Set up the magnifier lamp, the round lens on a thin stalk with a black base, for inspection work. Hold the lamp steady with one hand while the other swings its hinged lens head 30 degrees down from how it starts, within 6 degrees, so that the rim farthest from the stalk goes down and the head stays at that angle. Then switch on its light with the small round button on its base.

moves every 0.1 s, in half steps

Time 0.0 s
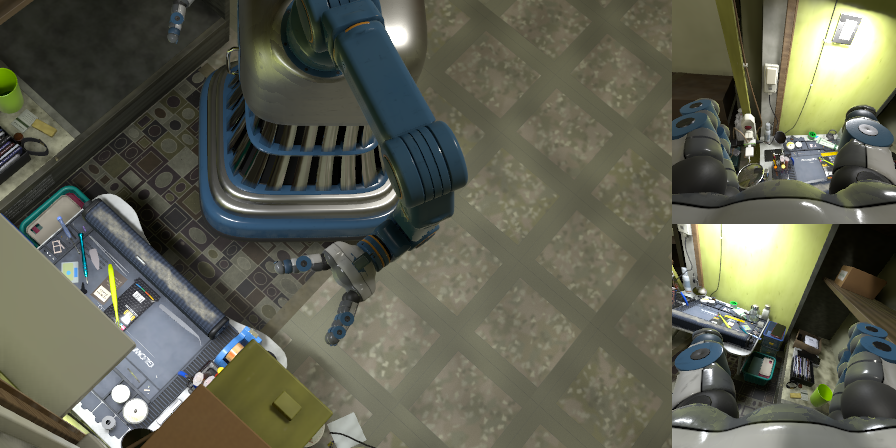C569 R451863490443507418420474553114t500428616i515570617m485570617e524823588 L532827333422507438438481576115t500572616i515429617m485429617e562747360

Li500501500m500501500
L499512502501500498500t500495500i500506500m500506500
L499534504503498497500t500488500i500512500m500512500
L501560504504496493500t500488500i500512500m500512500
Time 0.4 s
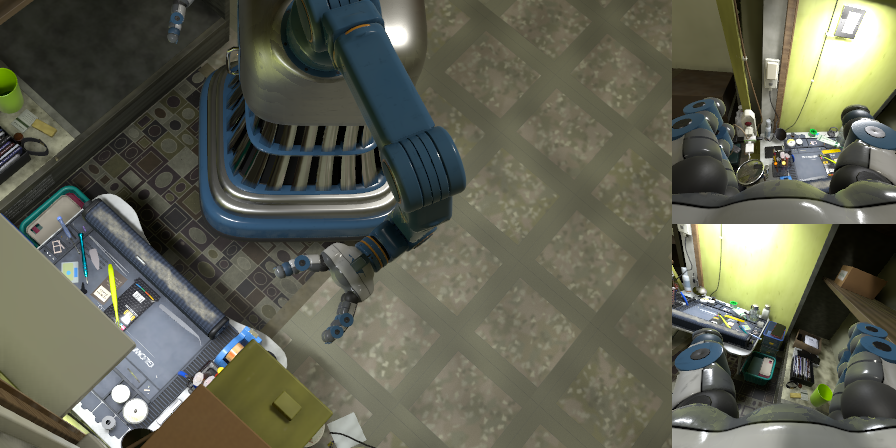C569 R451863490443507418420474554114t500428616i515570617m485570617e524823588 L532832333423509437437481575105t500565617i515437618m485437618e562750359

L500580506505496491500t500489499i500511499m500511499
L499594510505496489500t500490499i500511499m500511499
L497602510508494488500t500489500i500511500m500511500
L497606510508494488500t500497500i500501500m500501500
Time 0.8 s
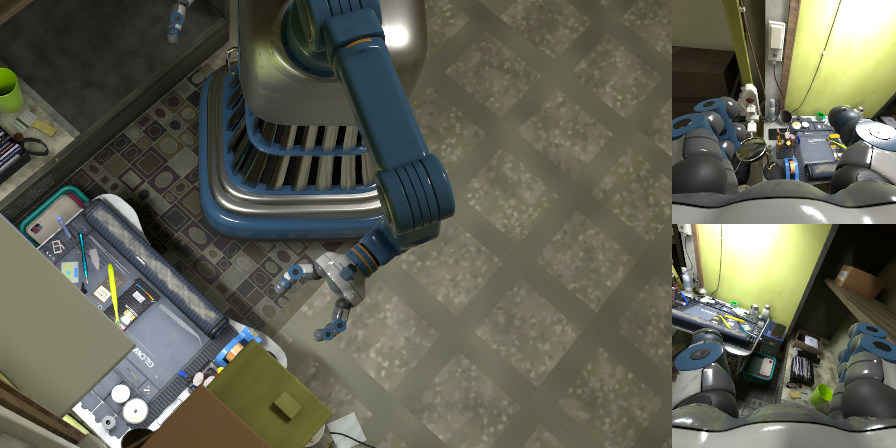C569 R451863490443507418420474553114t500428616i515570617m485570617e524823588 L531853335426518435433483572081t500553616i515449617m485449617e562765356

L499604510508494488500t500494500i500505500m500505500
L499604510508494488500t500498500i500503500m500503500
L499604510508494488500t500495500i500505500m500505500
L499604510506494485500i500503500m500503500
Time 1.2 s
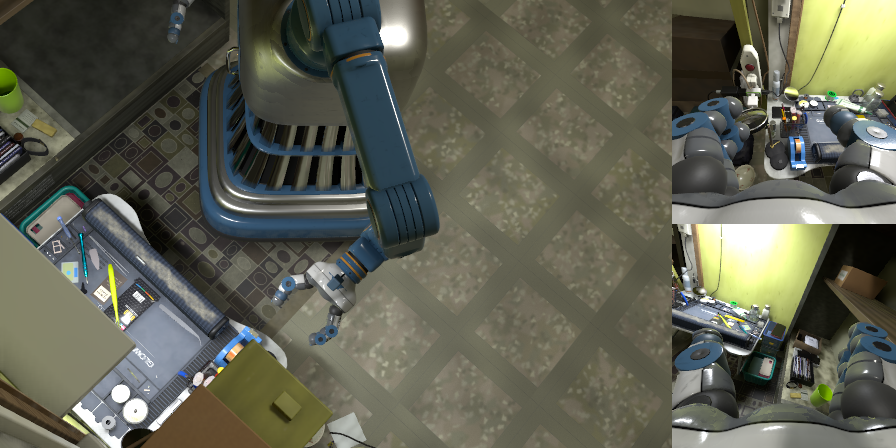C569 R451863490443507418420474553114t500428616i515570617m485570617e524823588 L531876337430528434429486569074t500550616i515453617m485453617e562784357

L499604510506494485500t500489499i500508499m500508499
L498604508508494488500t500498500i500502500m500502500
L496604505508494488500t500492500i500507500m500507500
L487598496507494490500t500503500i500498500m500498500
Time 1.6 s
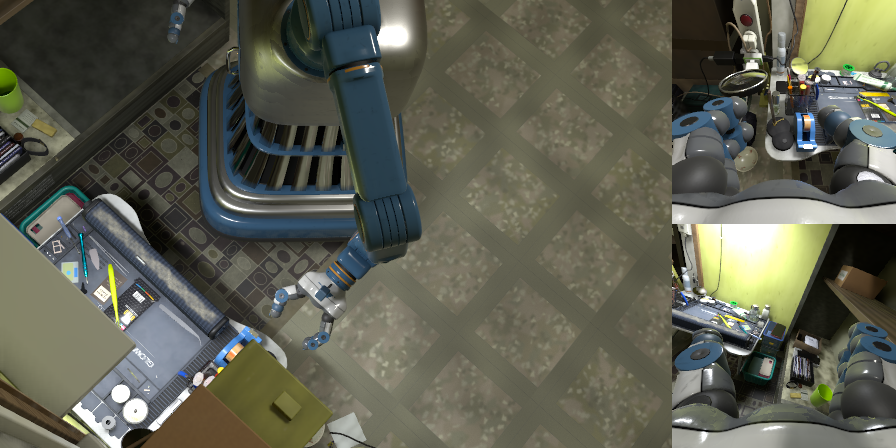C569 R451863490443507418420474553114t500428616i515570617m485570617e524823588 L530899339436537433425489565063t500543616i515457617m485457617e559801361

L476590483505494491500i500498500m500498500
L472570473
L473546471
L481522480502500499500
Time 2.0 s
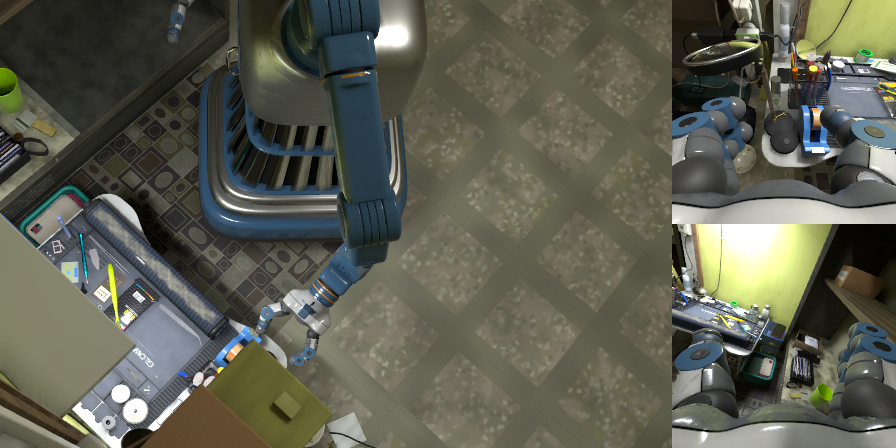C569 R451863490443507418420474553114t500428616i515570617m485570617e524823588 L524913333438540432423490564069t500547616i515455617m485455617e554813365

L492506491
hold
hold
L500500500t500498500i500497500m500497500
Lt500488501i500493500m500493500
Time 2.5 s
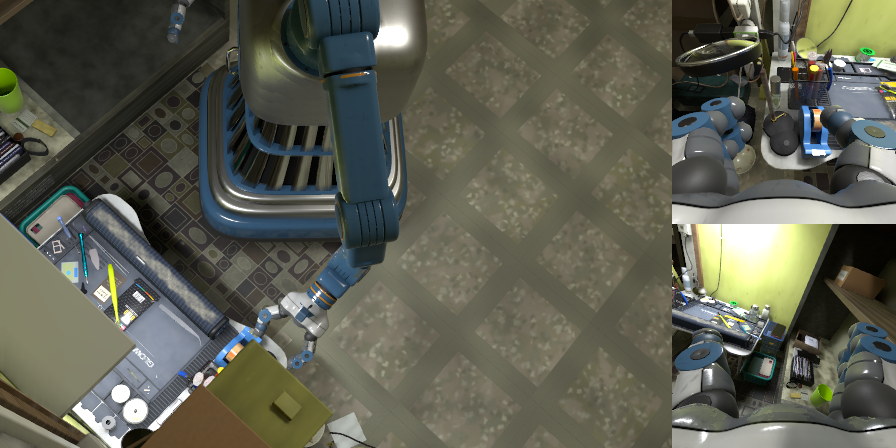C569 R451863490443507418420474554114t500428616i515570617m485570617e524823588 L524913332439541432423490563070t500546616i515454617m485454617e553814365

Lt500494503i500493500m500493500
Lt500491502
Lt500485498
Lt500482495
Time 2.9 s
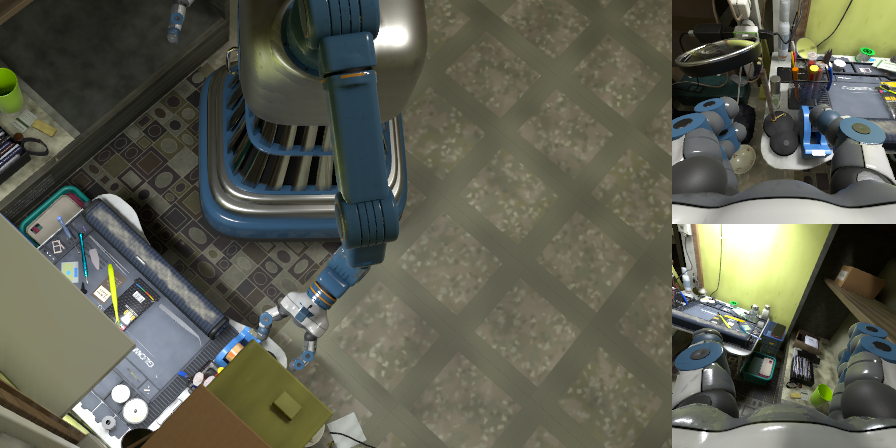C569 R451863490443507418420474554114t500428616i515570617m485570617e524823588 L524913332439541432423490563062t500533617i515448617m485448617e553814365

Lt500482494
Lt500485494
Lt500487495
Lt500488495
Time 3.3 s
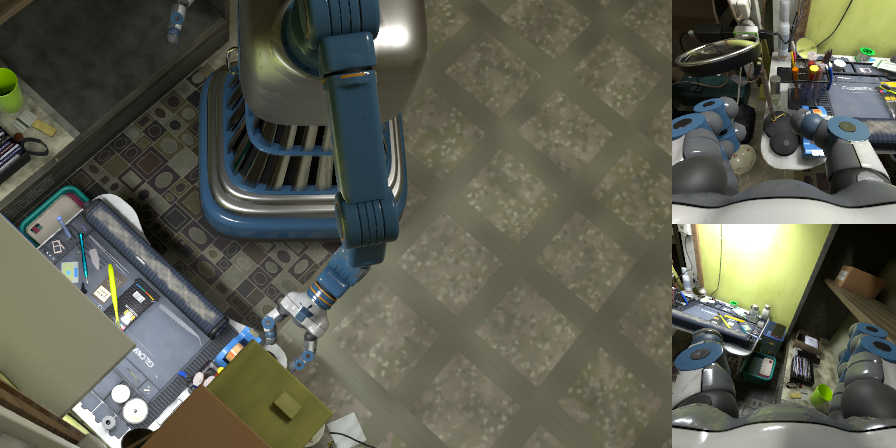C569 R451863490443507418420474554114t500428616i515570617m485570617e524823588 L524913332439541432423490563045t500516611i515448617m485448617e553814365

Lt500489495
Lt500489494
Lt500489494
L498502499t500490493
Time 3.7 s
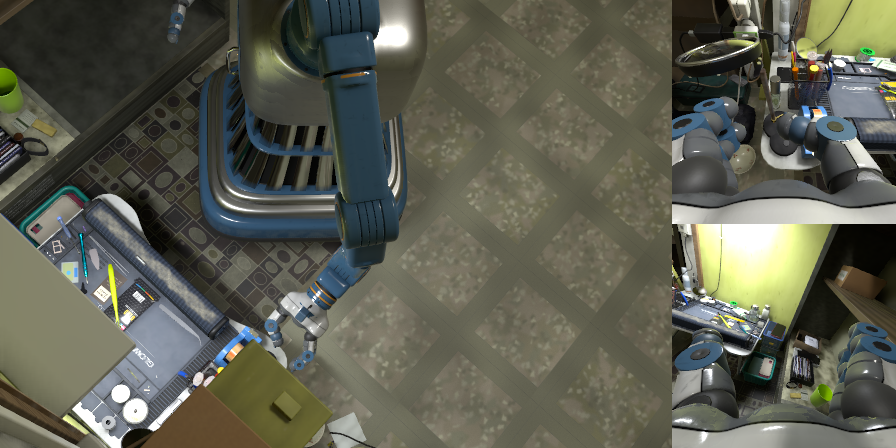C569 R451863490443507418420474554114t500428616i515570617m485570617e524823588 L524913332439541432423490563033t500504605i515448617m485448617e553814365

L490512491t500490493
L480526482t500490492
L467538472t500491492
L459546463t500492492
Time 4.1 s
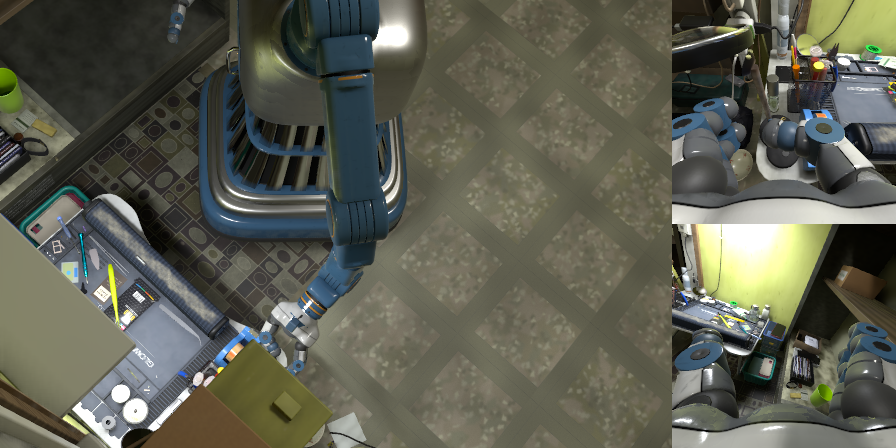C569 R451863490443507418420474554114t500428616i515570617m485570617e524823588 L518919328438540433424490564022t500493597i515448617m485448617e550819368

L459542461t500495495
L465532463
L472520469
L479514477
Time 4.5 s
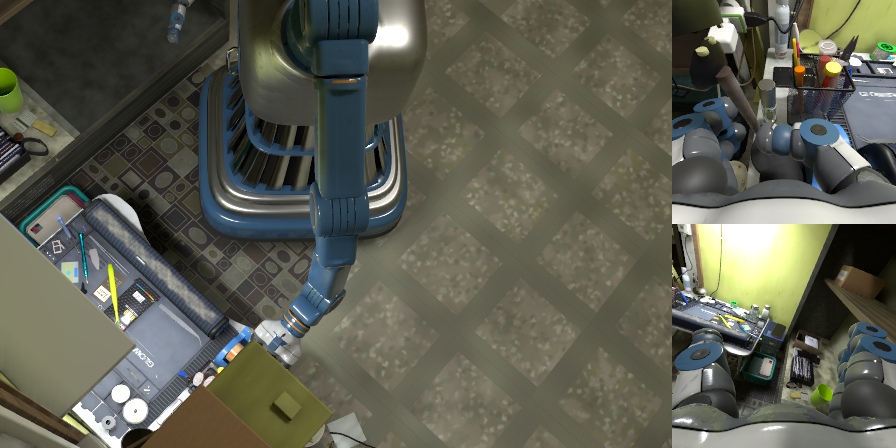C569 R451863490443507418420474554114t500428616i515570617m485570617e524823588 L511926320438541433424490564019t500489593i515448617m485448617e544828374

L491508487
L497502497
hold
hold
Li500509500m500509500
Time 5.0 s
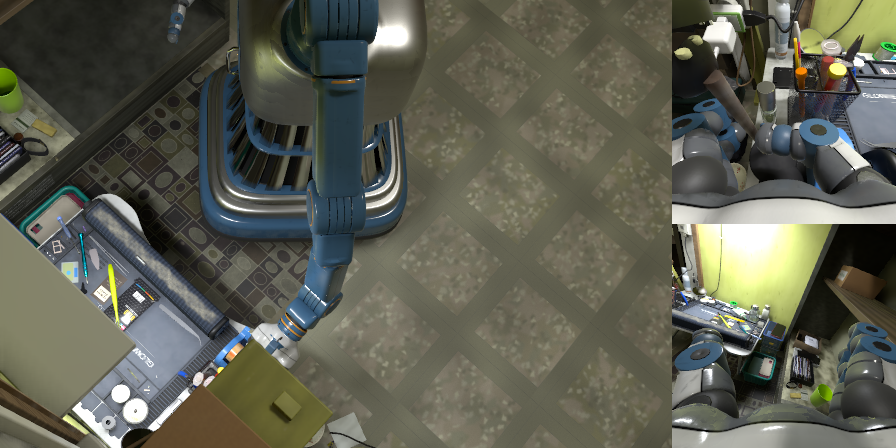C569 R451863490443507418420474554114t500428616i515570617m485570617e524823588 L510926319439541432423490564019t500489593i515448617m485448617e542830376

Li500511501m500511501
Li500506503m500506503
Li500506503m500506503
Li500506502m500506502
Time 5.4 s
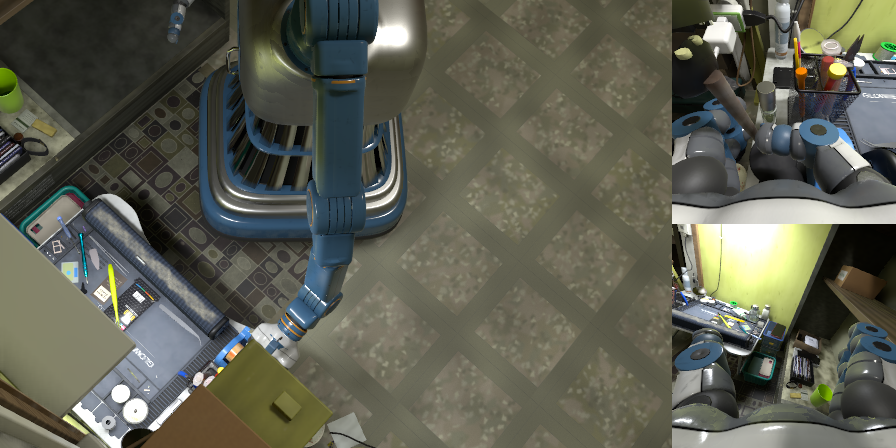C569 R451863490443507418420474554114t500428616i515570617m485570617e524823588 L510926319439541432423490563011t500489593i515455619m485455619e542830376

Li500511500m500511500
Li500511500m500511500
Li500511499m500511499
Li500511499m500511499
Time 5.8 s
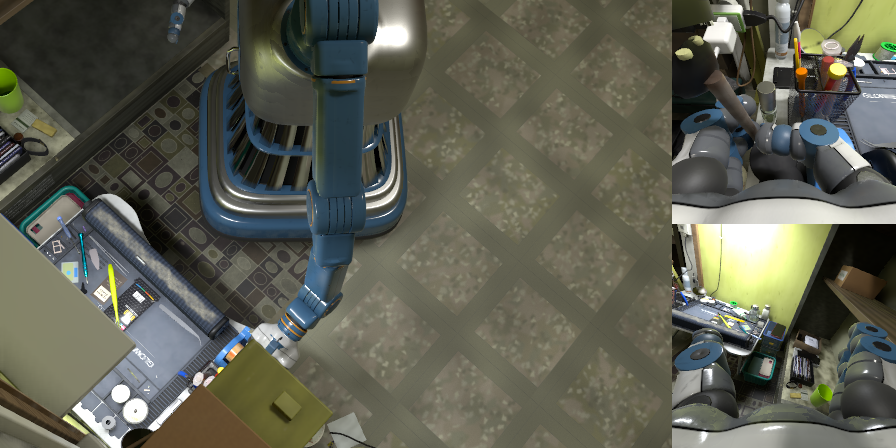C569 R451863490443507418420474554114t500428616i515570617m485570617e524823588 L510926319439541432423490563001t500489593i515466620m485465620e542830376

Li500511499m500512498
Li500510498m500512497
Li500510498m500513496
Lt500500499i500511497m500513496
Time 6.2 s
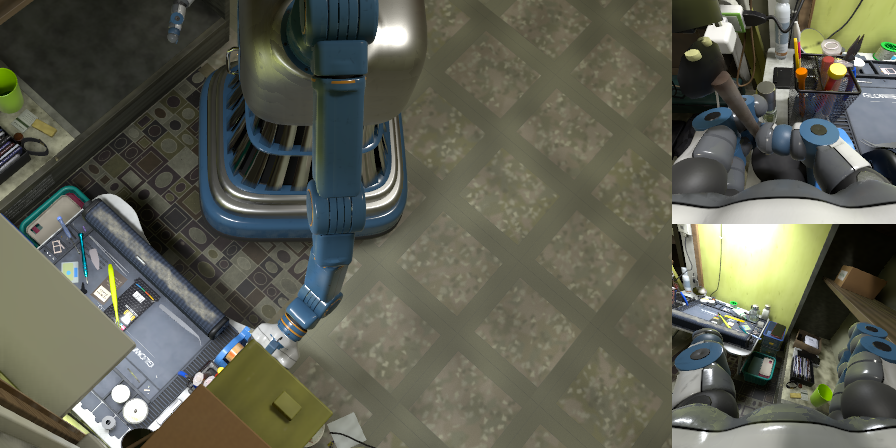C569 R451863490443507418420474554114t500428616i515570617m485570617e524823588 L510926319439541432423490564000t500489593i515477618m485469620e542830376

Li500510497
Lt500499498i500511496
Lt500498497i500511495
Lt500496496i500511494
L500498500
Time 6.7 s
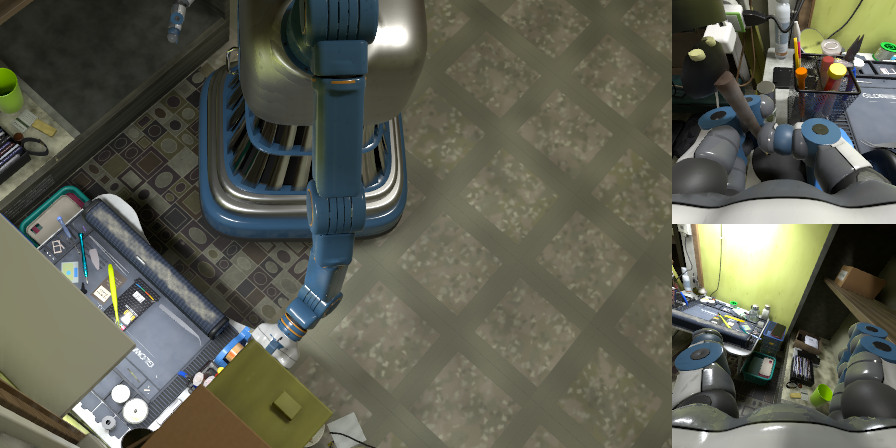C569 R451863490443507418420474554114t500428616i515570617m485570617e524823588 L510926319438541432423490564000t500491593i516482617m485471619e542830376

L502488501500504500500
L502472499498512499500t500498499
L501450496498520499500t500497498
L501434498500526500500t500497497i500508496m499512496
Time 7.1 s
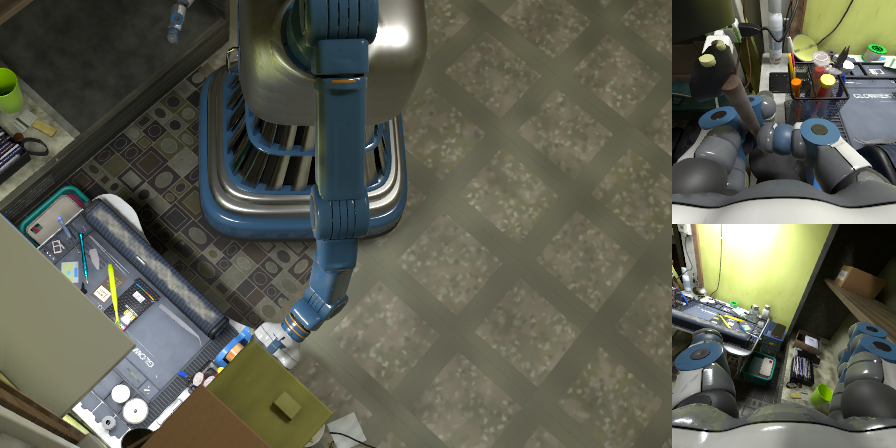C569 R451863490443507418420474554114t500428616i515570617m485570617e524823588 L510921319433540438429490570000t500490593i516484615m486471620e544824371

L499428502500532500500
L499428510500536500500t500496495
L495438526500538500500
L488454542500538500500
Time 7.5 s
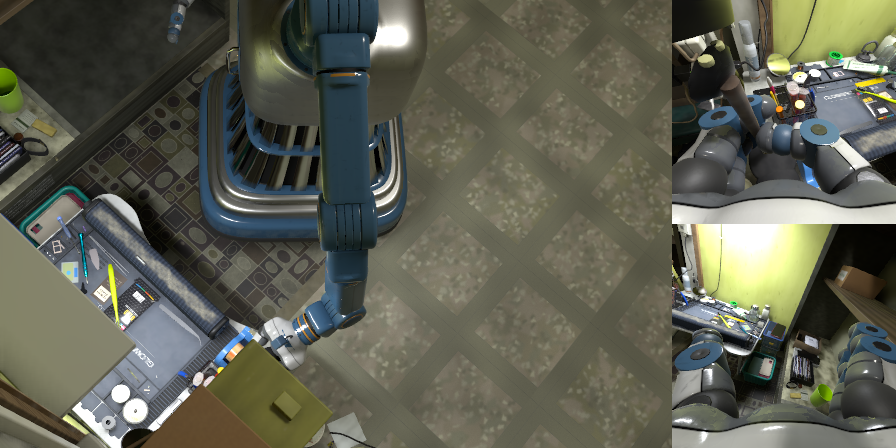C569 R451863490443507418420474554114t500428616i515570617m485570617e524823588 L510907322420540456449490585000t500490593i516484615m486470620e545810362

L482474563500538500500
L477488579500538500500
L476498591500538500500
L475502595498538499500e469502499
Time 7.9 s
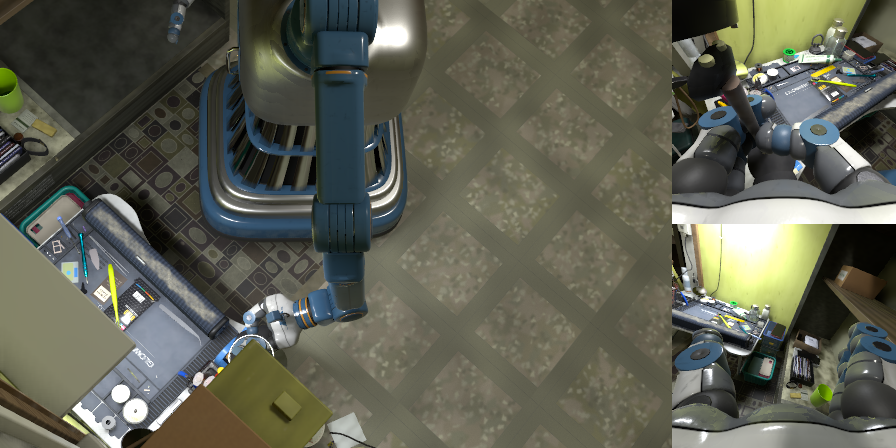C569 R451863490443507418420474554114t500428616i515570617m485570617e524823588 L506904338411540480474490596000t500489593i516484615m486470620e541806360

L474504597498538499500
L474506597500538500500
L473506599500538500500
L473504599501536498500
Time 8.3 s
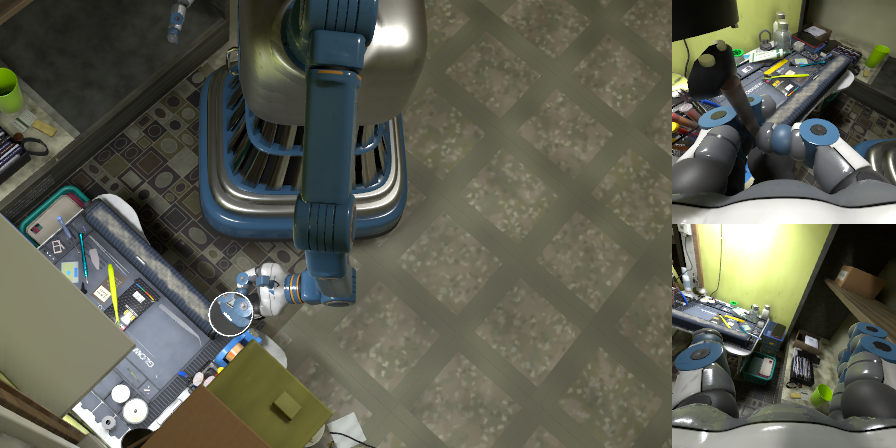C569 R451863490443507418420474554114t500428616i515570617m485570617e524823588 L500905359409540506502490600000t500489593i516484615m486470620e534808360

L474504597501536498500
L476504597500538500500
L474504597500538500500e447508510
L474504597500538500500e442508512
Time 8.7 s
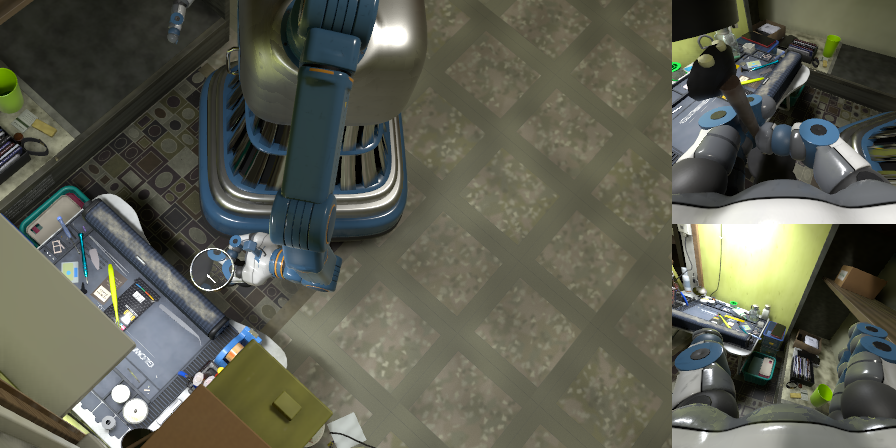C569 R451863490443507418420474554114t500428616i515570617m485570617e524823588 L494907380414540530529490595000t500489593i516484615m486470620e525809362

L474504597498536499500e444506515
L475504595498536499500
L474504597500538500500
L474504597501538498500
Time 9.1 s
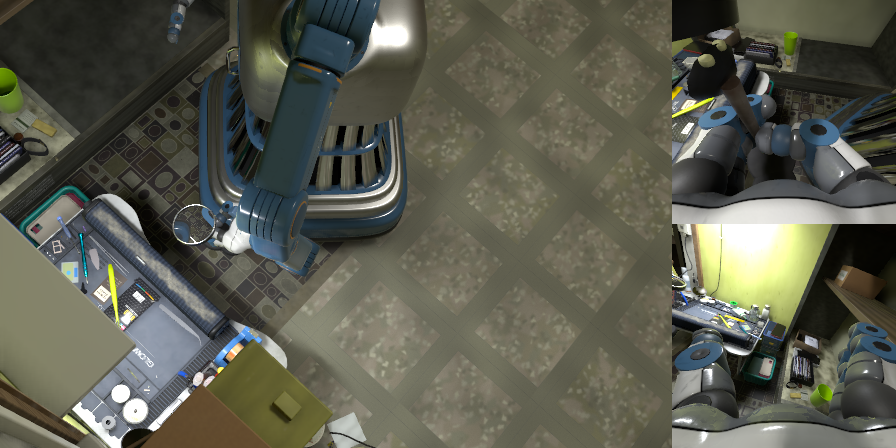C569 R451863490443507418420474554114t500428616i515570617m485570617e524823588 L488908401425540553554490584000t500489593i516484615m486470620e513811366

L474504597498536499500
L475504595498536499500
L474504597500536500500e430506540
L475502595500536500500
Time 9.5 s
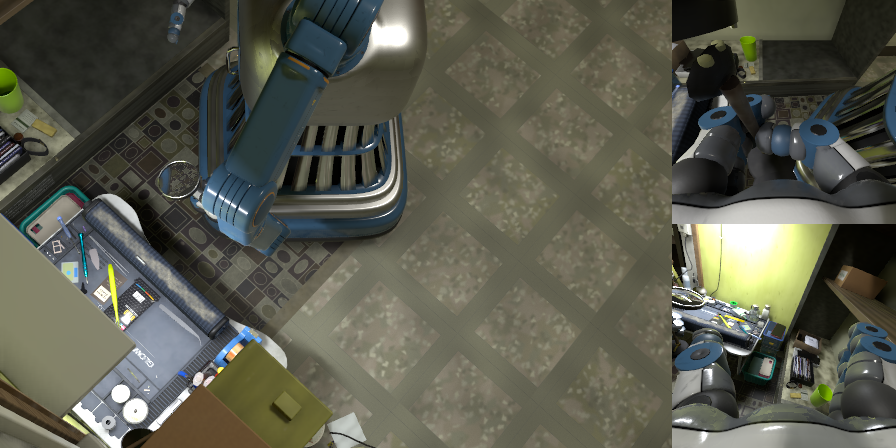C569 R451863490443507418420474554114t500428616i515570617m485570617e524823588 L482910422442540571575490566000t500489593i516484615m486470620e499812373

L474502597498536499500
L474504597498536499500
L472504596500538500500
L473504594500538500500e433502572
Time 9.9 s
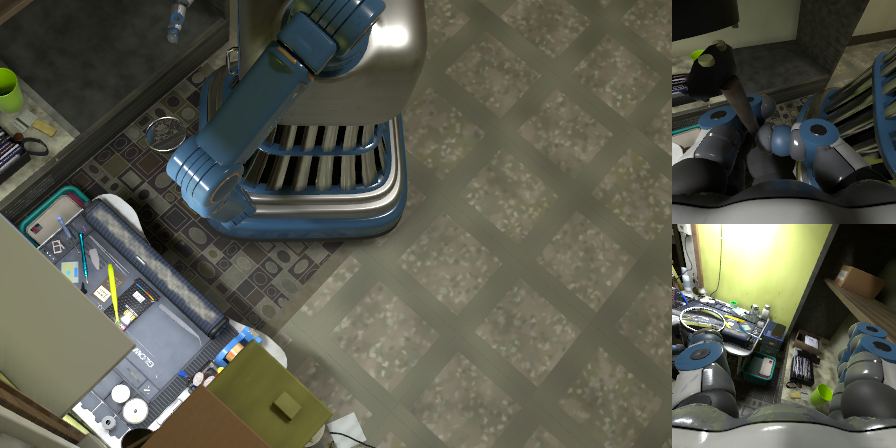C569 R451863490443507418420474554114t500428616i515570617m485570617e524823588 L476911444465540585590490542000t500489593i516484615m486470620e485814385

L473504594498536499500e436502577
L474504597498536499500e441500581
L475502595498534501500e448500585
L474502588498532501500
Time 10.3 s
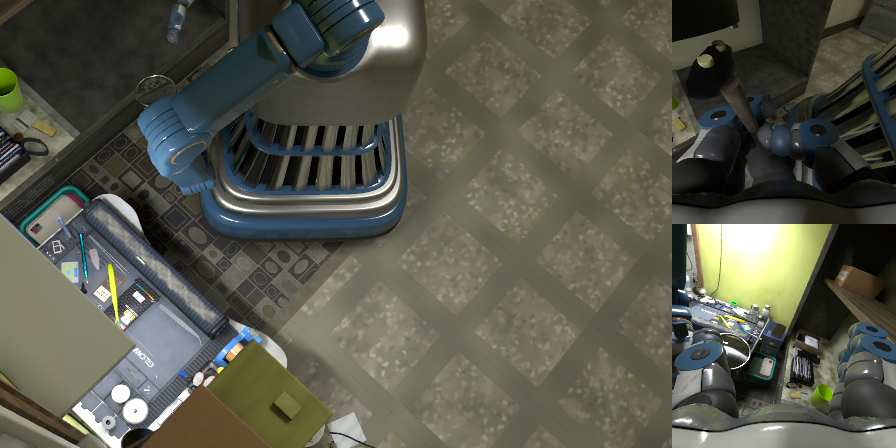C569 R451863490443507418420474554114t500428616i515570617m485570617e524823588 L470912465489540591598490517000t500489593i516484615m487470620e472814403

L479500573500528500500
L484502554500520500500
L492500529498510501500
hold
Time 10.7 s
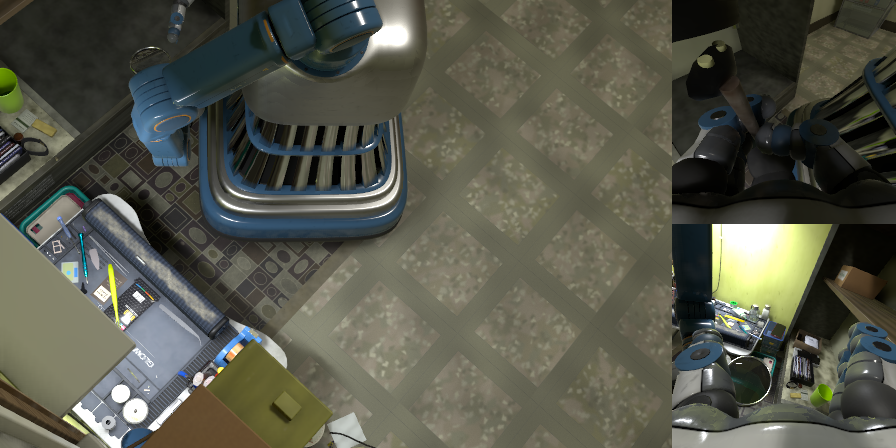C569 R451863490443507418420474554114t500428616i515570617m485570617e524823588 L467913477503540591599490501000t500489593i516484615m487470620e467815415

hold
hold
hold
R502500501
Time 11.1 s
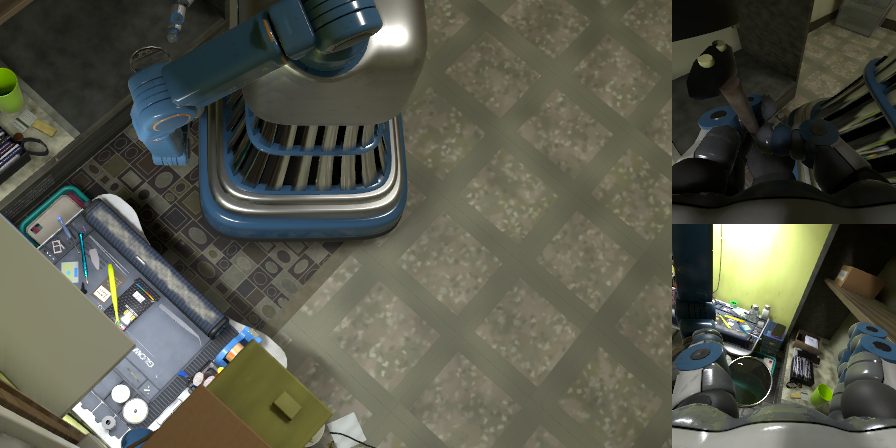C569 R451863490443507418420474554114t500428616i515570617m485570617e524823588 L467913477503541591599490501000t500489593i516484615m487470620e467814415

R507504498502500494500
R514514494502500486500e513506498
R522524490502500478500e523512494
R528532489505502468500e532514491
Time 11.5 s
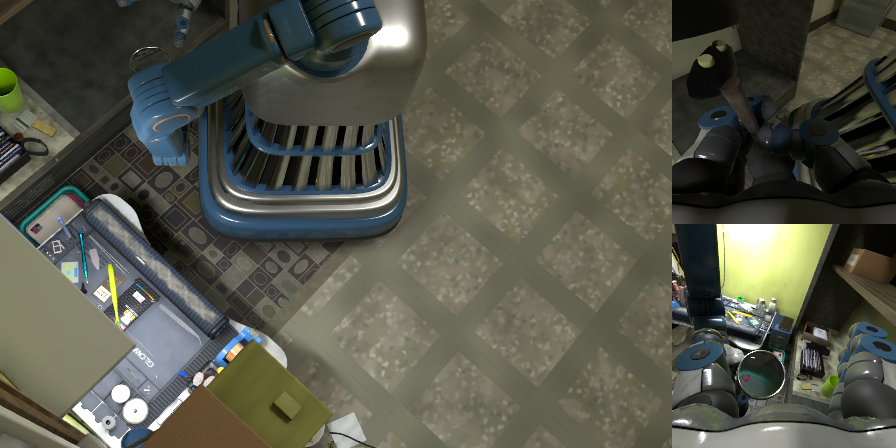C569 R454867488445516418417484553114t500428616i515570617m485570617e527824588 L467913477503541591599490501000t500489593i516484615m487470620e467814415

R531538492507508460500
R529540500508516459500
R523540507508524457500e547516482
R513534518508534457500e545514482
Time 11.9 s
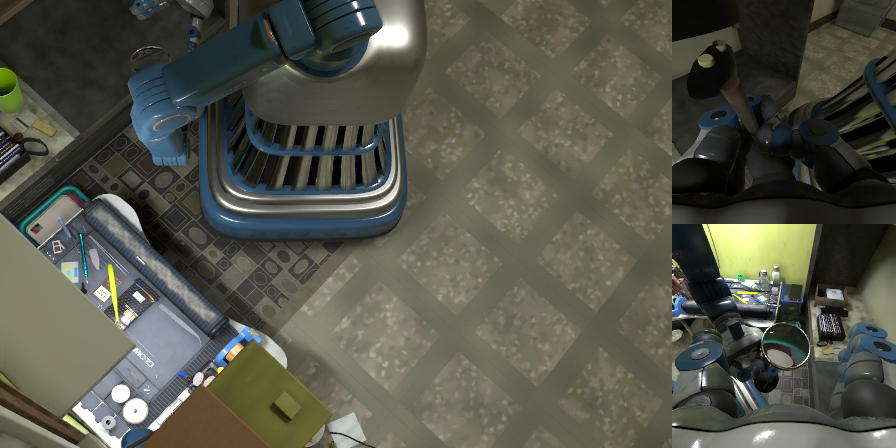C569 R460875489442539428424506565114t500428616i515570617m485570617e537828585 L467913477503541591600490501000t500489593i516484615m487470620e467814415

R504526530507542462500e545514480
R499518539503548468500e543514479
R493510544501550473500e540512478
R491502545501548482500e533510480
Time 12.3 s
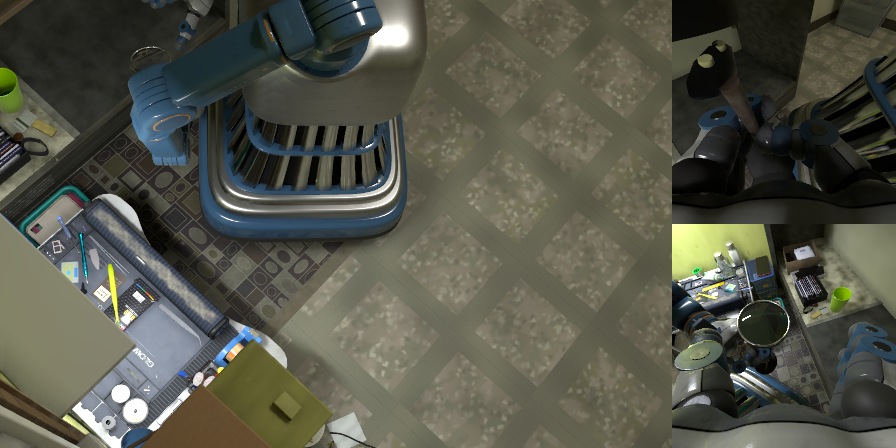C569 R459879498431554452454519587114t500428616i515570617m485570617e546831580 L467913477503541591600490501000t500489593i516484615m487470620e467814415

R490496541499540489500e526510483
R493494531498530493500e520508487
R497496518499518496500e510504493
hold
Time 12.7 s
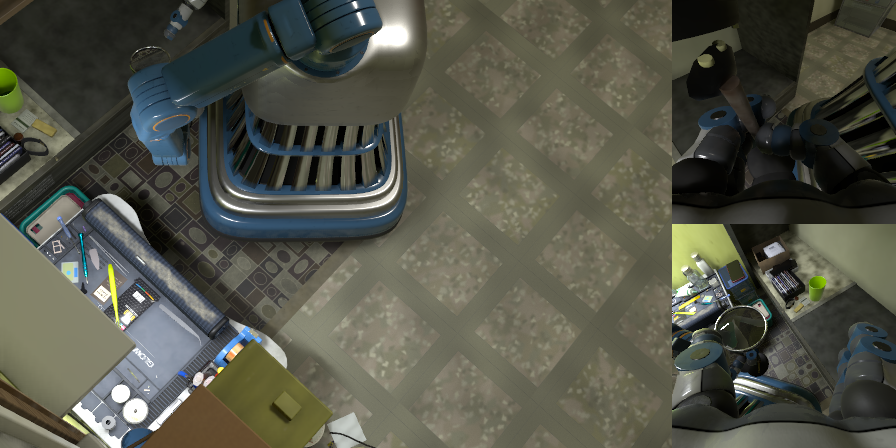C569 R458878503426558465473521594114t500428616i515570617m485570617e550832578 L467913477503541591600490501000t500489593i516484615m487470620e467814415

hold
R498502499
R483510501e476502505
R464520502e449502512
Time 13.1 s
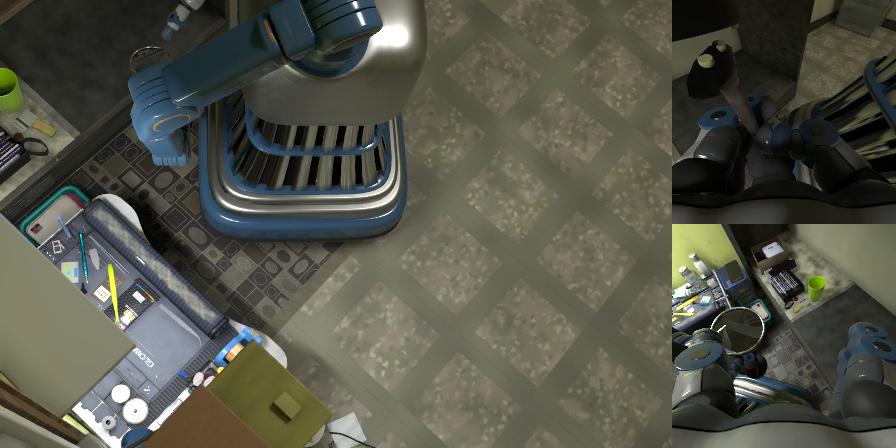C569 R455879503426558465472521594114t500428616i515570617m485570617e548832578 L467913477503541591600490501000t500489593i516484615m487470620e467814415

R449532504e427500516
R440538506e416500515
R442544506e418500510
R451546503e429500502
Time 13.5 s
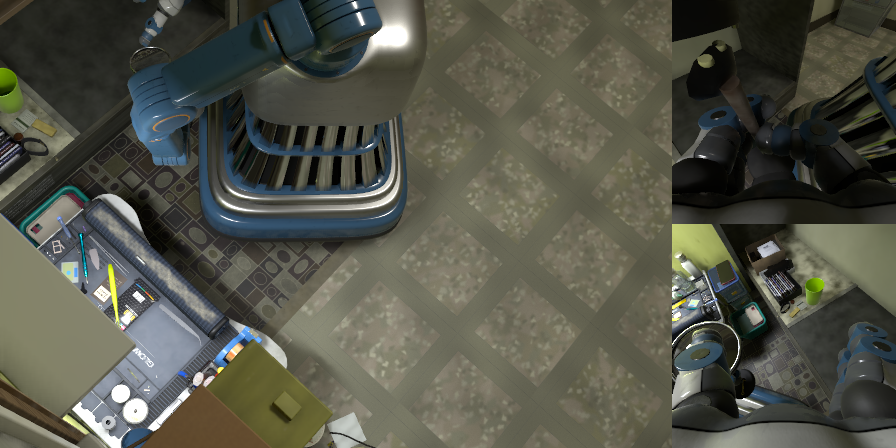C569 R443889504426557465472521594114t500428616i515570617m485570617e531833580 L467913477503541591599490501000t500489593i516484615m487470620e467814415

R471542498e452502494
R491538495e473504492
R501536498e483504493
R501534498e483504493
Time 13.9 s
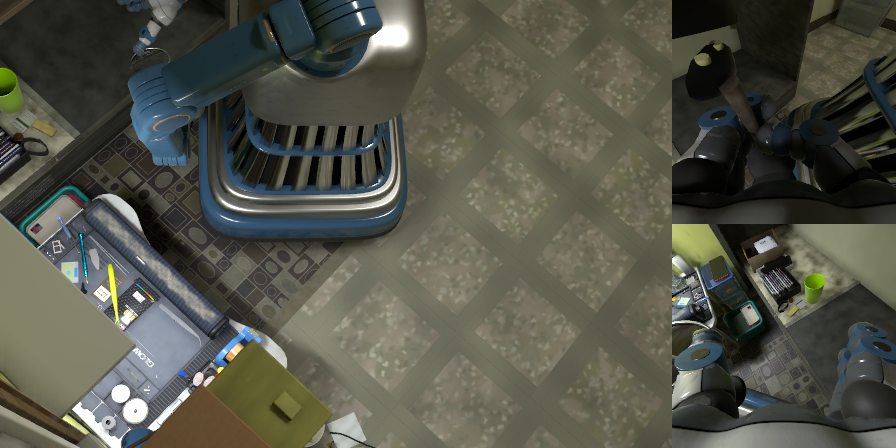C569 R440897504426557465473521594114t500428616i515570617m485570617e523833579 L467913477503541591599490501000t500489593i516484615m486470620e467814415

R501534498e483504493
R500534500e483504493
R504532499e485504494
R504528499e485502496
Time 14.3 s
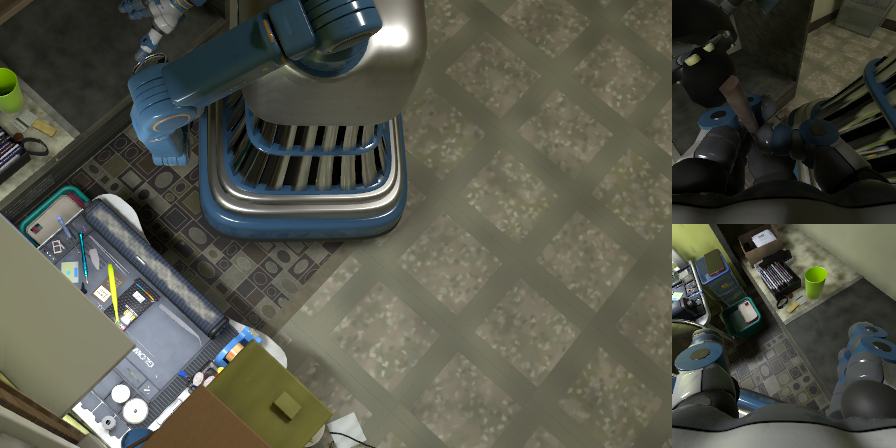C569 R441904503426557465472521594114t500428616i515570617m485570617e520834577 L467913477503541591599490501000t500489593i516483615m486470620e467814415

R496508505e475488507
R488486511500500500500e463474519
R483474514
R483476514
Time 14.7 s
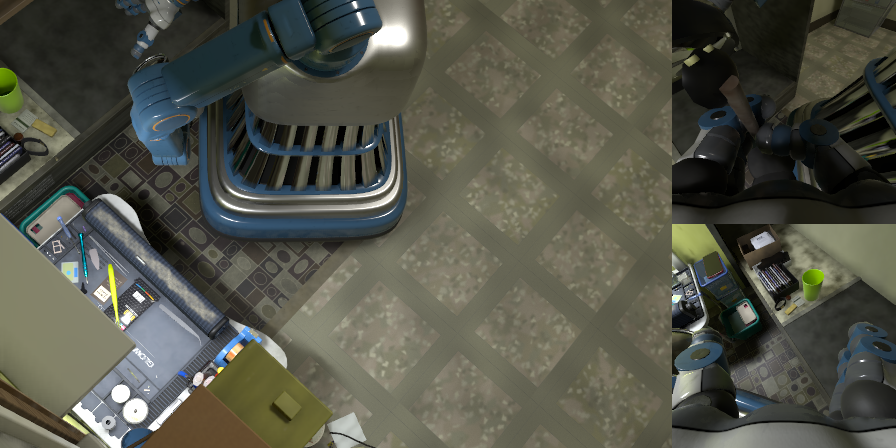C569 R438902506426557465473521594114t500428616i515570617m485570617e514830580 L467913477503541591599490501000t500489593i516483615m487470620e467814415

R490484507
hold
hold
hold
L506496481499494502500
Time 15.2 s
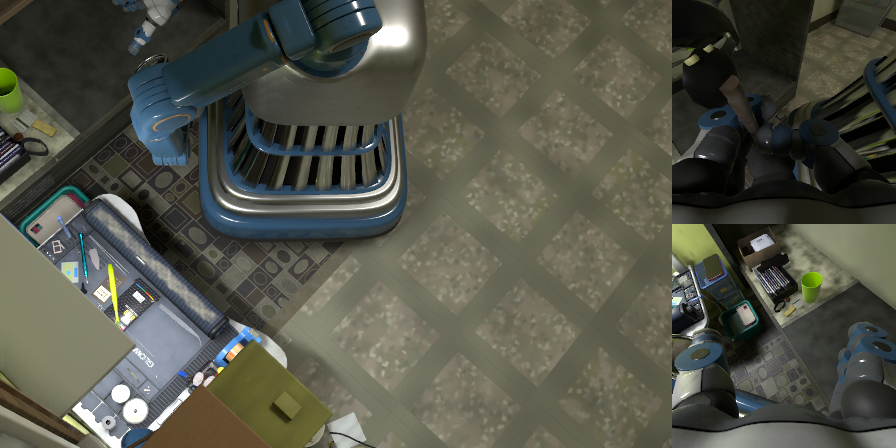C569 R437900506426557465473521594114t500428616i515570617m485570617e513829581 L467913477503541591600490501000t500489593i516483615m487470620e467814415

L512496460499486502500
L518494437500476500500
L522492423501470498500e532500426
L526492412500466500500
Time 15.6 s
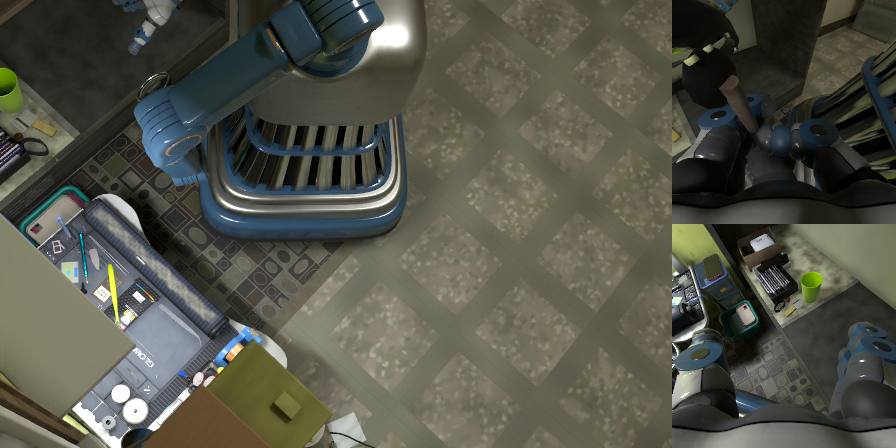C569 R437900506426557465473521594114t500428616i515570617m485570617e513829581 L470912465488540591598490517000t500489593i516483615m487470620e472814402

L528494410500464500500
L528494410500464500500
L526492410500466500500
L527492408500466500500e557498440
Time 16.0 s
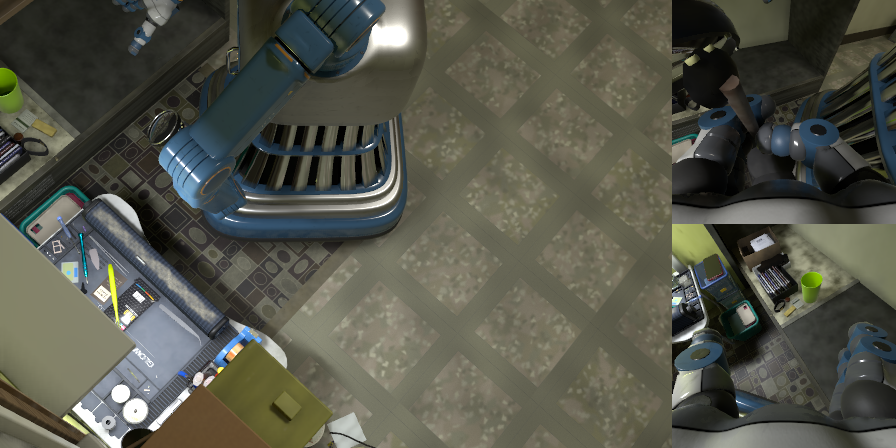C569 R437900506426557465473521594114t500428616i515570617m485570617e513829581 L476911445464540584590490543000t500489593i516483615m487470620e485814385

L527492408500464500500e559498446
L528492410500464500500
L528492410500464500500
L526494410500464500500
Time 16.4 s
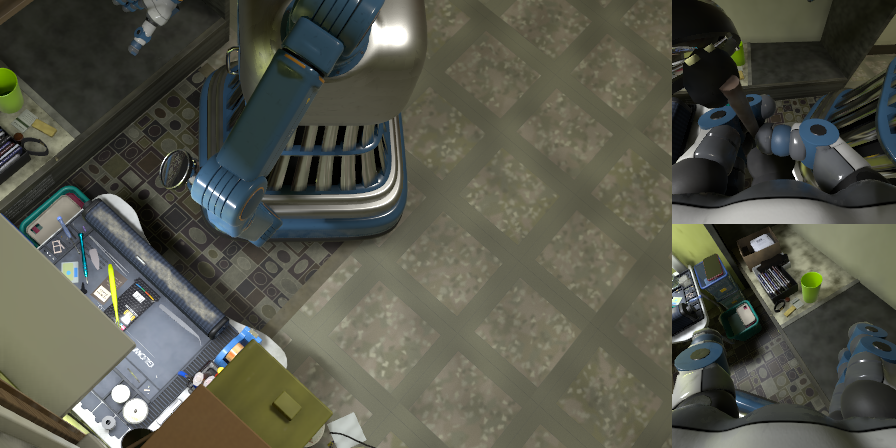C569 R437900506426557465473521594114t500428616i515570617m485570617e513829581 L482909425443540572575489565000t500489593i516483615m487470620e499813373

L526494410500464500500
L528492410501466498500
L527492408501464498500e553494474
L526492410500464500500
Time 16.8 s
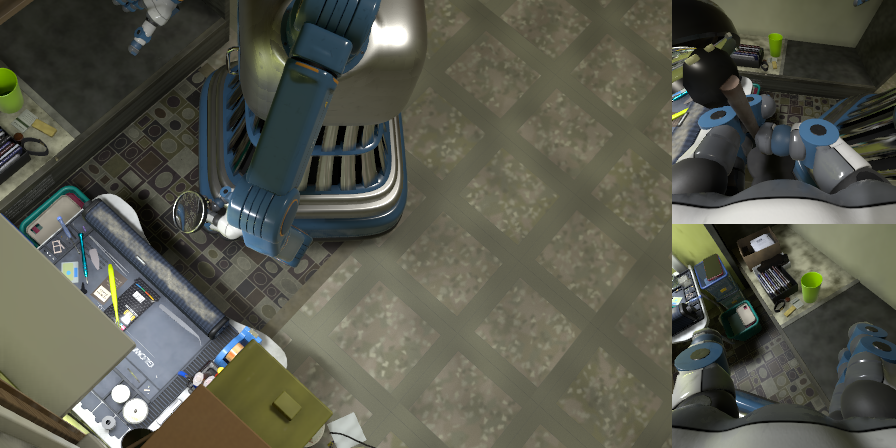C569 R437900506426557465473521594114t500428616i515570617m485570617e513829581 L488908405426540555555488583000t500489593i516484615m487470620e512812366

L526492412500464500500
L526492410500464500500
L526494410500464500500
L526492410500464500500
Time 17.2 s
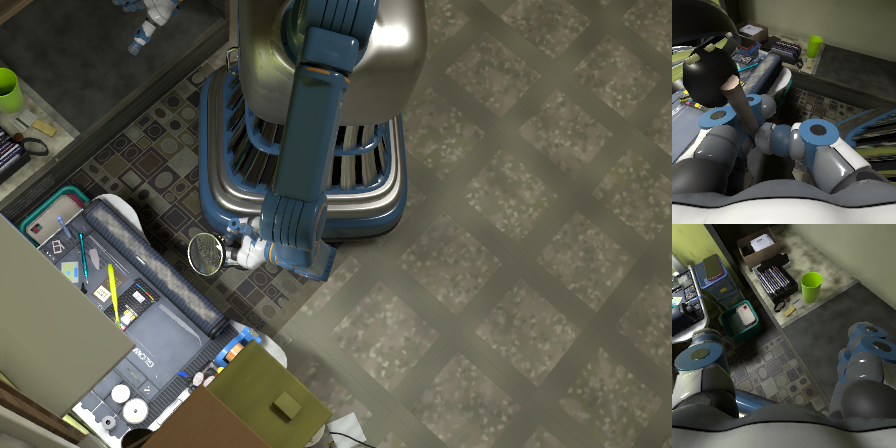C569 R437900506426557465473521594114t500428616i515570617m485570617e513829581 L494907386414539533531487594000t500489593i516483615m487470620e524810362

L526492410501464498500
L526492410499464498500
L526492410498464499500e533492493
L526492410500464500500
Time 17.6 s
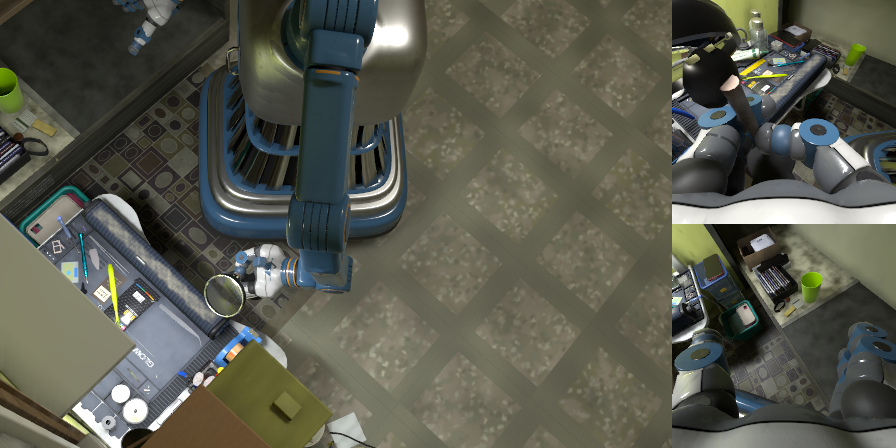C569 R437900506426557465473521594114t500428616i515570617m485570617e513829581 L500906366409540509504486599000t500489593i516483615m487470620e534808361

L526492412501464498500
L526492410501464498500
L526492410500464500500
L526492410498464499500
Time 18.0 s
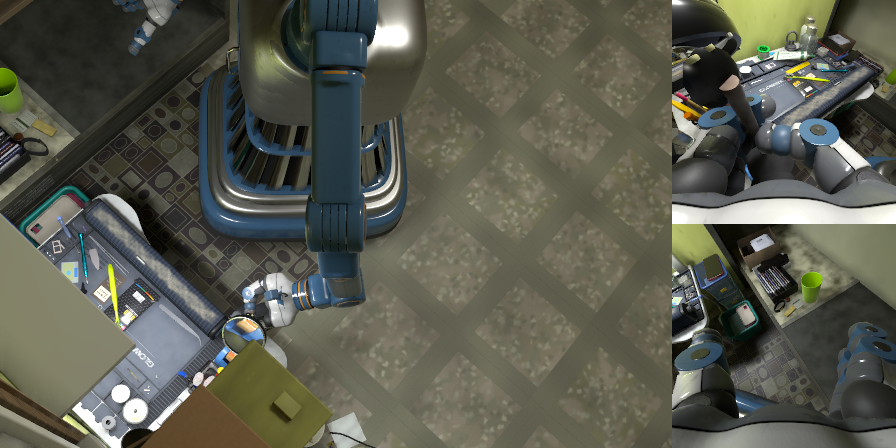C569 R437900506426557465473521594114t500428616i515570617m485570617e513829581 L505904346409540485478485596000t500489593i516484615m487470620e541807360

L526492412499464498500
L525494414501464498500
L524500417501464498500
L520514433501464498500
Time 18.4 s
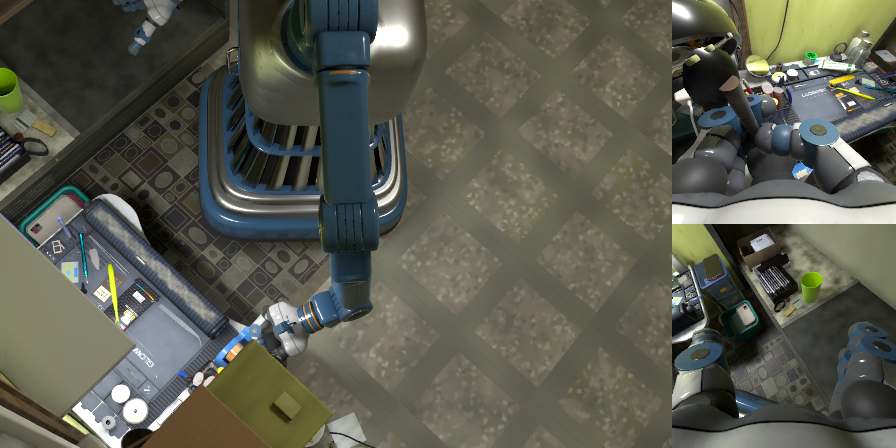C569 R437900506426557465473521594114t500428616i515570617m485570617e513829581 L511904327417540462453485587000t500489593i516483615m487470620e545806360

L515528450501464498500
L509544469501464498500
L505556483501464498500
L502562494501466498500
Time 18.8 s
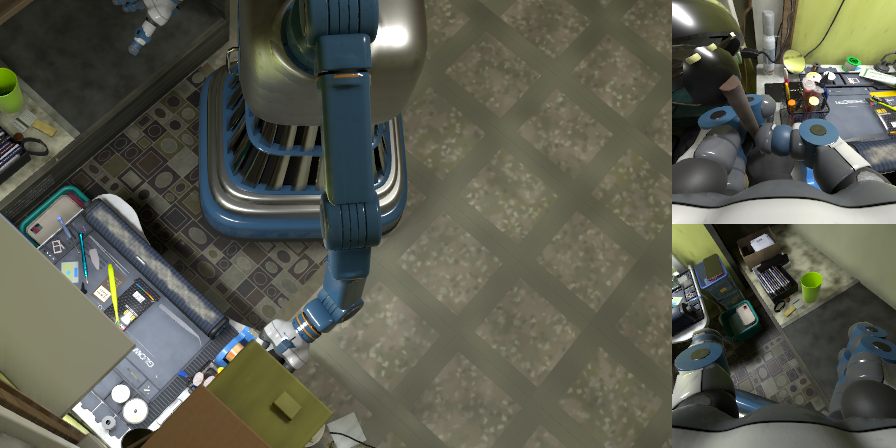C569 R437900506426557465473521594114t500428616i515570617m485570617e513829581 L513913319430541441431484571000t500489592i516484615m487470620e546815365

L499560502501468496500
L499548504501476496500
L497534503501484498500
L497524503501488498500
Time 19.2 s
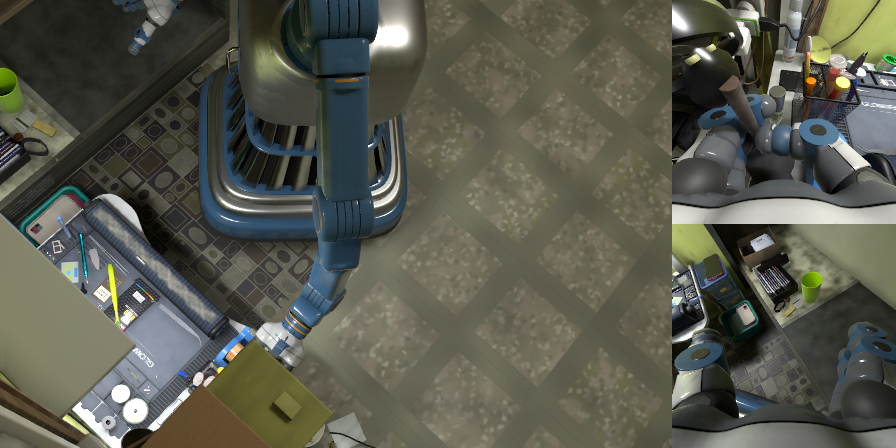C569 R437900506426557465473521594114t500428616i515570617m485570617e513829581 L513924319442542430419484557000t500489592i516484615m487470620e545825372

L499518504501492498500
hold
L501502502501498498500
hold
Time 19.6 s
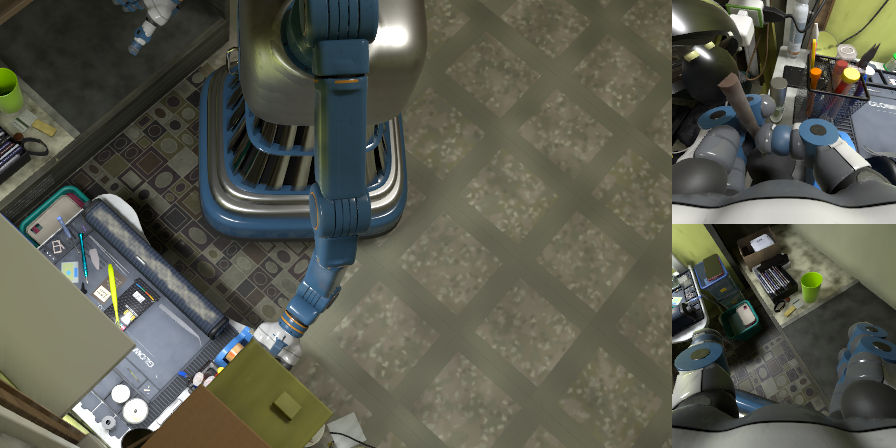C569 R437900506426557465473521594114t500428616i515570617m485570617e513829581 L513926319445542428417485554000t500489592i516483615m486471619e544827374

hold
L500500500t500501500i499506497m499509497
Lt500501500i500502499m500503499
Li500499500m500499500
Lt500501501m500498500
Lt500501501i500498500m500498500
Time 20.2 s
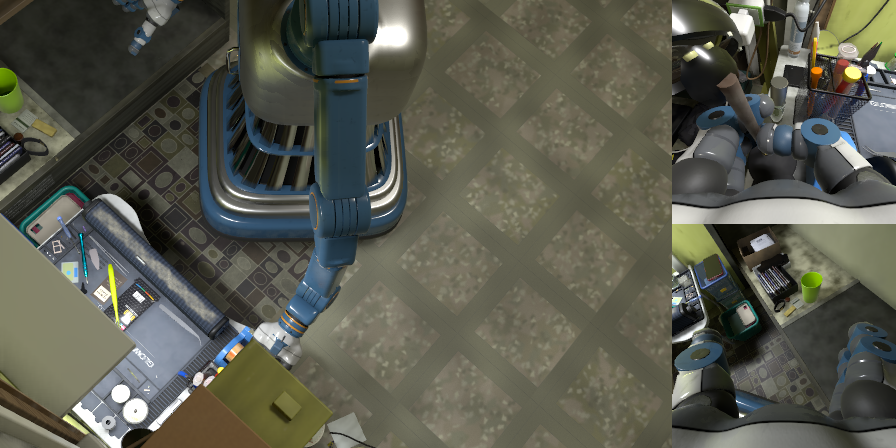C569 R437900506426557465473521594114t500428616i515570617m485570617e513829581 L513926319446542428417485554000t500490592i517481616m487469620e544828374

Lt500502502i500498500m500498500
Lt500514511i499493501m499496499
Lt500535520i499486501m499492498
Lt500541520i499482501m499489498
L500500500t500539514i499480501m499486499
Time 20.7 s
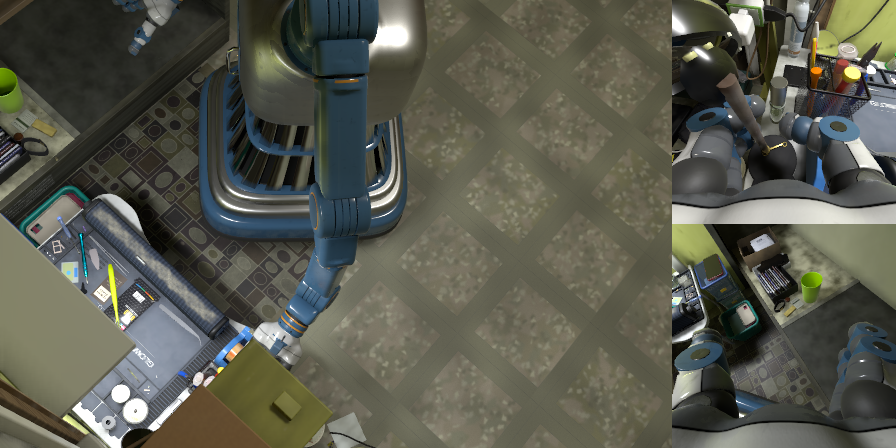C569 R437900506426557465473521594114t500428616i515570617m485570617e513829581 L513926319446542428417485554024t500514609i516471617m486463618e544827374

Lm499490499
Lt500517502i500492500m499495499
Lt500509501i500498500m500500499
Lm500503500
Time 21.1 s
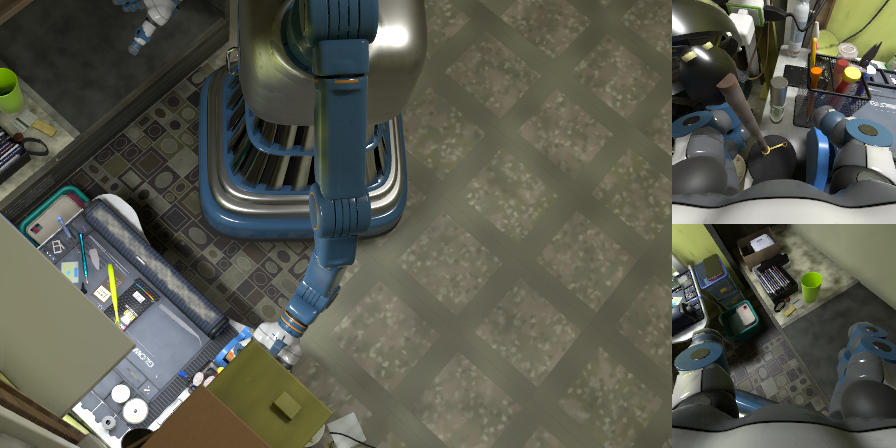C569 R437900506426557465473521594114t500428616i515570617m485570617e513829581 L513926319446542428417485554061t500540615i515458618m485455617e544827374

L502500501t500503500m500504500
L510498503t500502500
L519494507
L525488514
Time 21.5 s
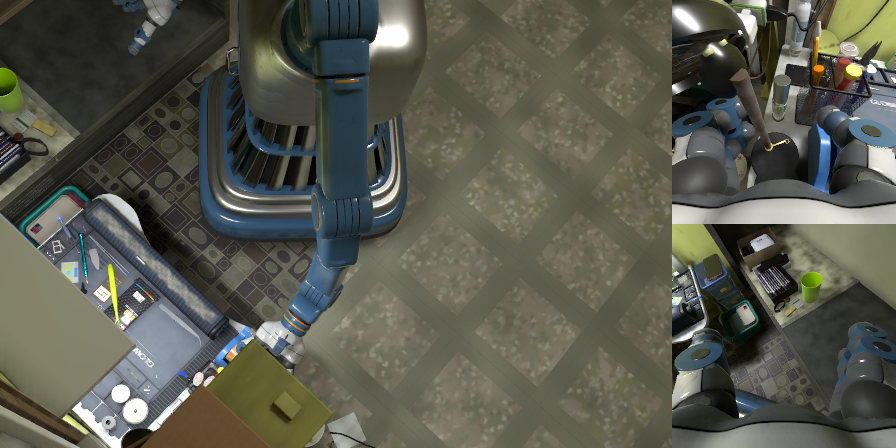C569 R437900506426557465473521594114t500428616i515570617m485570617e513829581 L515926320446542428417485554062t500543616i515459618m485458617e545827373

L533488522501500498500e515480486
L545500524505504489500
L552516523509508478500
L551524517510510474500
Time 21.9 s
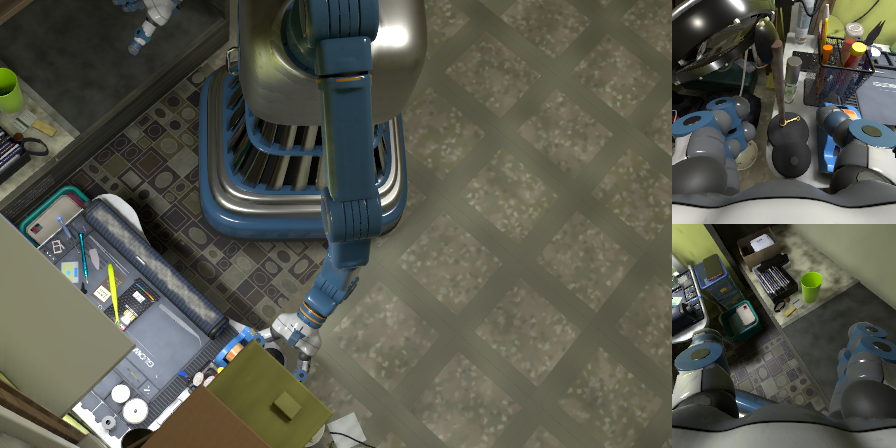C569 R437900506426557465473521594114t500428616i515570617m485570617e513829581 L524926325448549431417490556062t500543616i515459618m485458617e548822370

L546526513512508474500
L537522509510506480500
L525518507506506485500
L513510504505504491500
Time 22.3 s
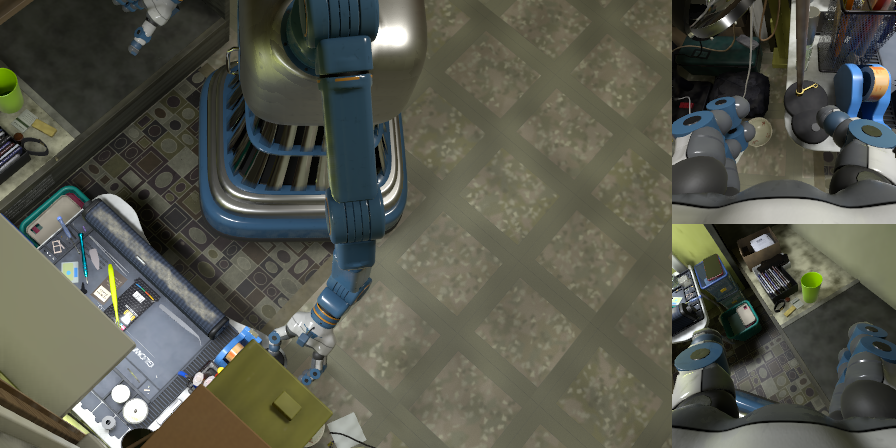C569 R437900506426557465473521594114t500428616i515570617m485570617e513829581 L532931327452562437420499560062t500543616i515459618m485458617e549821370

hold
L500500500
hold
L500502500
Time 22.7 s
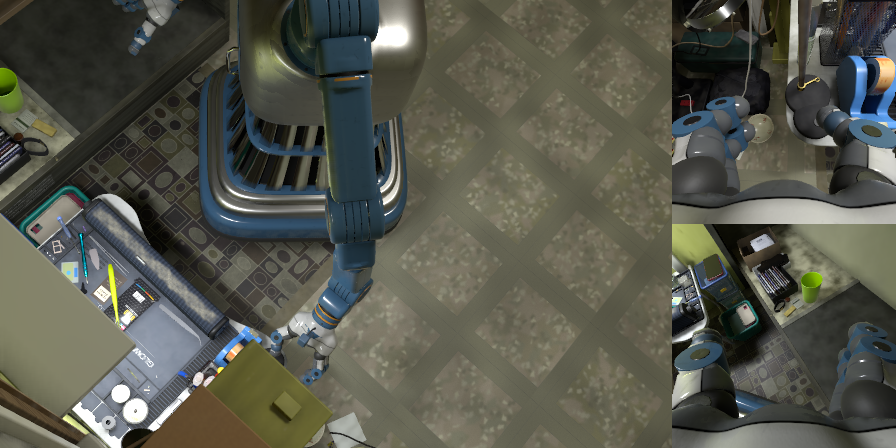C569 R437900506426557465473521594114t500428616i515570617m485570617e513829581 L533931327453563438420500560062t500543616i515459618m485458617e549821369

L502514499
L504526499
L504530499
L502526499
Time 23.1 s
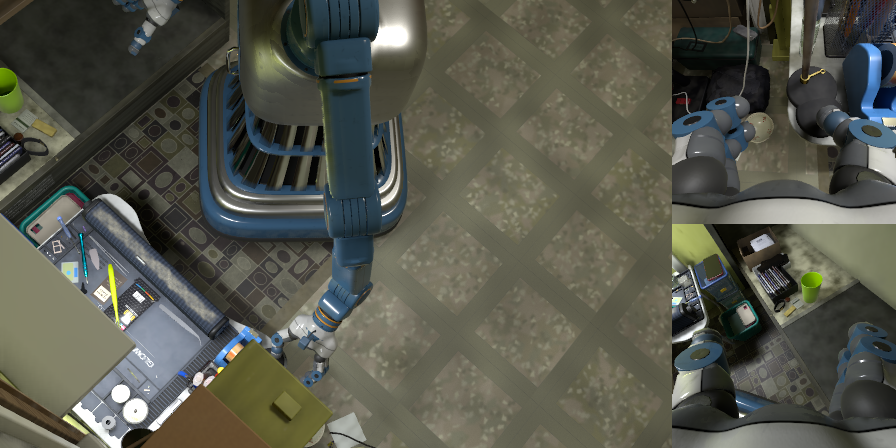C569 R437900506426557465473521594114t500428616i515570617m485570617e513829581 L533937327453563438420499560062t500543616i515459618m485458617e549826374

L502520501
L500512500
L500506500
hold
hold
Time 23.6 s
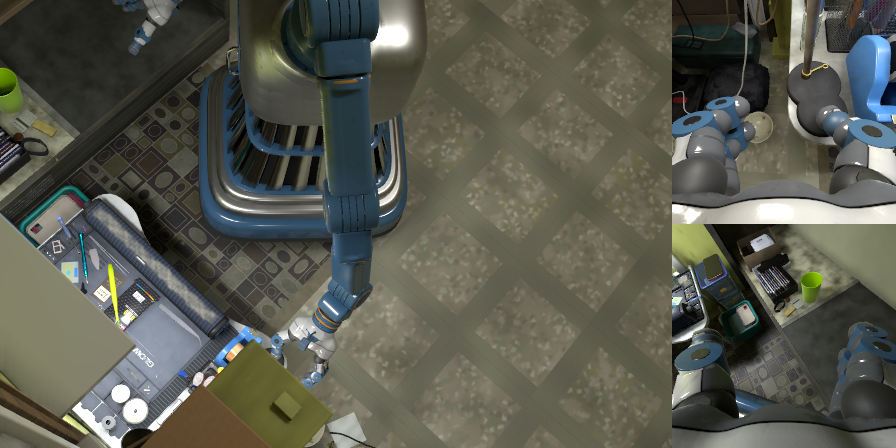C569 R437900506426557465473521594114t500428616i515570617m485570617e513829581 L533939327453563438420499560062t500543616i515459618m485458617e549830377

L500488500
L502472501
L503450503
L507438510
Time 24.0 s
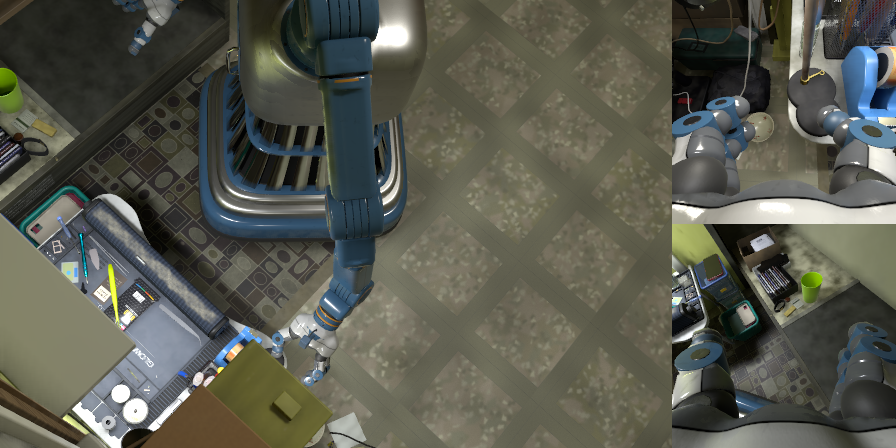C569 R437900506426557465473521594114t500428616i515570617m485570617e513829581 L534933327453563438420500560062t500543616i515459618m485458617e550822371

L519436526
L531440542
L537446546
L533454543
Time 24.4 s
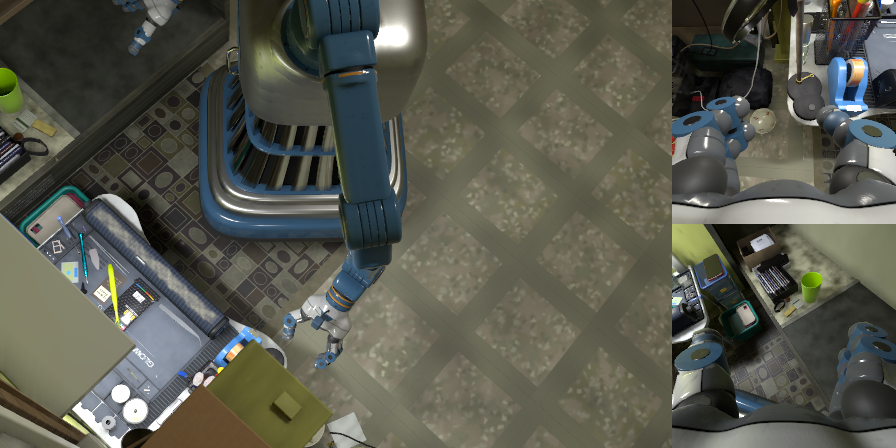C569 R437900506426557465473521594114t500428616i515570617m485570617e513829581 L540920335453563438420500560062t500543616i515459618m485458617e555809363

L527466535
L520474525
L511486514
hold
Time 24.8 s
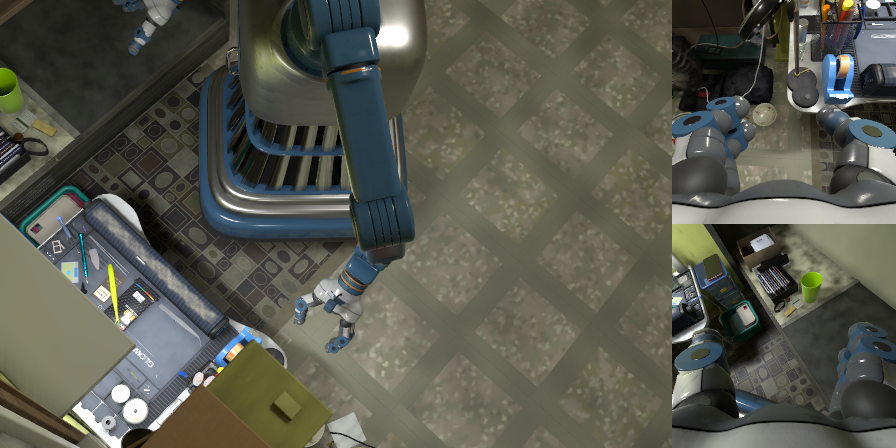C569 R437900506426557465473521594114t500428616i515570617m485570617e513829581 L544914341453563438420500560062t500543616i515459618m485458617e558804362

hold
hold
hold
hold
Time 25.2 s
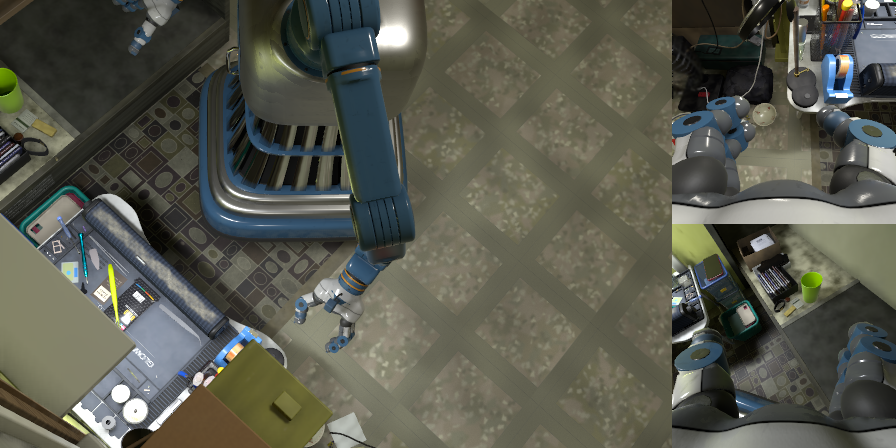C569 R437900506426557465473521594114t500428616i515570617m485570617e513829581 L544914341453563438420500560062t500543616i515459618m485458617e558805362

hold
hold
hold
hold
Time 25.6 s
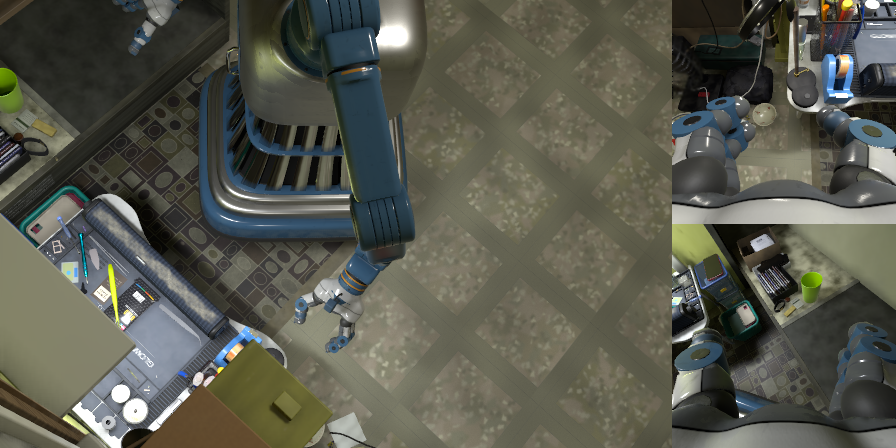C569 R437900506426557465473521594114t500428616i515570617m485570617e513829581 L544914341453563438420500560062t500543616i515459618m485458617e558805362

done
